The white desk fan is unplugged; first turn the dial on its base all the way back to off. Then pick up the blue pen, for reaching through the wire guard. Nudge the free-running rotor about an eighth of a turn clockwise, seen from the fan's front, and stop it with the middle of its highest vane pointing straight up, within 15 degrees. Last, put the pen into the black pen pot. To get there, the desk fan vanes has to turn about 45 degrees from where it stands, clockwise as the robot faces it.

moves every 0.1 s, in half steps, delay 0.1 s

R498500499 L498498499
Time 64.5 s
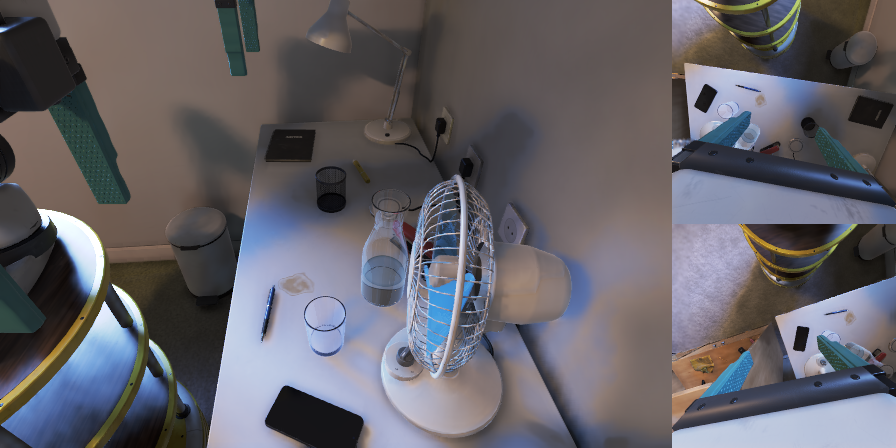C540 R455546299500600500501500600110e367484292 L462552419500600500501500600110e375487402

R503512508500504506500
R513534522499508514460
R525556540500512522460
R536572551499518523460
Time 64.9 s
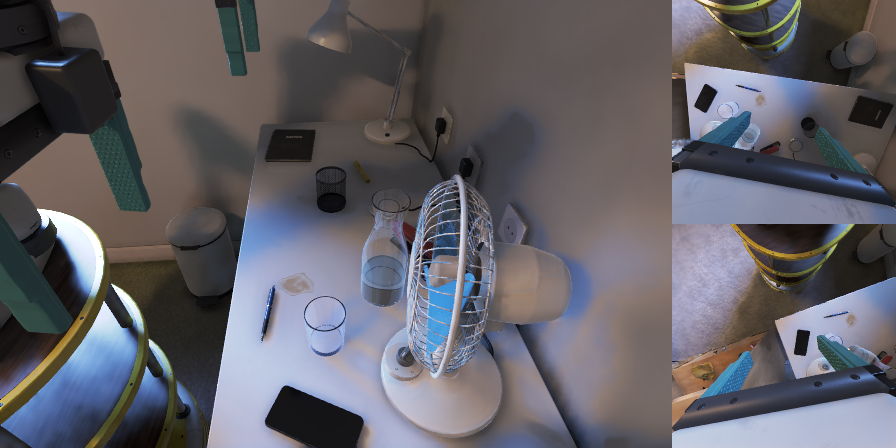C540 R457551302492600500505501600110e372485293 L462552419500600500501500600110e375487402

R541582555499520523460
R541582555499522519465
R545582554497522514500
R548582553496522509500
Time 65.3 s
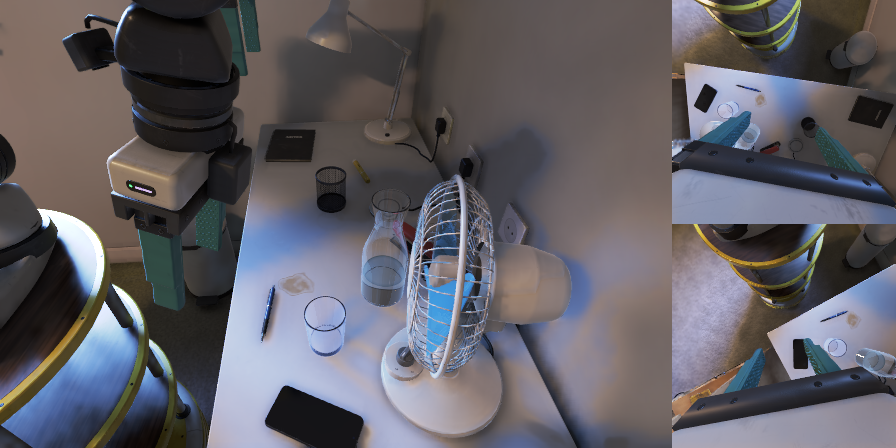C540 R467570314476597501521504598056e394494299 L462552419500600500501500600110e375487402

R548584551497522503500
R551584550495522496500
R554584547493522491500
R557584546491520486500
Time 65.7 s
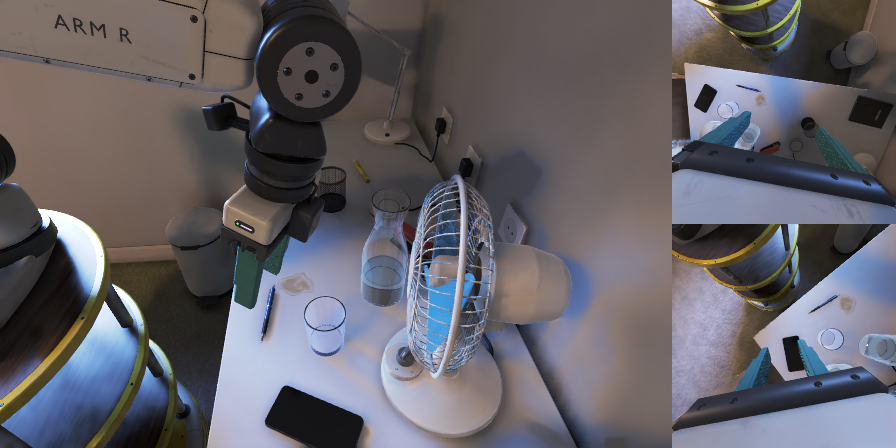C540 R479589326474597501537509592048e409505306 L462552419500600500501500600110e375487402

R560584543488518480500
R561582541486518475500
R565582537482516469500
R568582535480514464500
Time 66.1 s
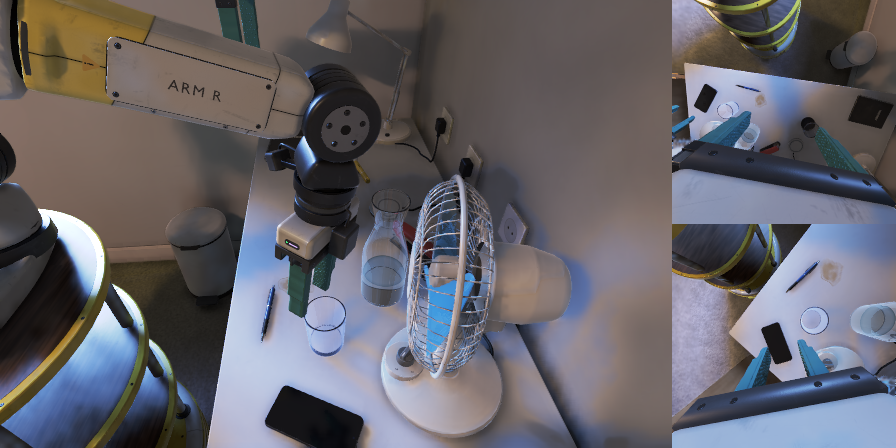C540 R492608336488599494552511585048e418514316 L462552419500600500501500600110e375487402

R572582531478512459500
R574580525475508454500
R579578518474506451500
R584574512472506446500
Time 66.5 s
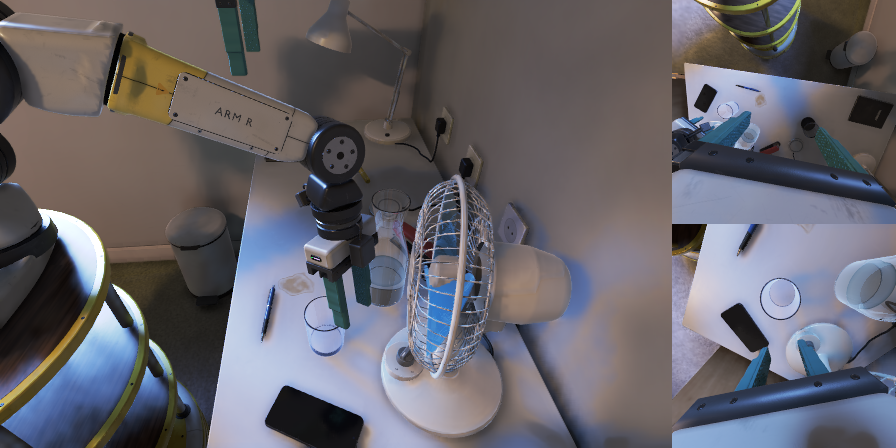C540 R509627343517596477562508578048e420523332 L462552419500600500501500600110e375487402

R576558504474504451500
R556538499481500462500
R535518494489500474500
R512504496494500487500
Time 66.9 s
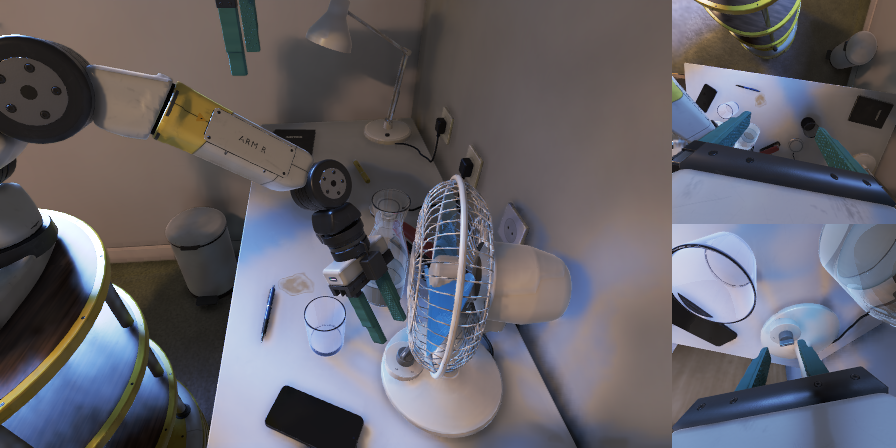C540 R524640344544581461565501576048e420537352 L462552419500600500501500600110e375487402

hold
hold
hold
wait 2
R498494495
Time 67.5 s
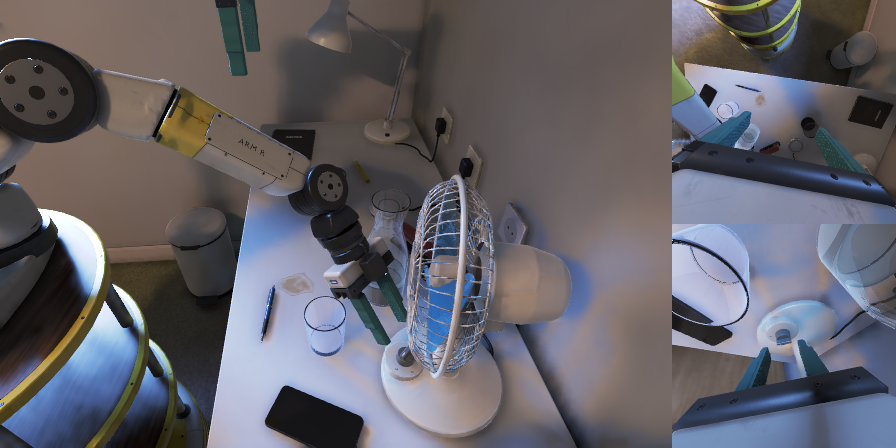C540 R524640344547579460565500576048e419540355 L462552419500600500501500600110e375487402

R496494494
hold
hold
hold
R508516490
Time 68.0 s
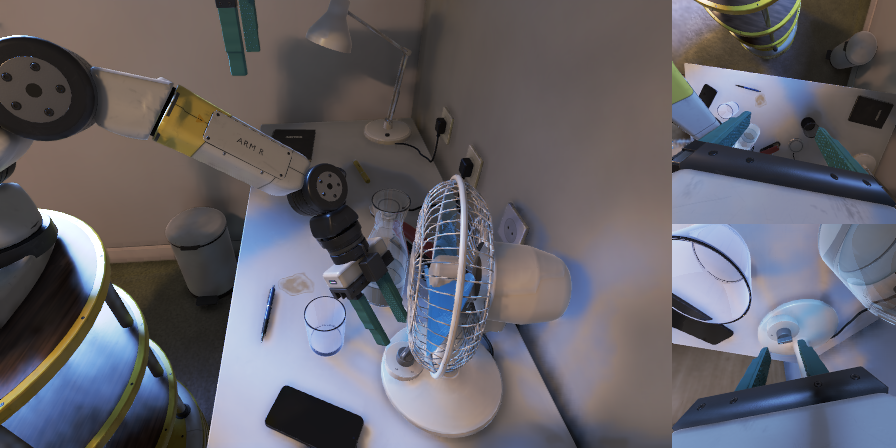C540 R524639343547579460565500576048e419539355 L462552419500600500501500600110e375487402

R519534484
R523542479
R523540481
R517532483
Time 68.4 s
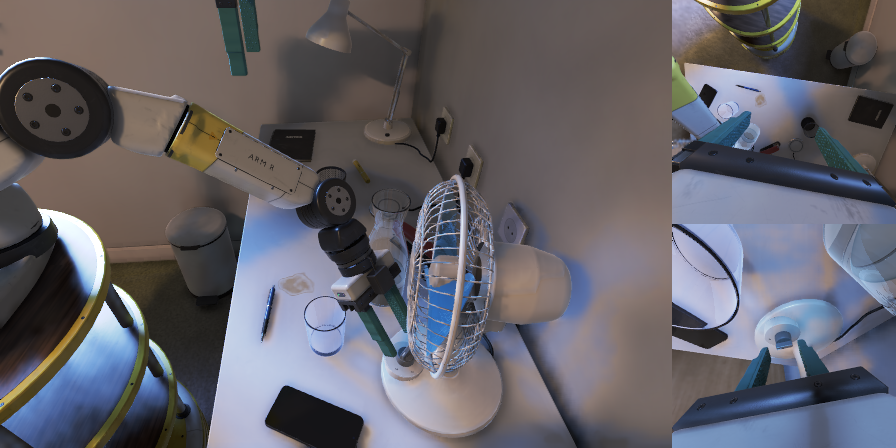C540 R528645341546579459566500576048e422545354 L462552419500600500501500600110e375487402

R511520489
R505508493
R499502497
hold
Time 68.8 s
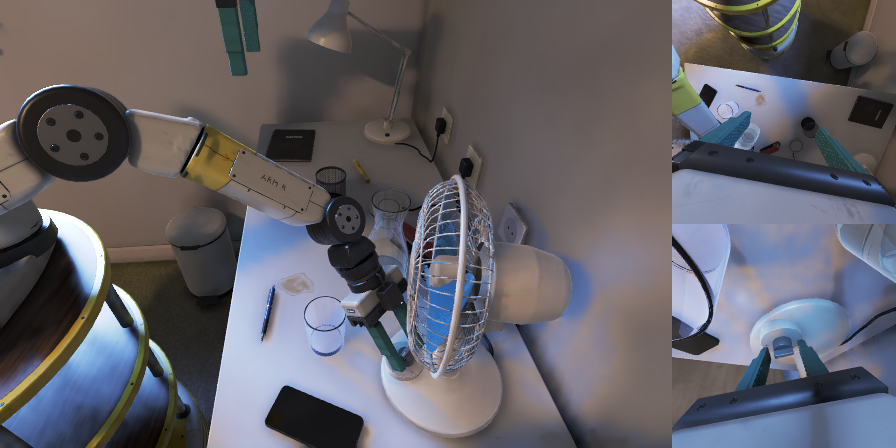C540 R531651338546579459566500576048e425550352 L462552419500600500501500600110e375487402

R498498499500498500474
hold
hold
hold
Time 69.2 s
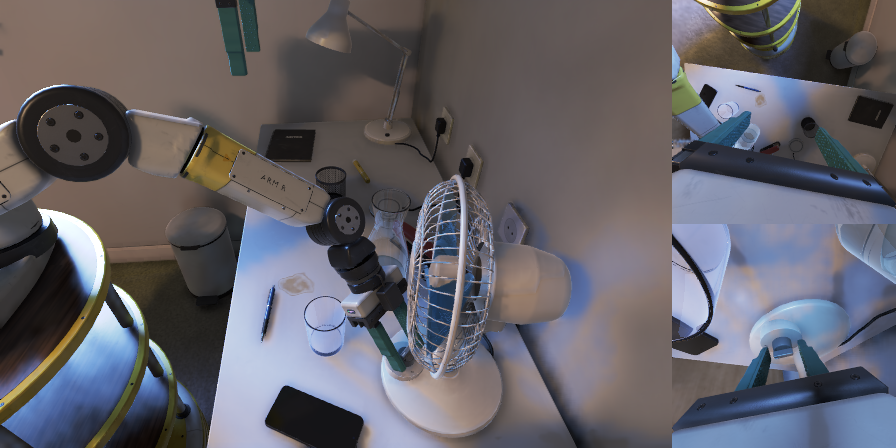C540 R531651338547579460565500576040e425550352 L462552419500600500501500600110e375487402

hold
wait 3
R499498502503484499500
R499498502503468499500
R501500503503462499500
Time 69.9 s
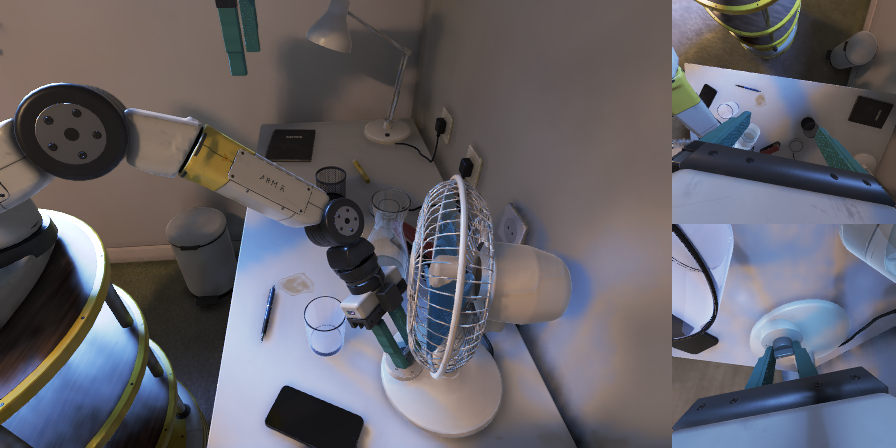C540 R531651338548579462561500579031e425548352 L462552419500600500501500600110e375487402

R501500503500460500500
R501500503501460498500
R499500502503462499500
R499500502502462501500
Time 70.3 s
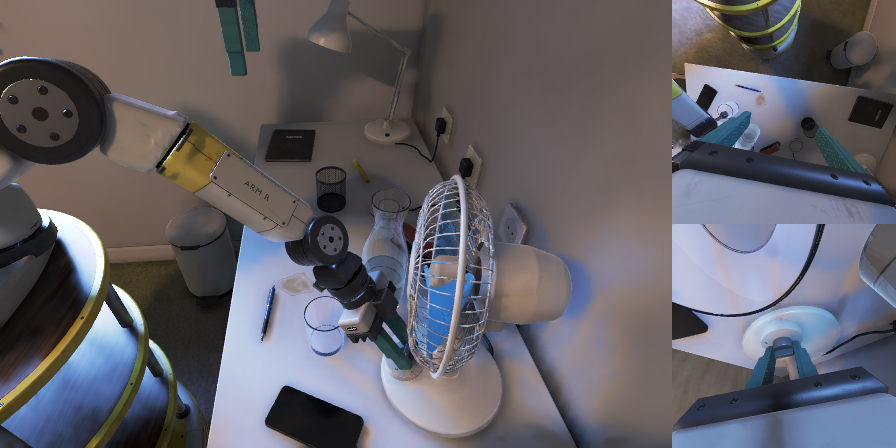C540 R531651339558579478535500594031e424541348 L462552419500600500501500600110e375487402

R499500504502462501500
R499500504501462498500
R499500504500462500500
R499500504502462501500
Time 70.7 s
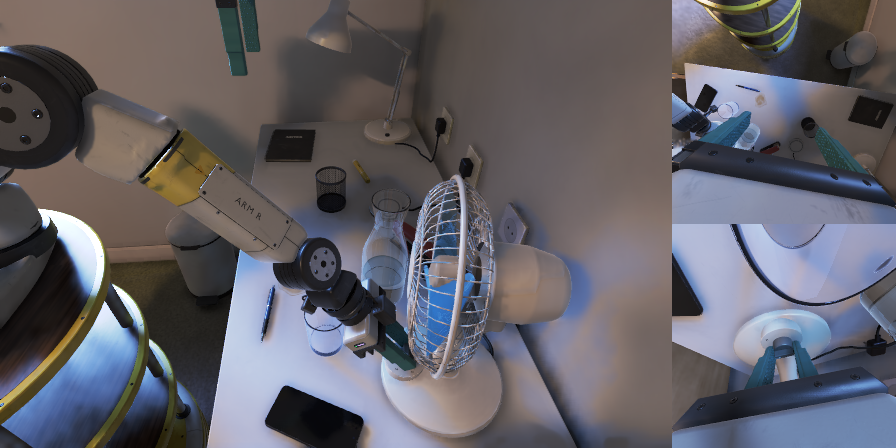C540 R531651339562579496506500600031e426535338 L462552419500600500501500600110e375487402

R499500504502460501500
R499502504502460501500
R499502504503464499513
R499500502503480499500
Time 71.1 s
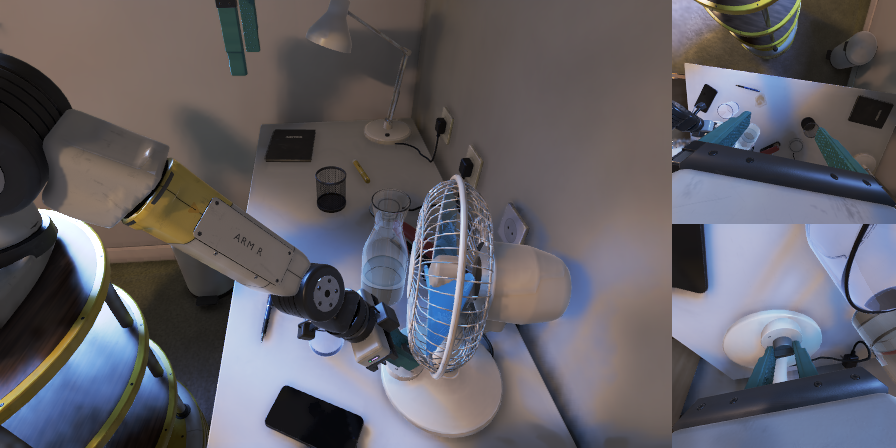C540 R531651340559579515476500597031e431533315 L462552419500600500501500600110e375487402

hold
hold
R497502497500504500500 L496500499
R495502496500520500500
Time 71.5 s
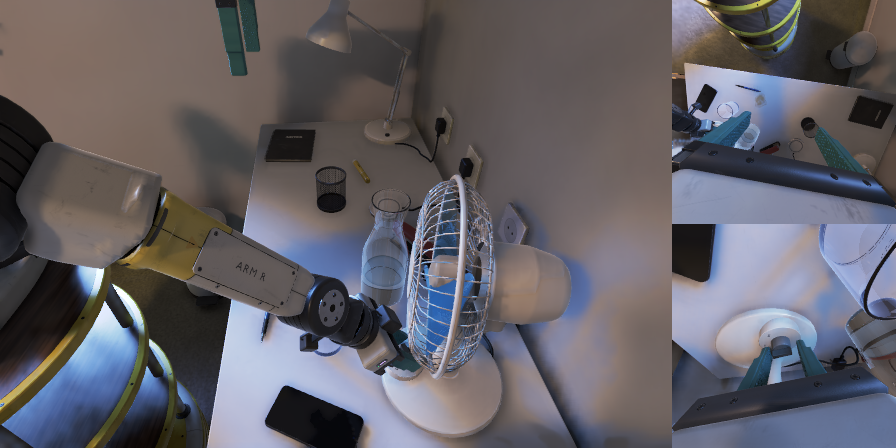C540 R532651341558579521467499594044e432535306 L462552419500600500501500600110e375487402

R497500497500536500500
R501496498500544500500 L497498501
R500496496500546500500
R500494496498546499500
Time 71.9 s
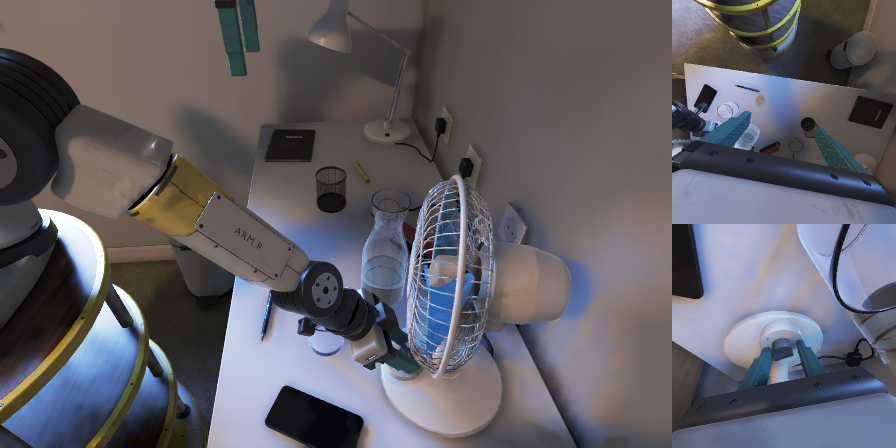C540 R531651340561579508489499599044e429534326 L462552419500600500501500600110e375487402

R498496495498546499500
R498496495499548497500e488530562
R498498495501546498500e493534549
R498498495500546500500e499540540
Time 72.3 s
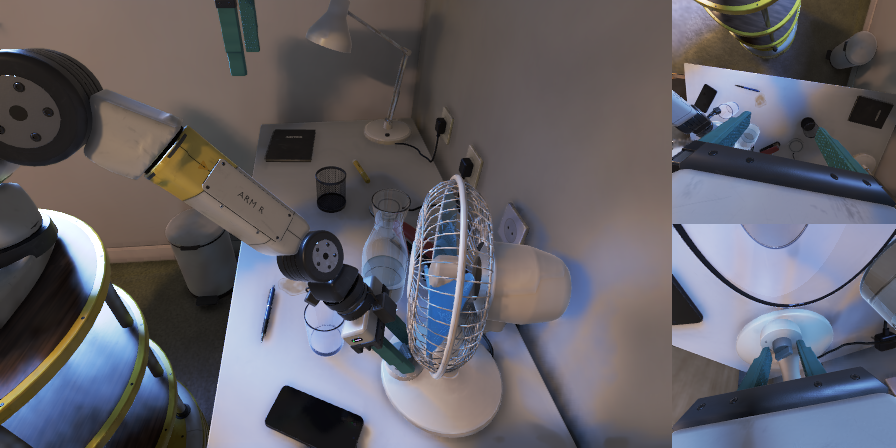C540 R532651339560579486524499597044e425538343 L462553419500600500501500600110e375487402

R497498497500546500500e503544531
R497498497498544499500e507548524
R496498494498542499478
R496498499500526500500
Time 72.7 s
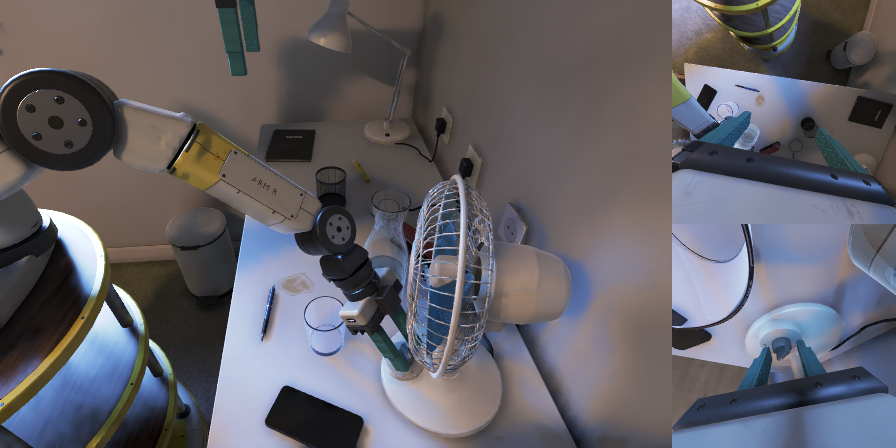C540 R531651338551579466556499583044e425546351 L462553419500600500501500600110e375487402

hold
hold
R498500499
hold
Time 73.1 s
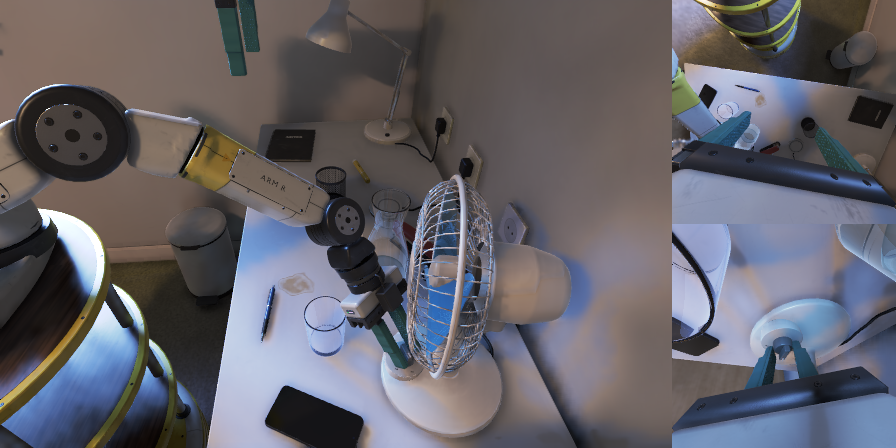C540 R531651338547579460566500576031e425550352 L462552419500600500501500600110e375487402

R500500500500496500500
R499500502500482500500
R501500503501466498500
R501500503501458498500
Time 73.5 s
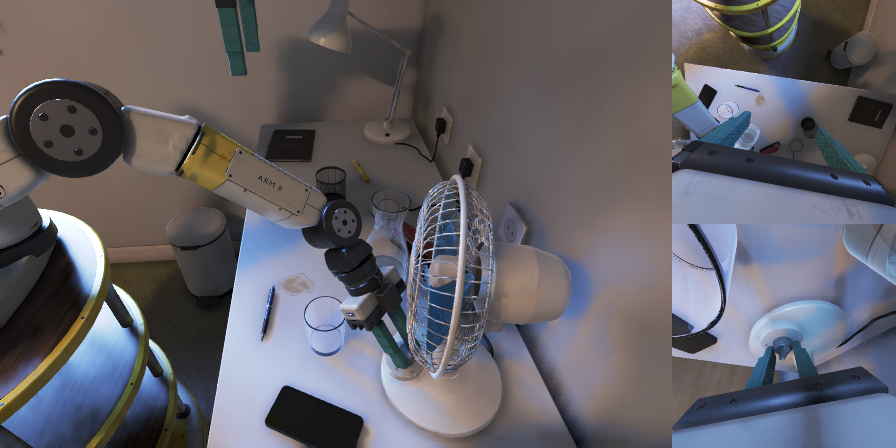C540 R531651338550579464558500581031e425548352 L462553419500600500501500600110e375487402

R501500503502458501500
R501500503502460501500
R501500503503460499500
R500500504503460499500
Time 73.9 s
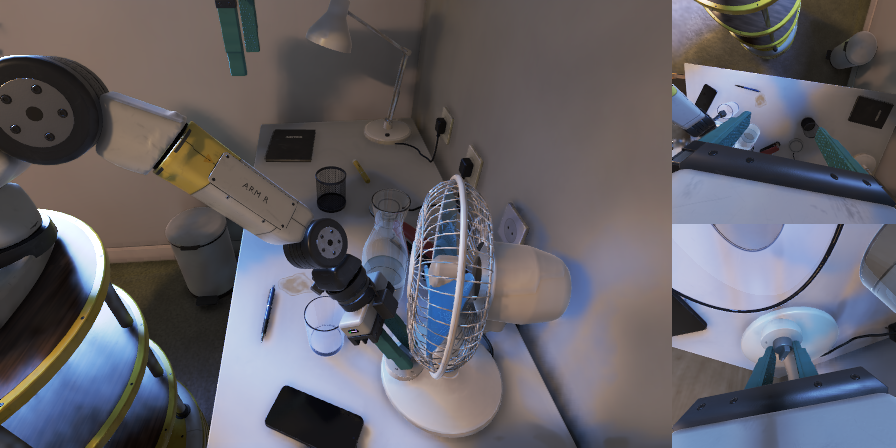C540 R531651339558579481530500595031e424540346 L462553419500600500501500600110e375487402

R500498504503460499500
R500500504501460498500
R499500504501458498500
R499500504502458501500
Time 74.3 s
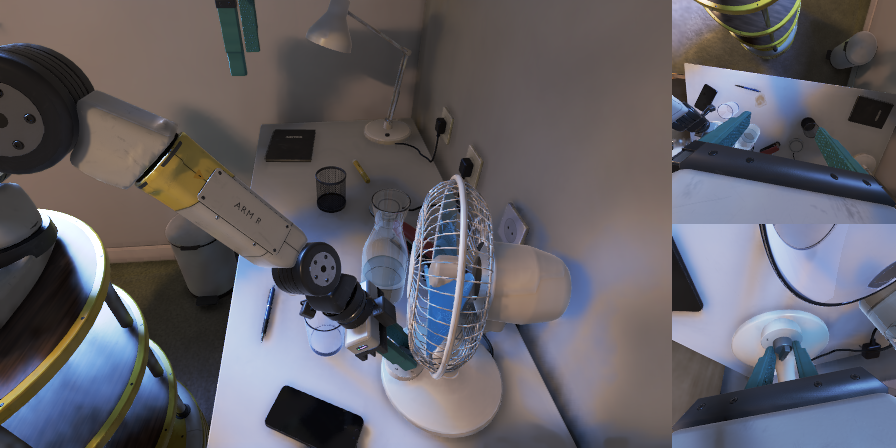C540 R531651339561579500500500600031e427535336 L462552419500600500501500600110e375487402

R499502504502460501500
R499502504503460499500
R499502504503462499513
R499500504503478499500
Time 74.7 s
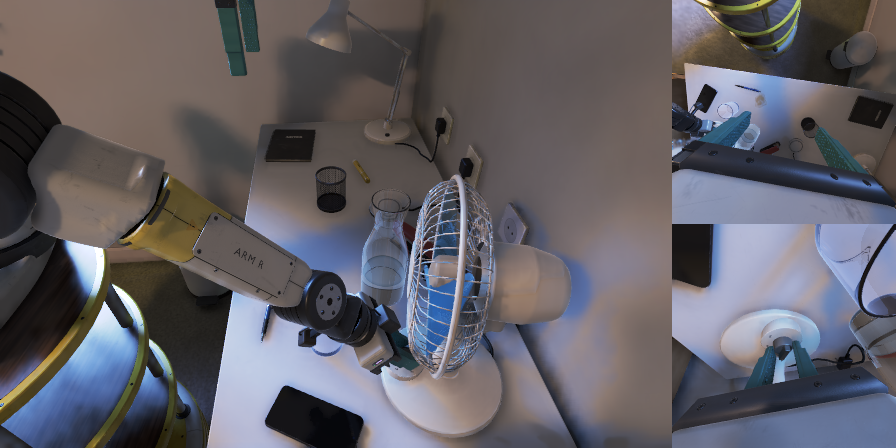C540 R531651340558579519469500595031e431534312 L462552419500600500501500600110e375487402

R499500502
hold
R497500501
R497500497500500500500
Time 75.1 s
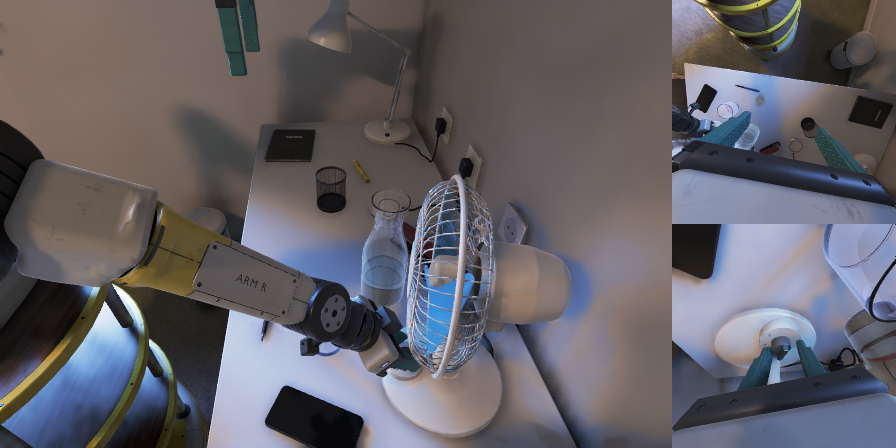C540 R532651341557579523463499593044e433536301 L462553419500600500501500600110e375487402

hold
hold
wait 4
R497498503
hold
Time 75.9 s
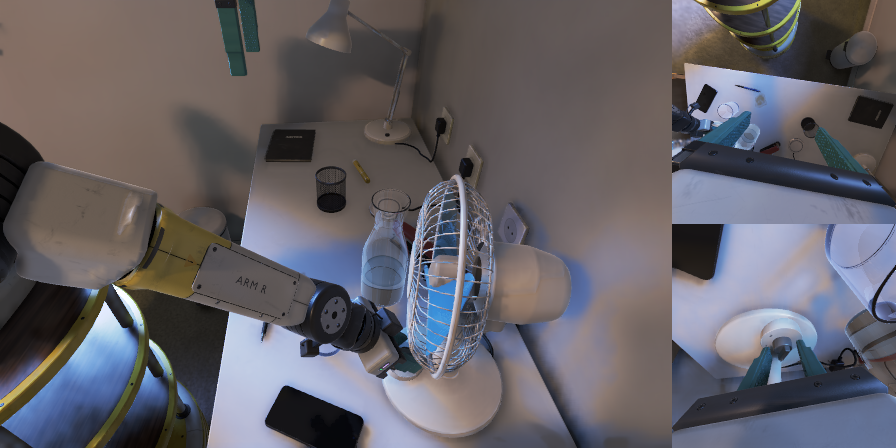C540 R532651340557579523463499593044e433536301 L462552419500600500501500600110e375487402

hold
hold
R483486495504500501500 L498526484496488500500
R464470492505500504500 L499556470493476502460
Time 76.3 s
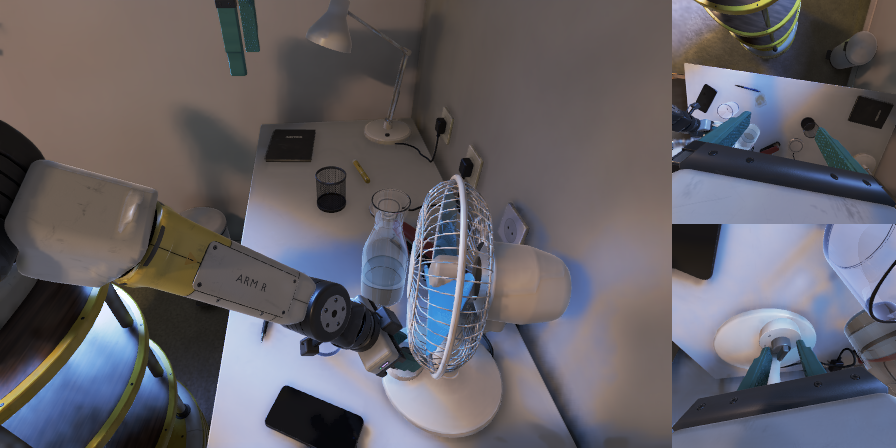C540 R531651341557579523463499593044e433536301 L462552419500600500501500600110e375487402

R447448488507500505500 L502580458491466501460
R435432485509500506500 L500596451488458502460
R433422480509500504500 L499602448490454504500
R439420476508498501500 L501602449490452504500
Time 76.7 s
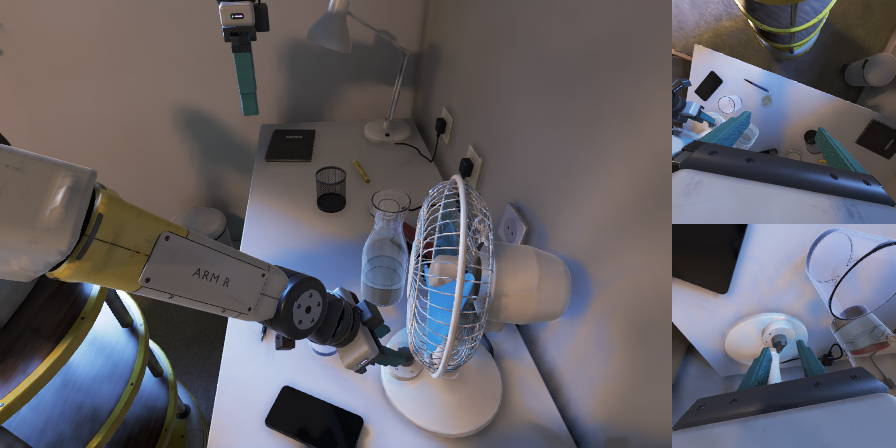C540 R521640338554579527463493593044e426525293 L463570410499600493476507597110e377488402

R444416473505498498500 L502604451491450505460
R450414469504500495540 L502602451493448506460
R456410470502500494540 L501604453495448507460
R462408466501500492540 L501604455499448508460
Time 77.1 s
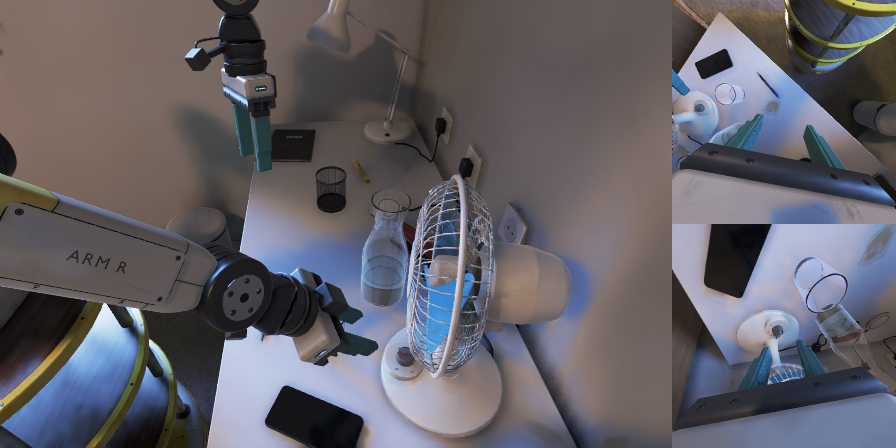C540 R509622332556577531463490592044e411511282 L463593399498599486441510580067e384490401

R468408461500502489540 L500604457502450507500
R475408460498502488540 L501606460504450506500
R482406458497502486528e432470465 L502606462507450505500
R487408456495504485500 L501606464511450504500
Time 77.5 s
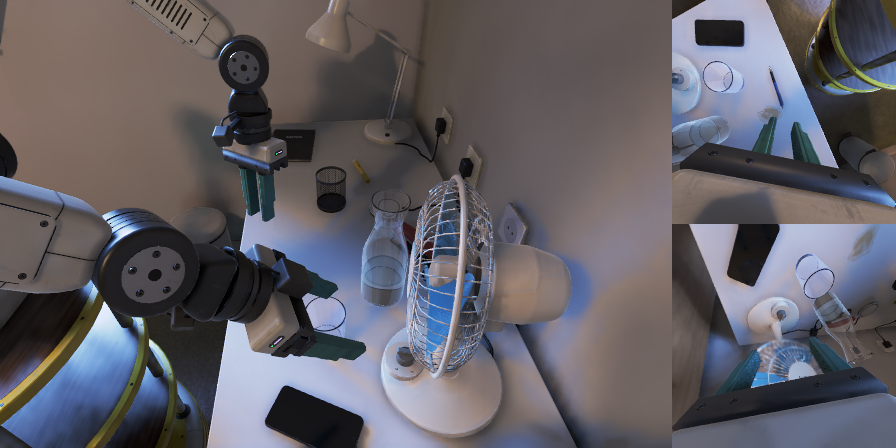C540 R502601324562573530463493593084e394500275 L464618390497599486414505551027e396496397

R492426465496504488500 L500608468514452501500
R499448476497502490500 L500606472515456500500
R499472487 L500584483513464499500
L500560494512474498500
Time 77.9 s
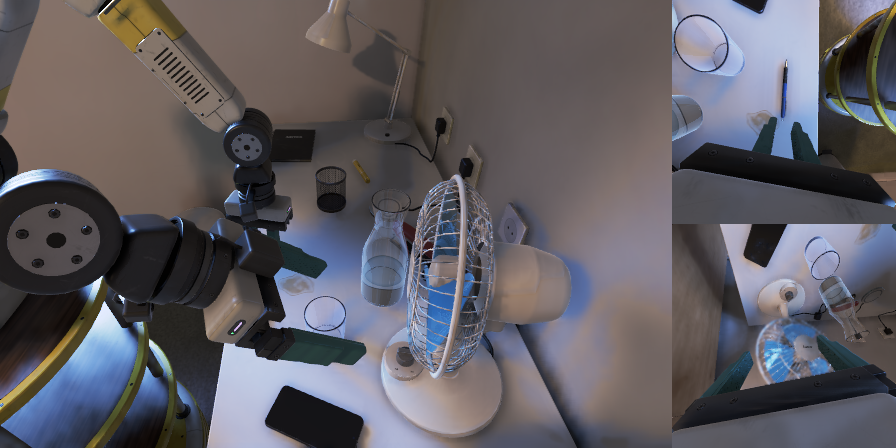C540 R501585316569567526465500594110e382494272 L465642382498600495401499516027e410505385

L498530499508486497500
L498508499
hold
hold
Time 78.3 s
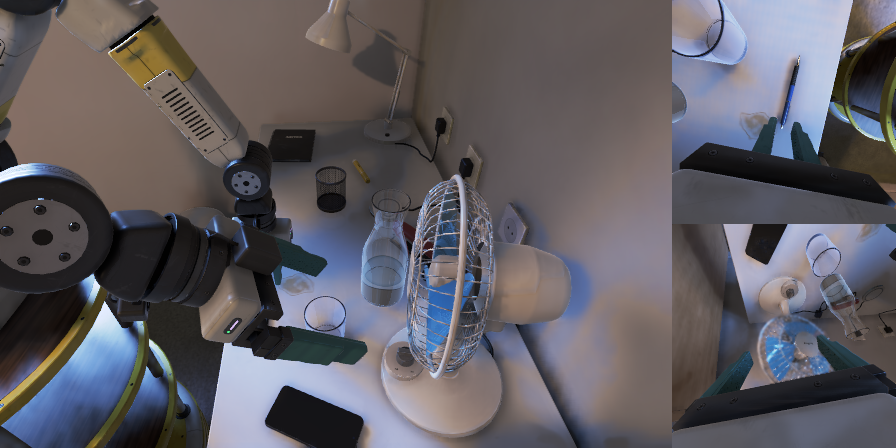C540 R501584315570567526465500594110e381494271 L465650381500600501400500504027e415509378

hold
hold
hold
L497496501
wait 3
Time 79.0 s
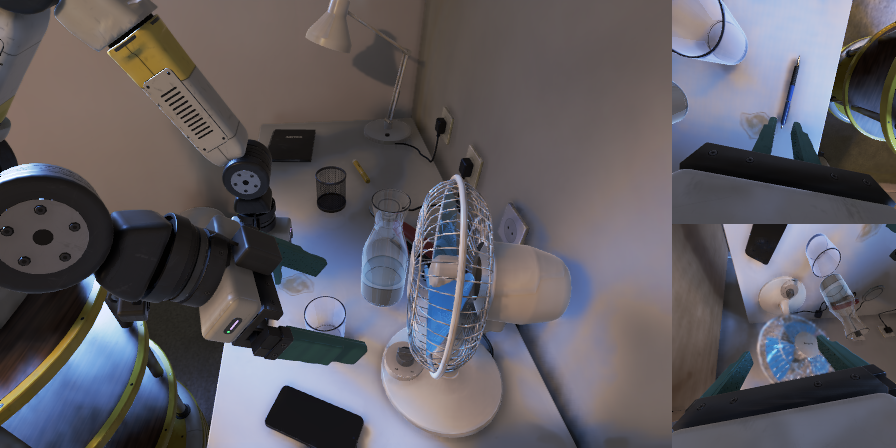C540 R501584315570567526465500594110e381494271 L465650381500600501400500504027e414509378

L498518499
L496538499
L496546499
L497546501498500499500
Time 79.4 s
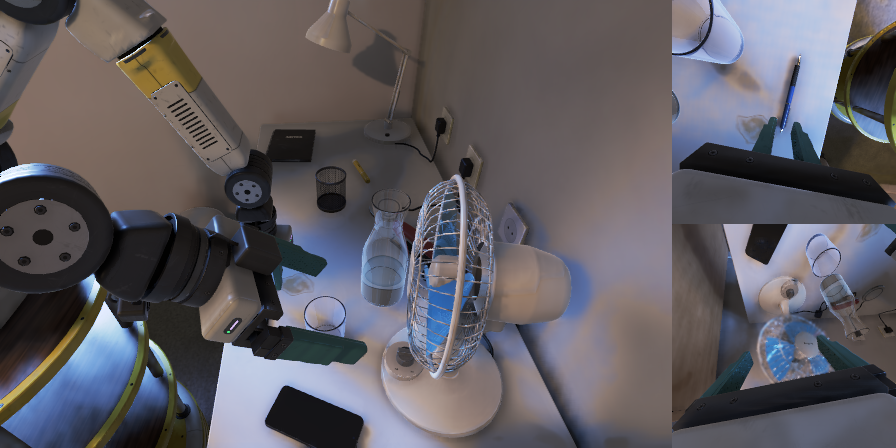C540 R501584315570567526465500594110e381494271 L464656381500600501400500504027e417512378

L497536501
L498522499
R498498499 L498510499500498500500
hold
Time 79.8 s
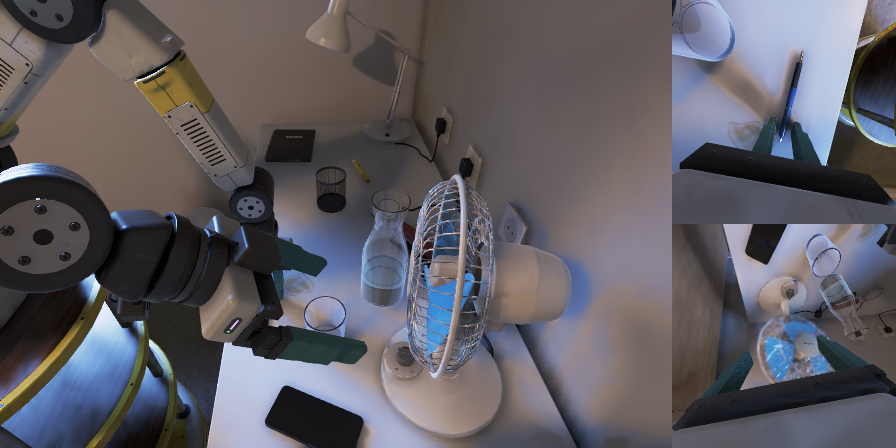C540 R501584315570567526465500594110e381494271 L464663381500600500400500504027e422517378

L497500501
L497500501500500500474
hold
hold
hold
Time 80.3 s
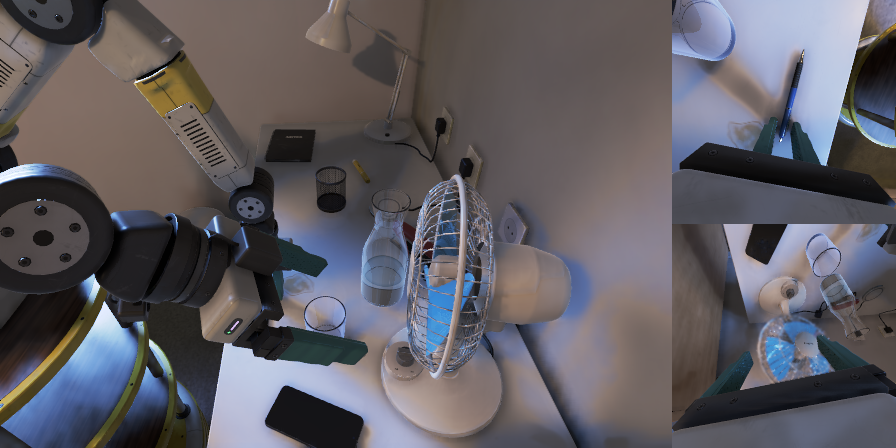C540 R501584315570567526465500594110e381494271 L464663381500600500400500503014e422517378

hold
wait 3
L500472500498502495500
L503442499497504486500
L510414497498508471500
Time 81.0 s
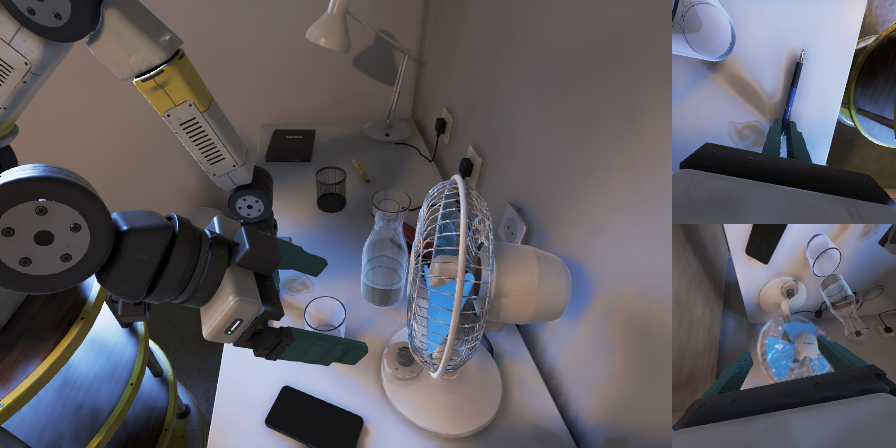C540 R501584315570567526465500594110e381494271 L464661381502600499400502504011e420515379

L519398497499514459500
L520390497502518451500
L523390496505520448500
L527390496508520447500
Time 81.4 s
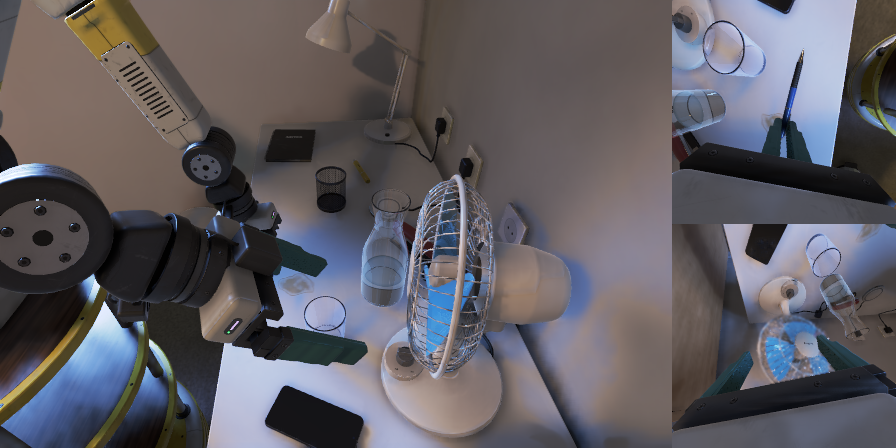C540 R501584315570567526465500594110e381494271 L468639380530595497406530513011e402499383

L528388494510518448500
L530386495512516447500
L531386493517516446500
L533388492519514447500
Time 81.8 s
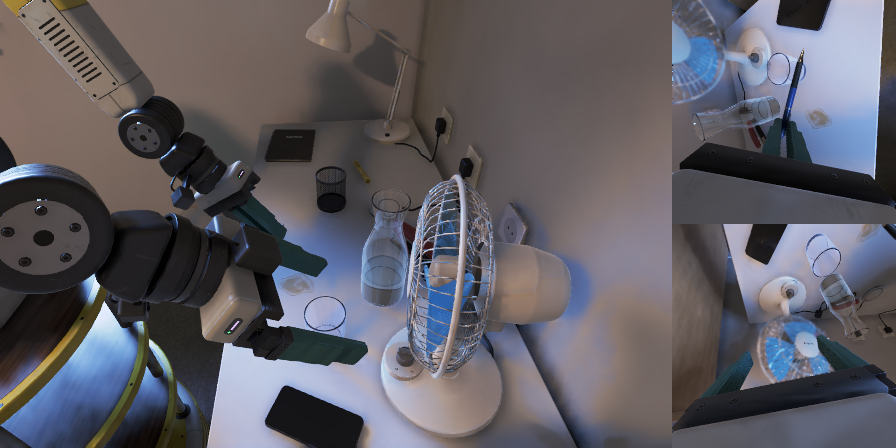C540 R501584315570567526465500594110e382494271 L475614379565576497428563529011e383488385

L535388492521512448500e468488489
L537386493523510449500
L540386490525506448500
L545388490529504449500
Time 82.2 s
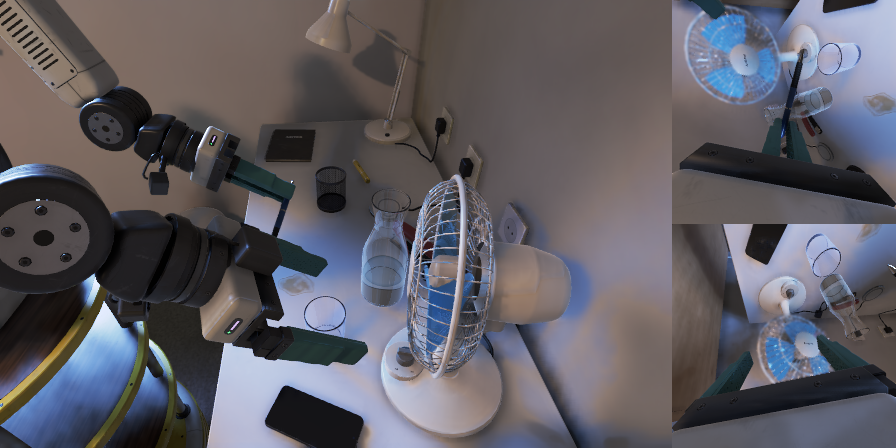C540 R501584315570567526465500594110e382494271 L482589377589545499460579547011e373485384

L548392489531502450500
L553396486531498448500
L558400484531496448500
L566410481531492448500e574538422
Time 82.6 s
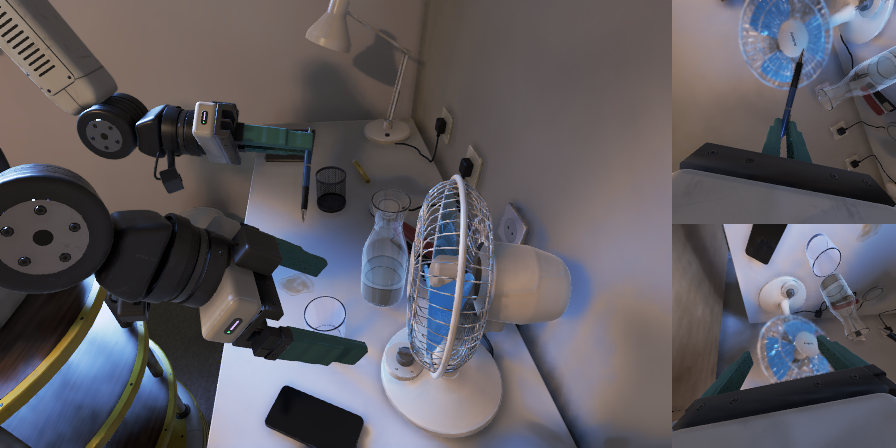C540 R501584315570567526465500594110e382494271 L493565374600508503491576565011e377486378

L573424479531490450500e589554411
L579444475533488451500
L576466476532486452500
L557486482523488464500
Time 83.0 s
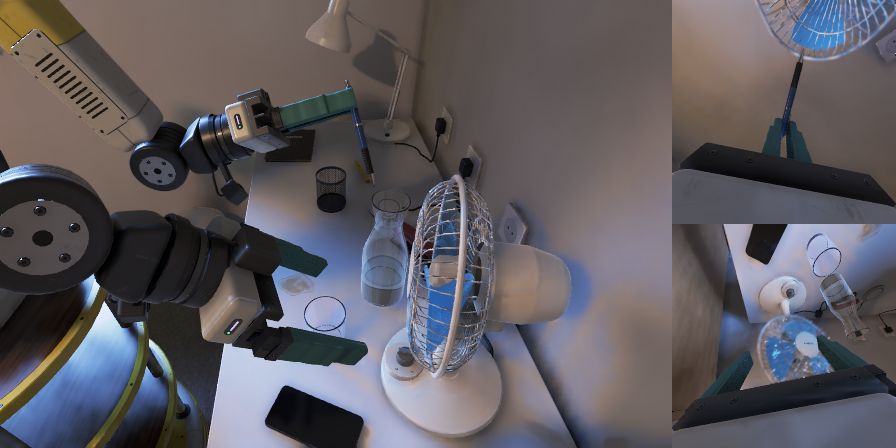C540 R501584315570567526465500594110e381494271 L509548370595469507512557582011e394496361

L532498489513494479500
L514502497504498491500
hold
hold
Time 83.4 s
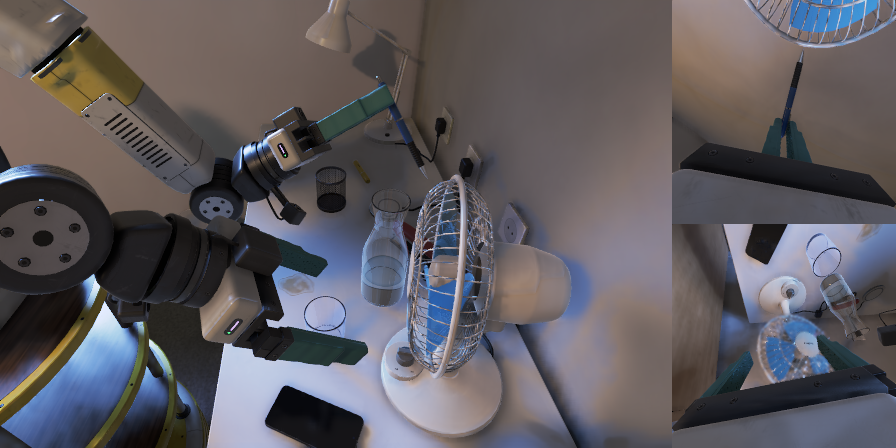C540 R501584315570567526465500594110e381494271 L518546367587451508516544588011e406508353

hold
hold
L503504499
L506506496498502499500
L506508496
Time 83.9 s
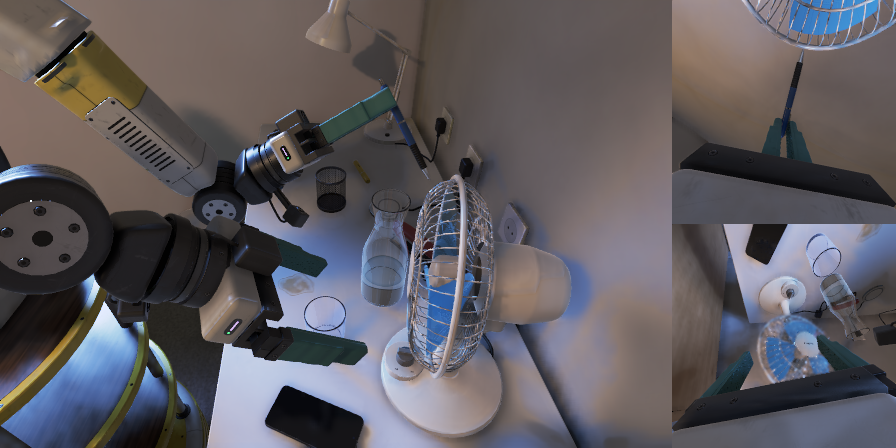C540 R501584315570567526465500594110e381494271 L519547367587451508517545588011e407509352

L504510495
L507514492
L508516490
L507514494
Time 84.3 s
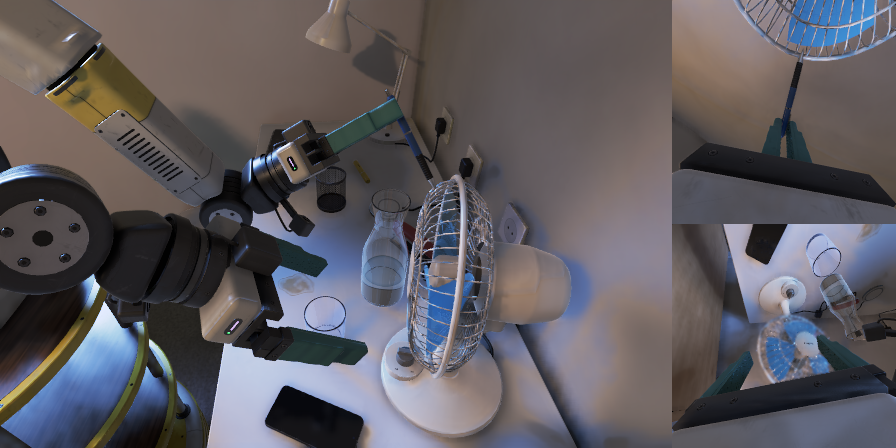C540 R501584315570567526465500594110e381494271 L521550365587451508517545588011e409511351

L503508497
L501506496
L501506496
L501506496
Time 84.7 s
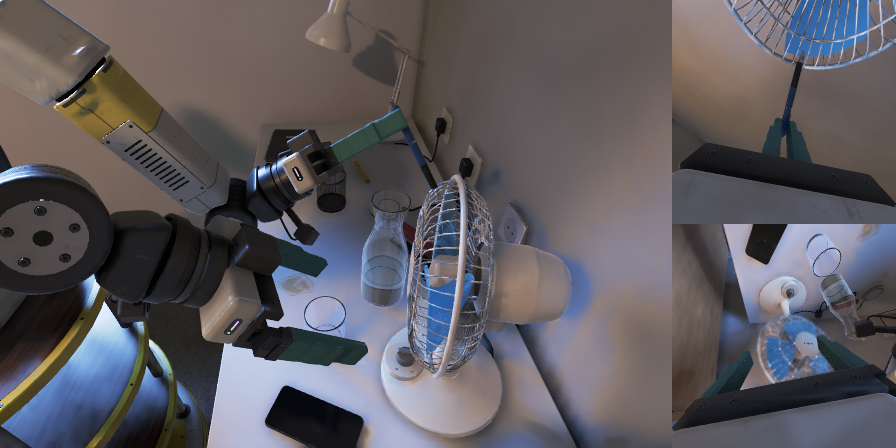C540 R501584315570567526465500594110e381494271 L522552363587451508517545588011e411514350

L501504498
L501504498
L501504498
L501504496
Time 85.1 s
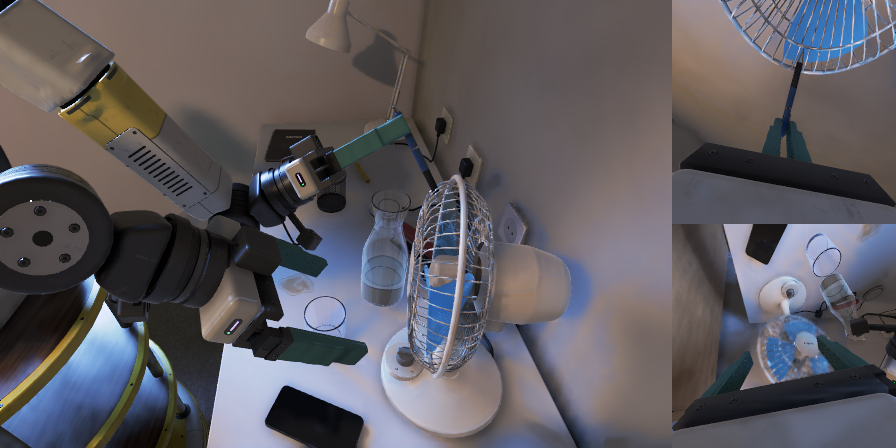C540 R501584315570567526465500594110e381494271 L523554362587451508517545588011e412515349

L503504499
L503504499
L501504498
L499504497
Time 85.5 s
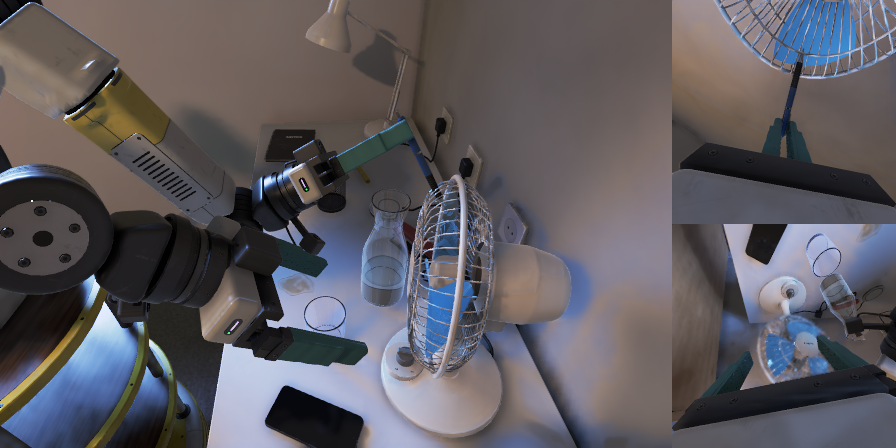C540 R501584315570567526465500594110e381494271 L524555362587451508517545588011e413516349

L501502498
L501502498
L500504500
L500504500
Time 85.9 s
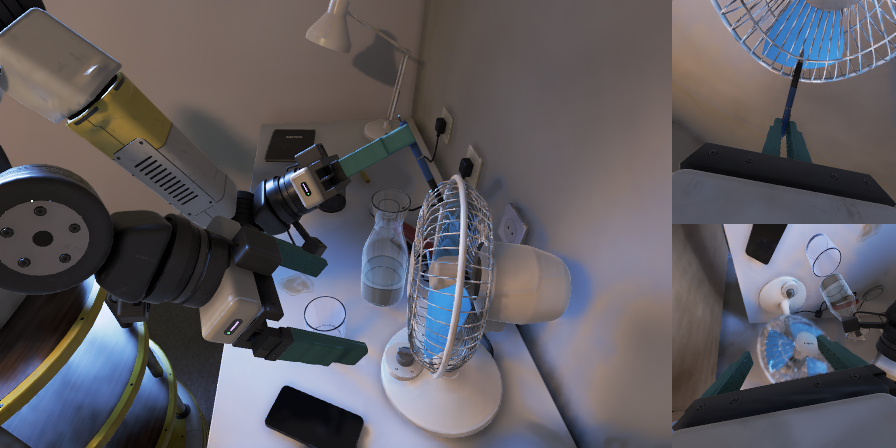C540 R501584315570567526465500594110e381494271 L524556361587451508517545588011e414517348

L501502498
L501502498
L500502500
L500502500
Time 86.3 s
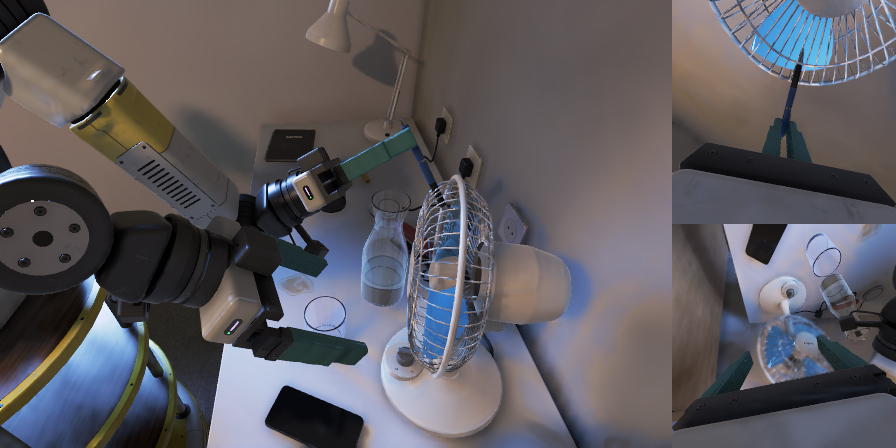C540 R501584315570567526465500594110e381494271 L525557360587451508517545588011e414518348

L498502499
L498502499
L500502500
L500502500
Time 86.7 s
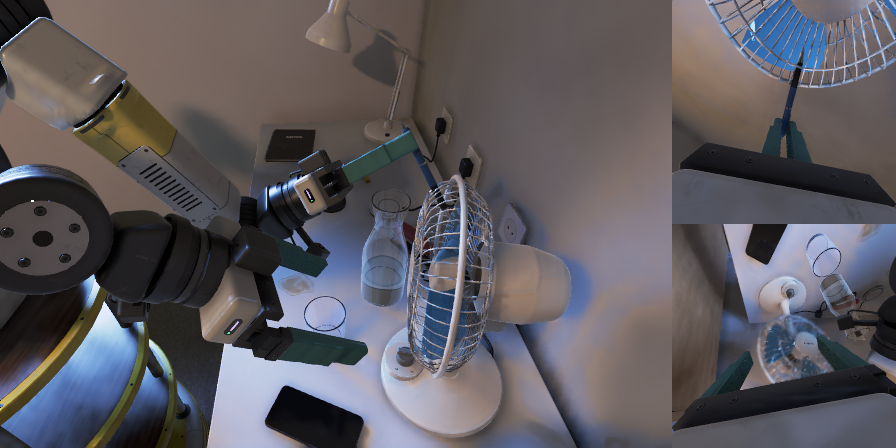C540 R501584315570567526465500594110e381494271 L525557360587451508517545588011e415519347

hold
L498502499
hold
hold
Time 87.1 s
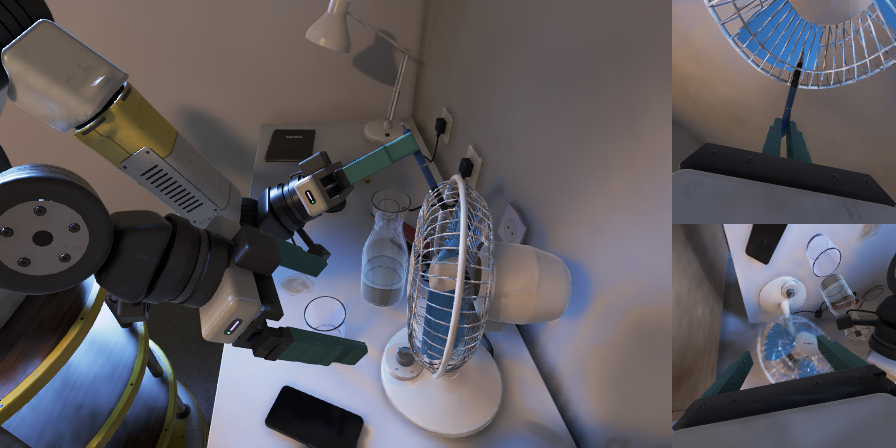C540 R501584315570567526465500594110e381494271 L526558360587451508517545588011e415519347

L493490506497500501500
L487478512
L477464521e480474507
L469456529
L465448534
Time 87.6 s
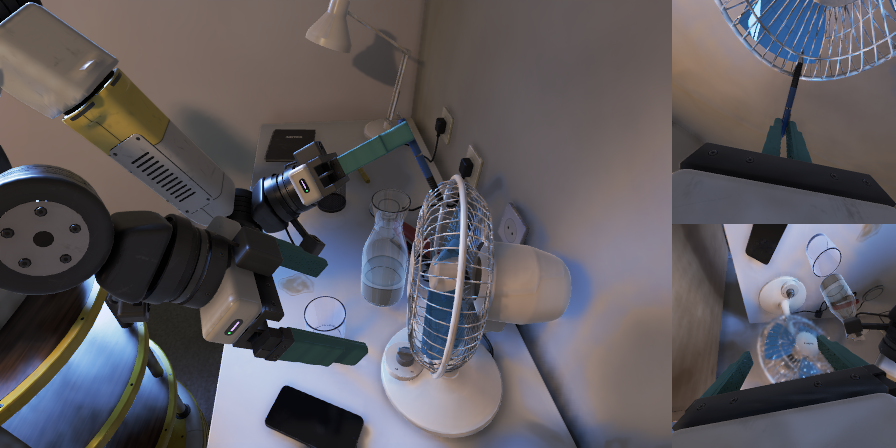C540 R501584315570567526465500594110e381494271 L523554362587452508517546587011e412515349

L463446539
L455466553499494508500
L452492567496488520500
L459512583497484525500
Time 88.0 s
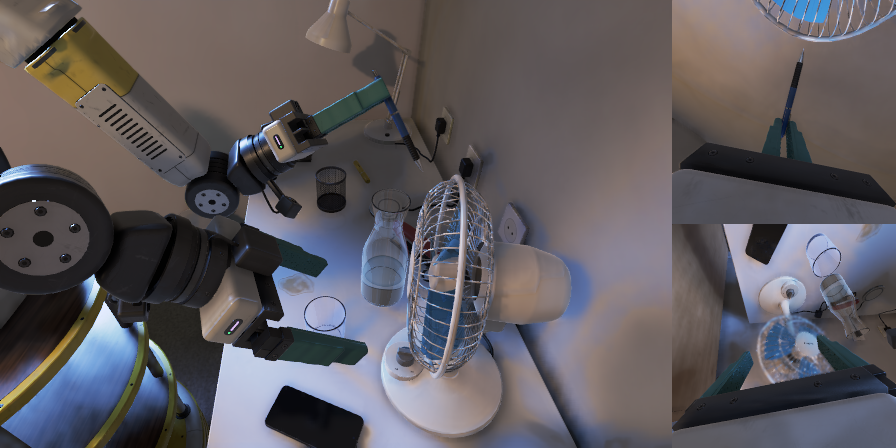C540 R501584315570567526465500594110e381494271 L515544371588454510514547587011e403504355

L469526595500482526500
L476536598503480525500
L481542598503480525500e491490522
L485544597503482525500e497494518
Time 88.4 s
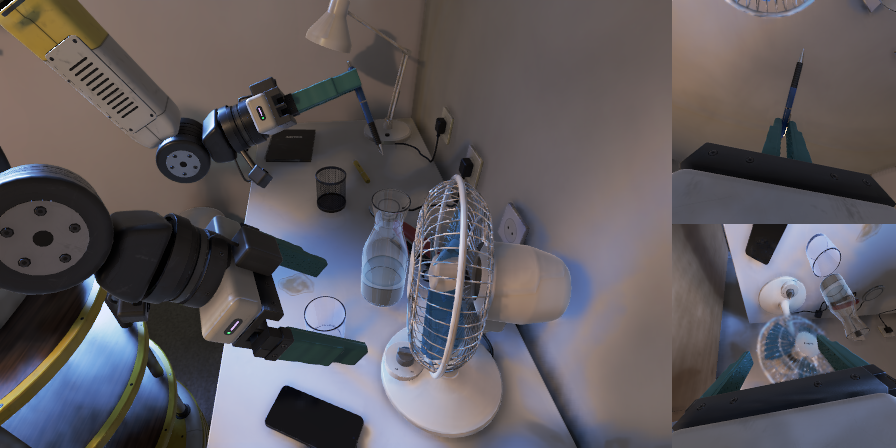C540 R501584315570567526465500594110e381494271 L508550391593472522493547588011e395496365

L487546598505482526500
L490546597506482524500
L490548595506482524500
L491550593505484526500
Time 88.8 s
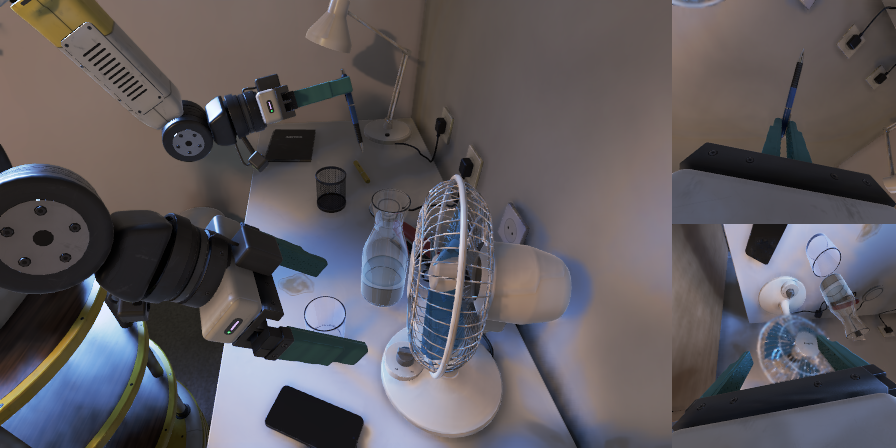C540 R501584315570567526465500594110e381494271 L505560412593488535473541587011e396495369

L492552591505484526500
L494554592506484524500
L495558588506486524500
L496558587506488524500e539528509
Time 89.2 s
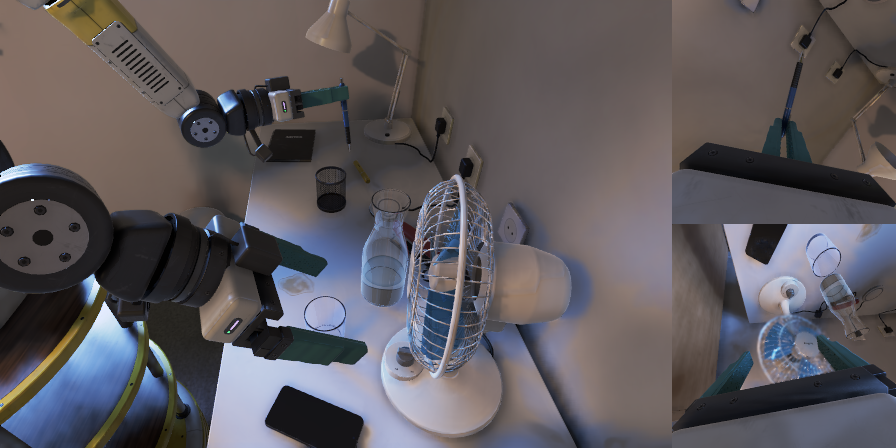C540 R501584315570567526465500594110e381494271 L504572433589504546455530584011e400498374

L494560586507488526500e542532508
L495562582507490526500e544534513
L496566580505492526500
L496572574505492526500
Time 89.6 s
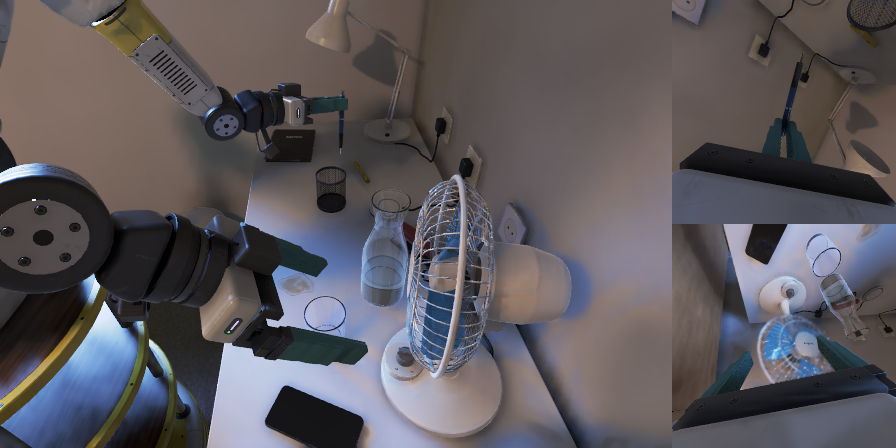C540 R501584315570567526465500594110e381494271 L504586452582518554444516581011e409505377

L496576565503494525500
L496566543502496522500
L496550522500500517500
L495526507499500508500
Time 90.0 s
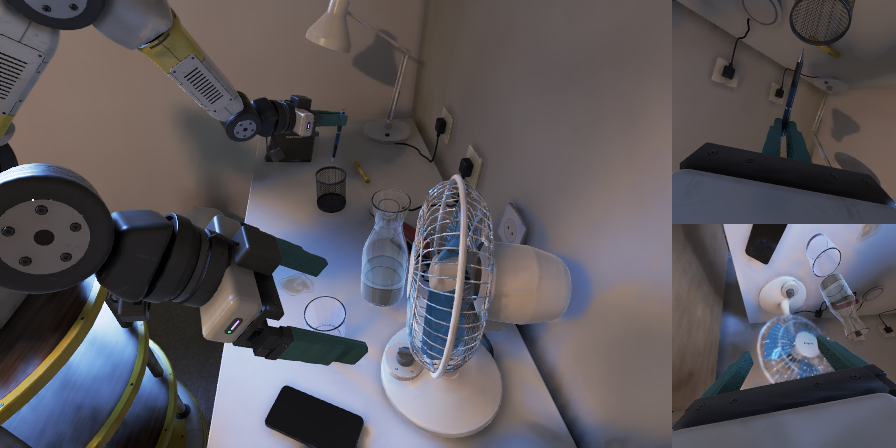C540 R501584315570567526465500594110e381494271 L504602466575531558438502579011e418513381

L497508501
hold
L498498499
hold
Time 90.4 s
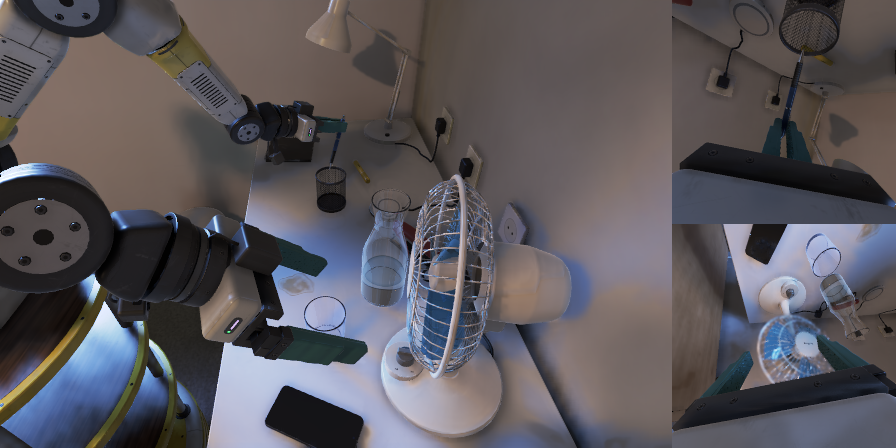C540 R501584315570567526465500594110e381494271 L503606467574534558438500579011e420515382

hold
L496524500
L494552500502500501500
L493570497
L491578496500500500500e544564498
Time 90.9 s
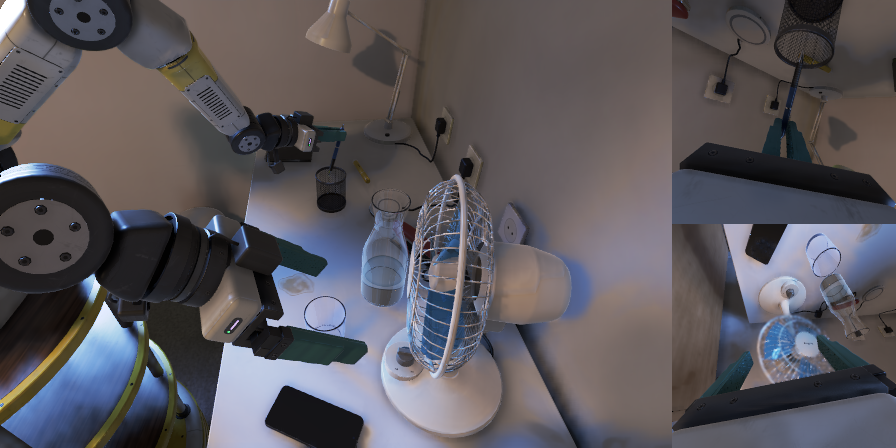C540 R501584315570567526465500594110e381494271 L503614467574534558438500579011e423519383

L490584494e544570498
L490580494e539568500
L491556496e527550502
L494530498e514528501
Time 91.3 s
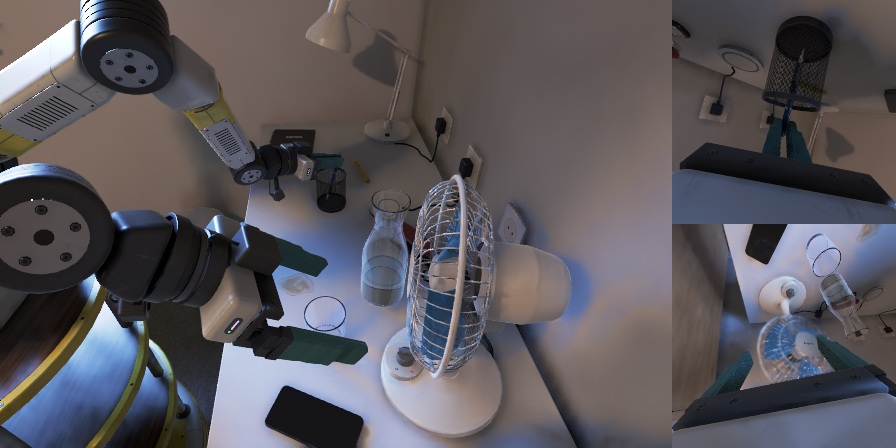C540 R501584315570567526465500594110e381494271 L501632466574534558438500579011e432533383

L496512499e506514500
Le503506499
hold
hold
L497498501500500500517
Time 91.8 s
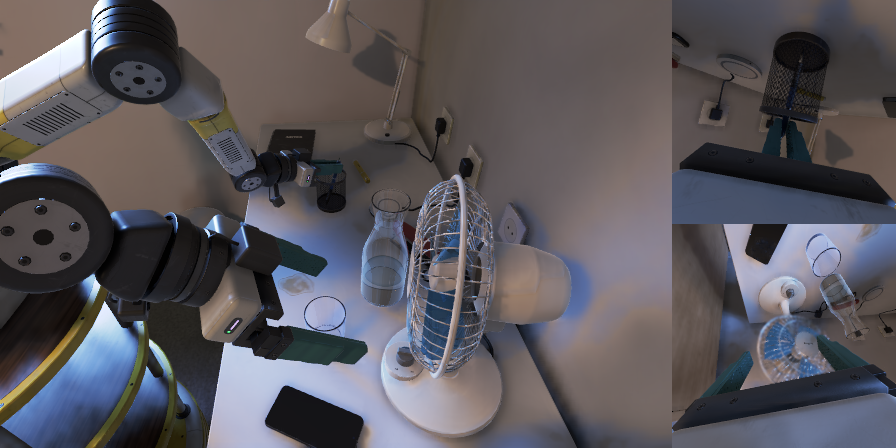C540 R501584315570567526465500594110e381494271 L501635466574534558438500579011e434537383

hold
hold
hold
hold
hold
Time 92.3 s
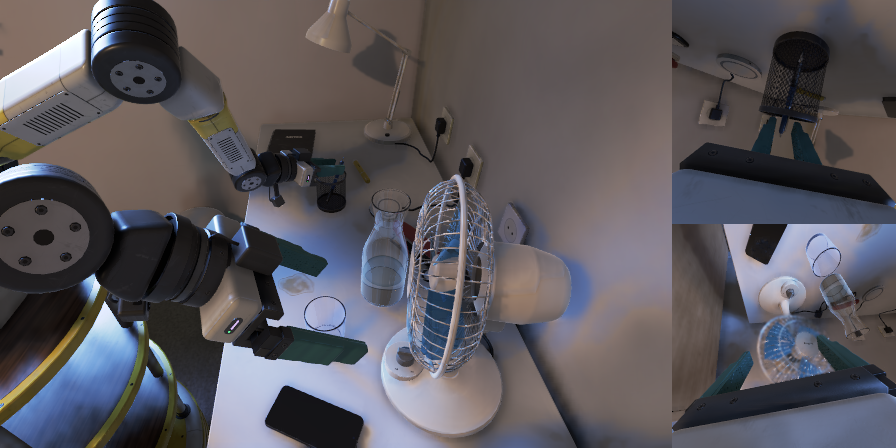C540 R501584315570567526465500594110e381494271 L501635466574534558438500579028e434537383

L491486494
L480466486
L467446476
L457428468
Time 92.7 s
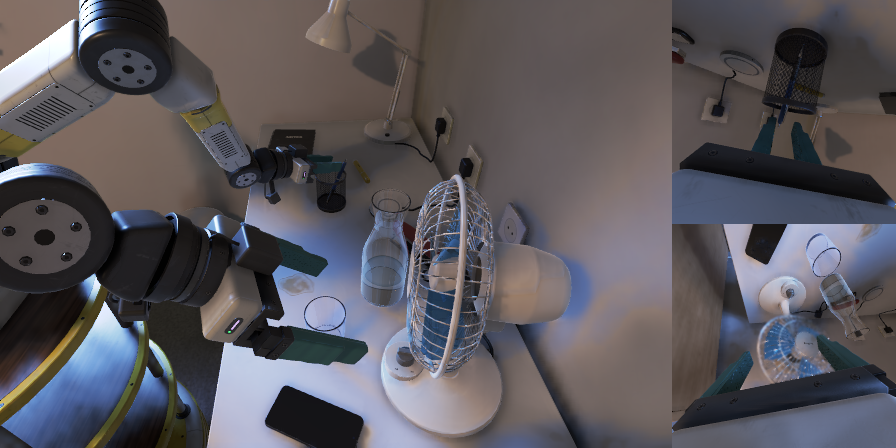C540 R501584315570567526465500594110e381494271 L498630464574534558439500579028e432533382

L459430469
L467446474
L480466486
L491484494
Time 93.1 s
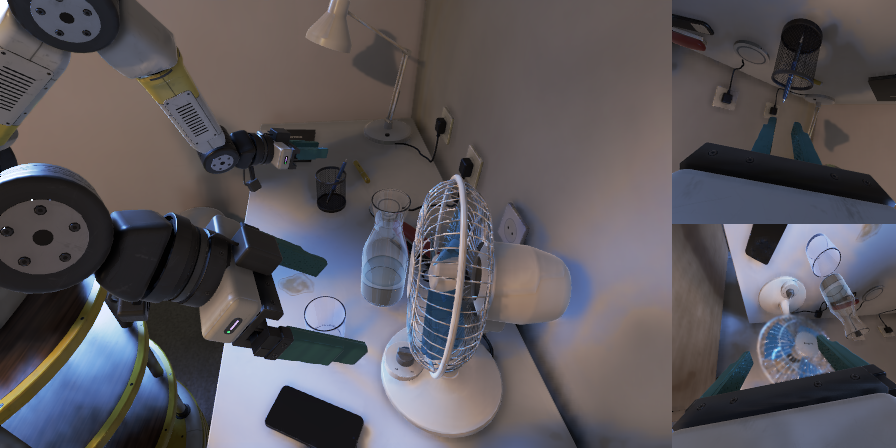C540 R501584315570567526465500594110e381494271 L490617457574534558439500579028e422518378

hold
hold
hold
hold
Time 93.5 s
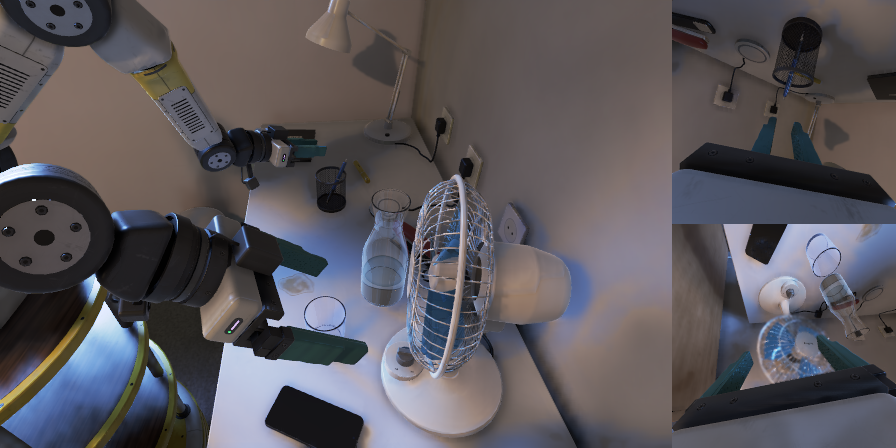C540 R501584315570567526465500594110e381494271 L489616457574534558438500579028e421516377

hold
hold
hold
hold
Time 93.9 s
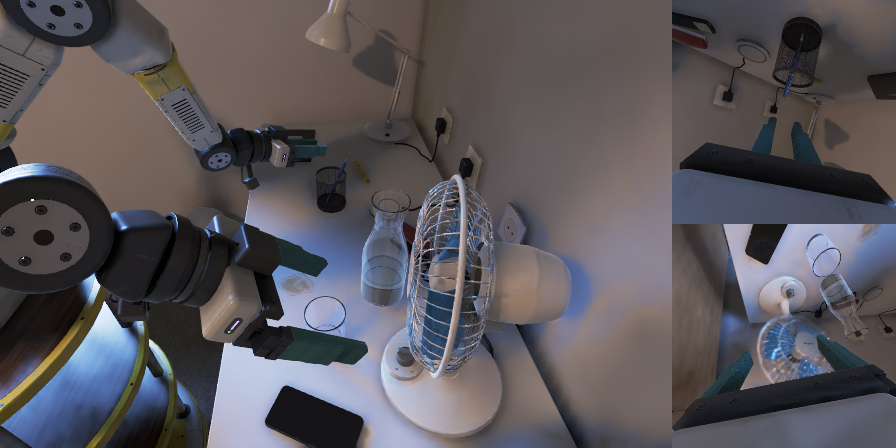C540 R501584315570567526465500594110e381494271 L490616457574534558438500579028e421516377

done
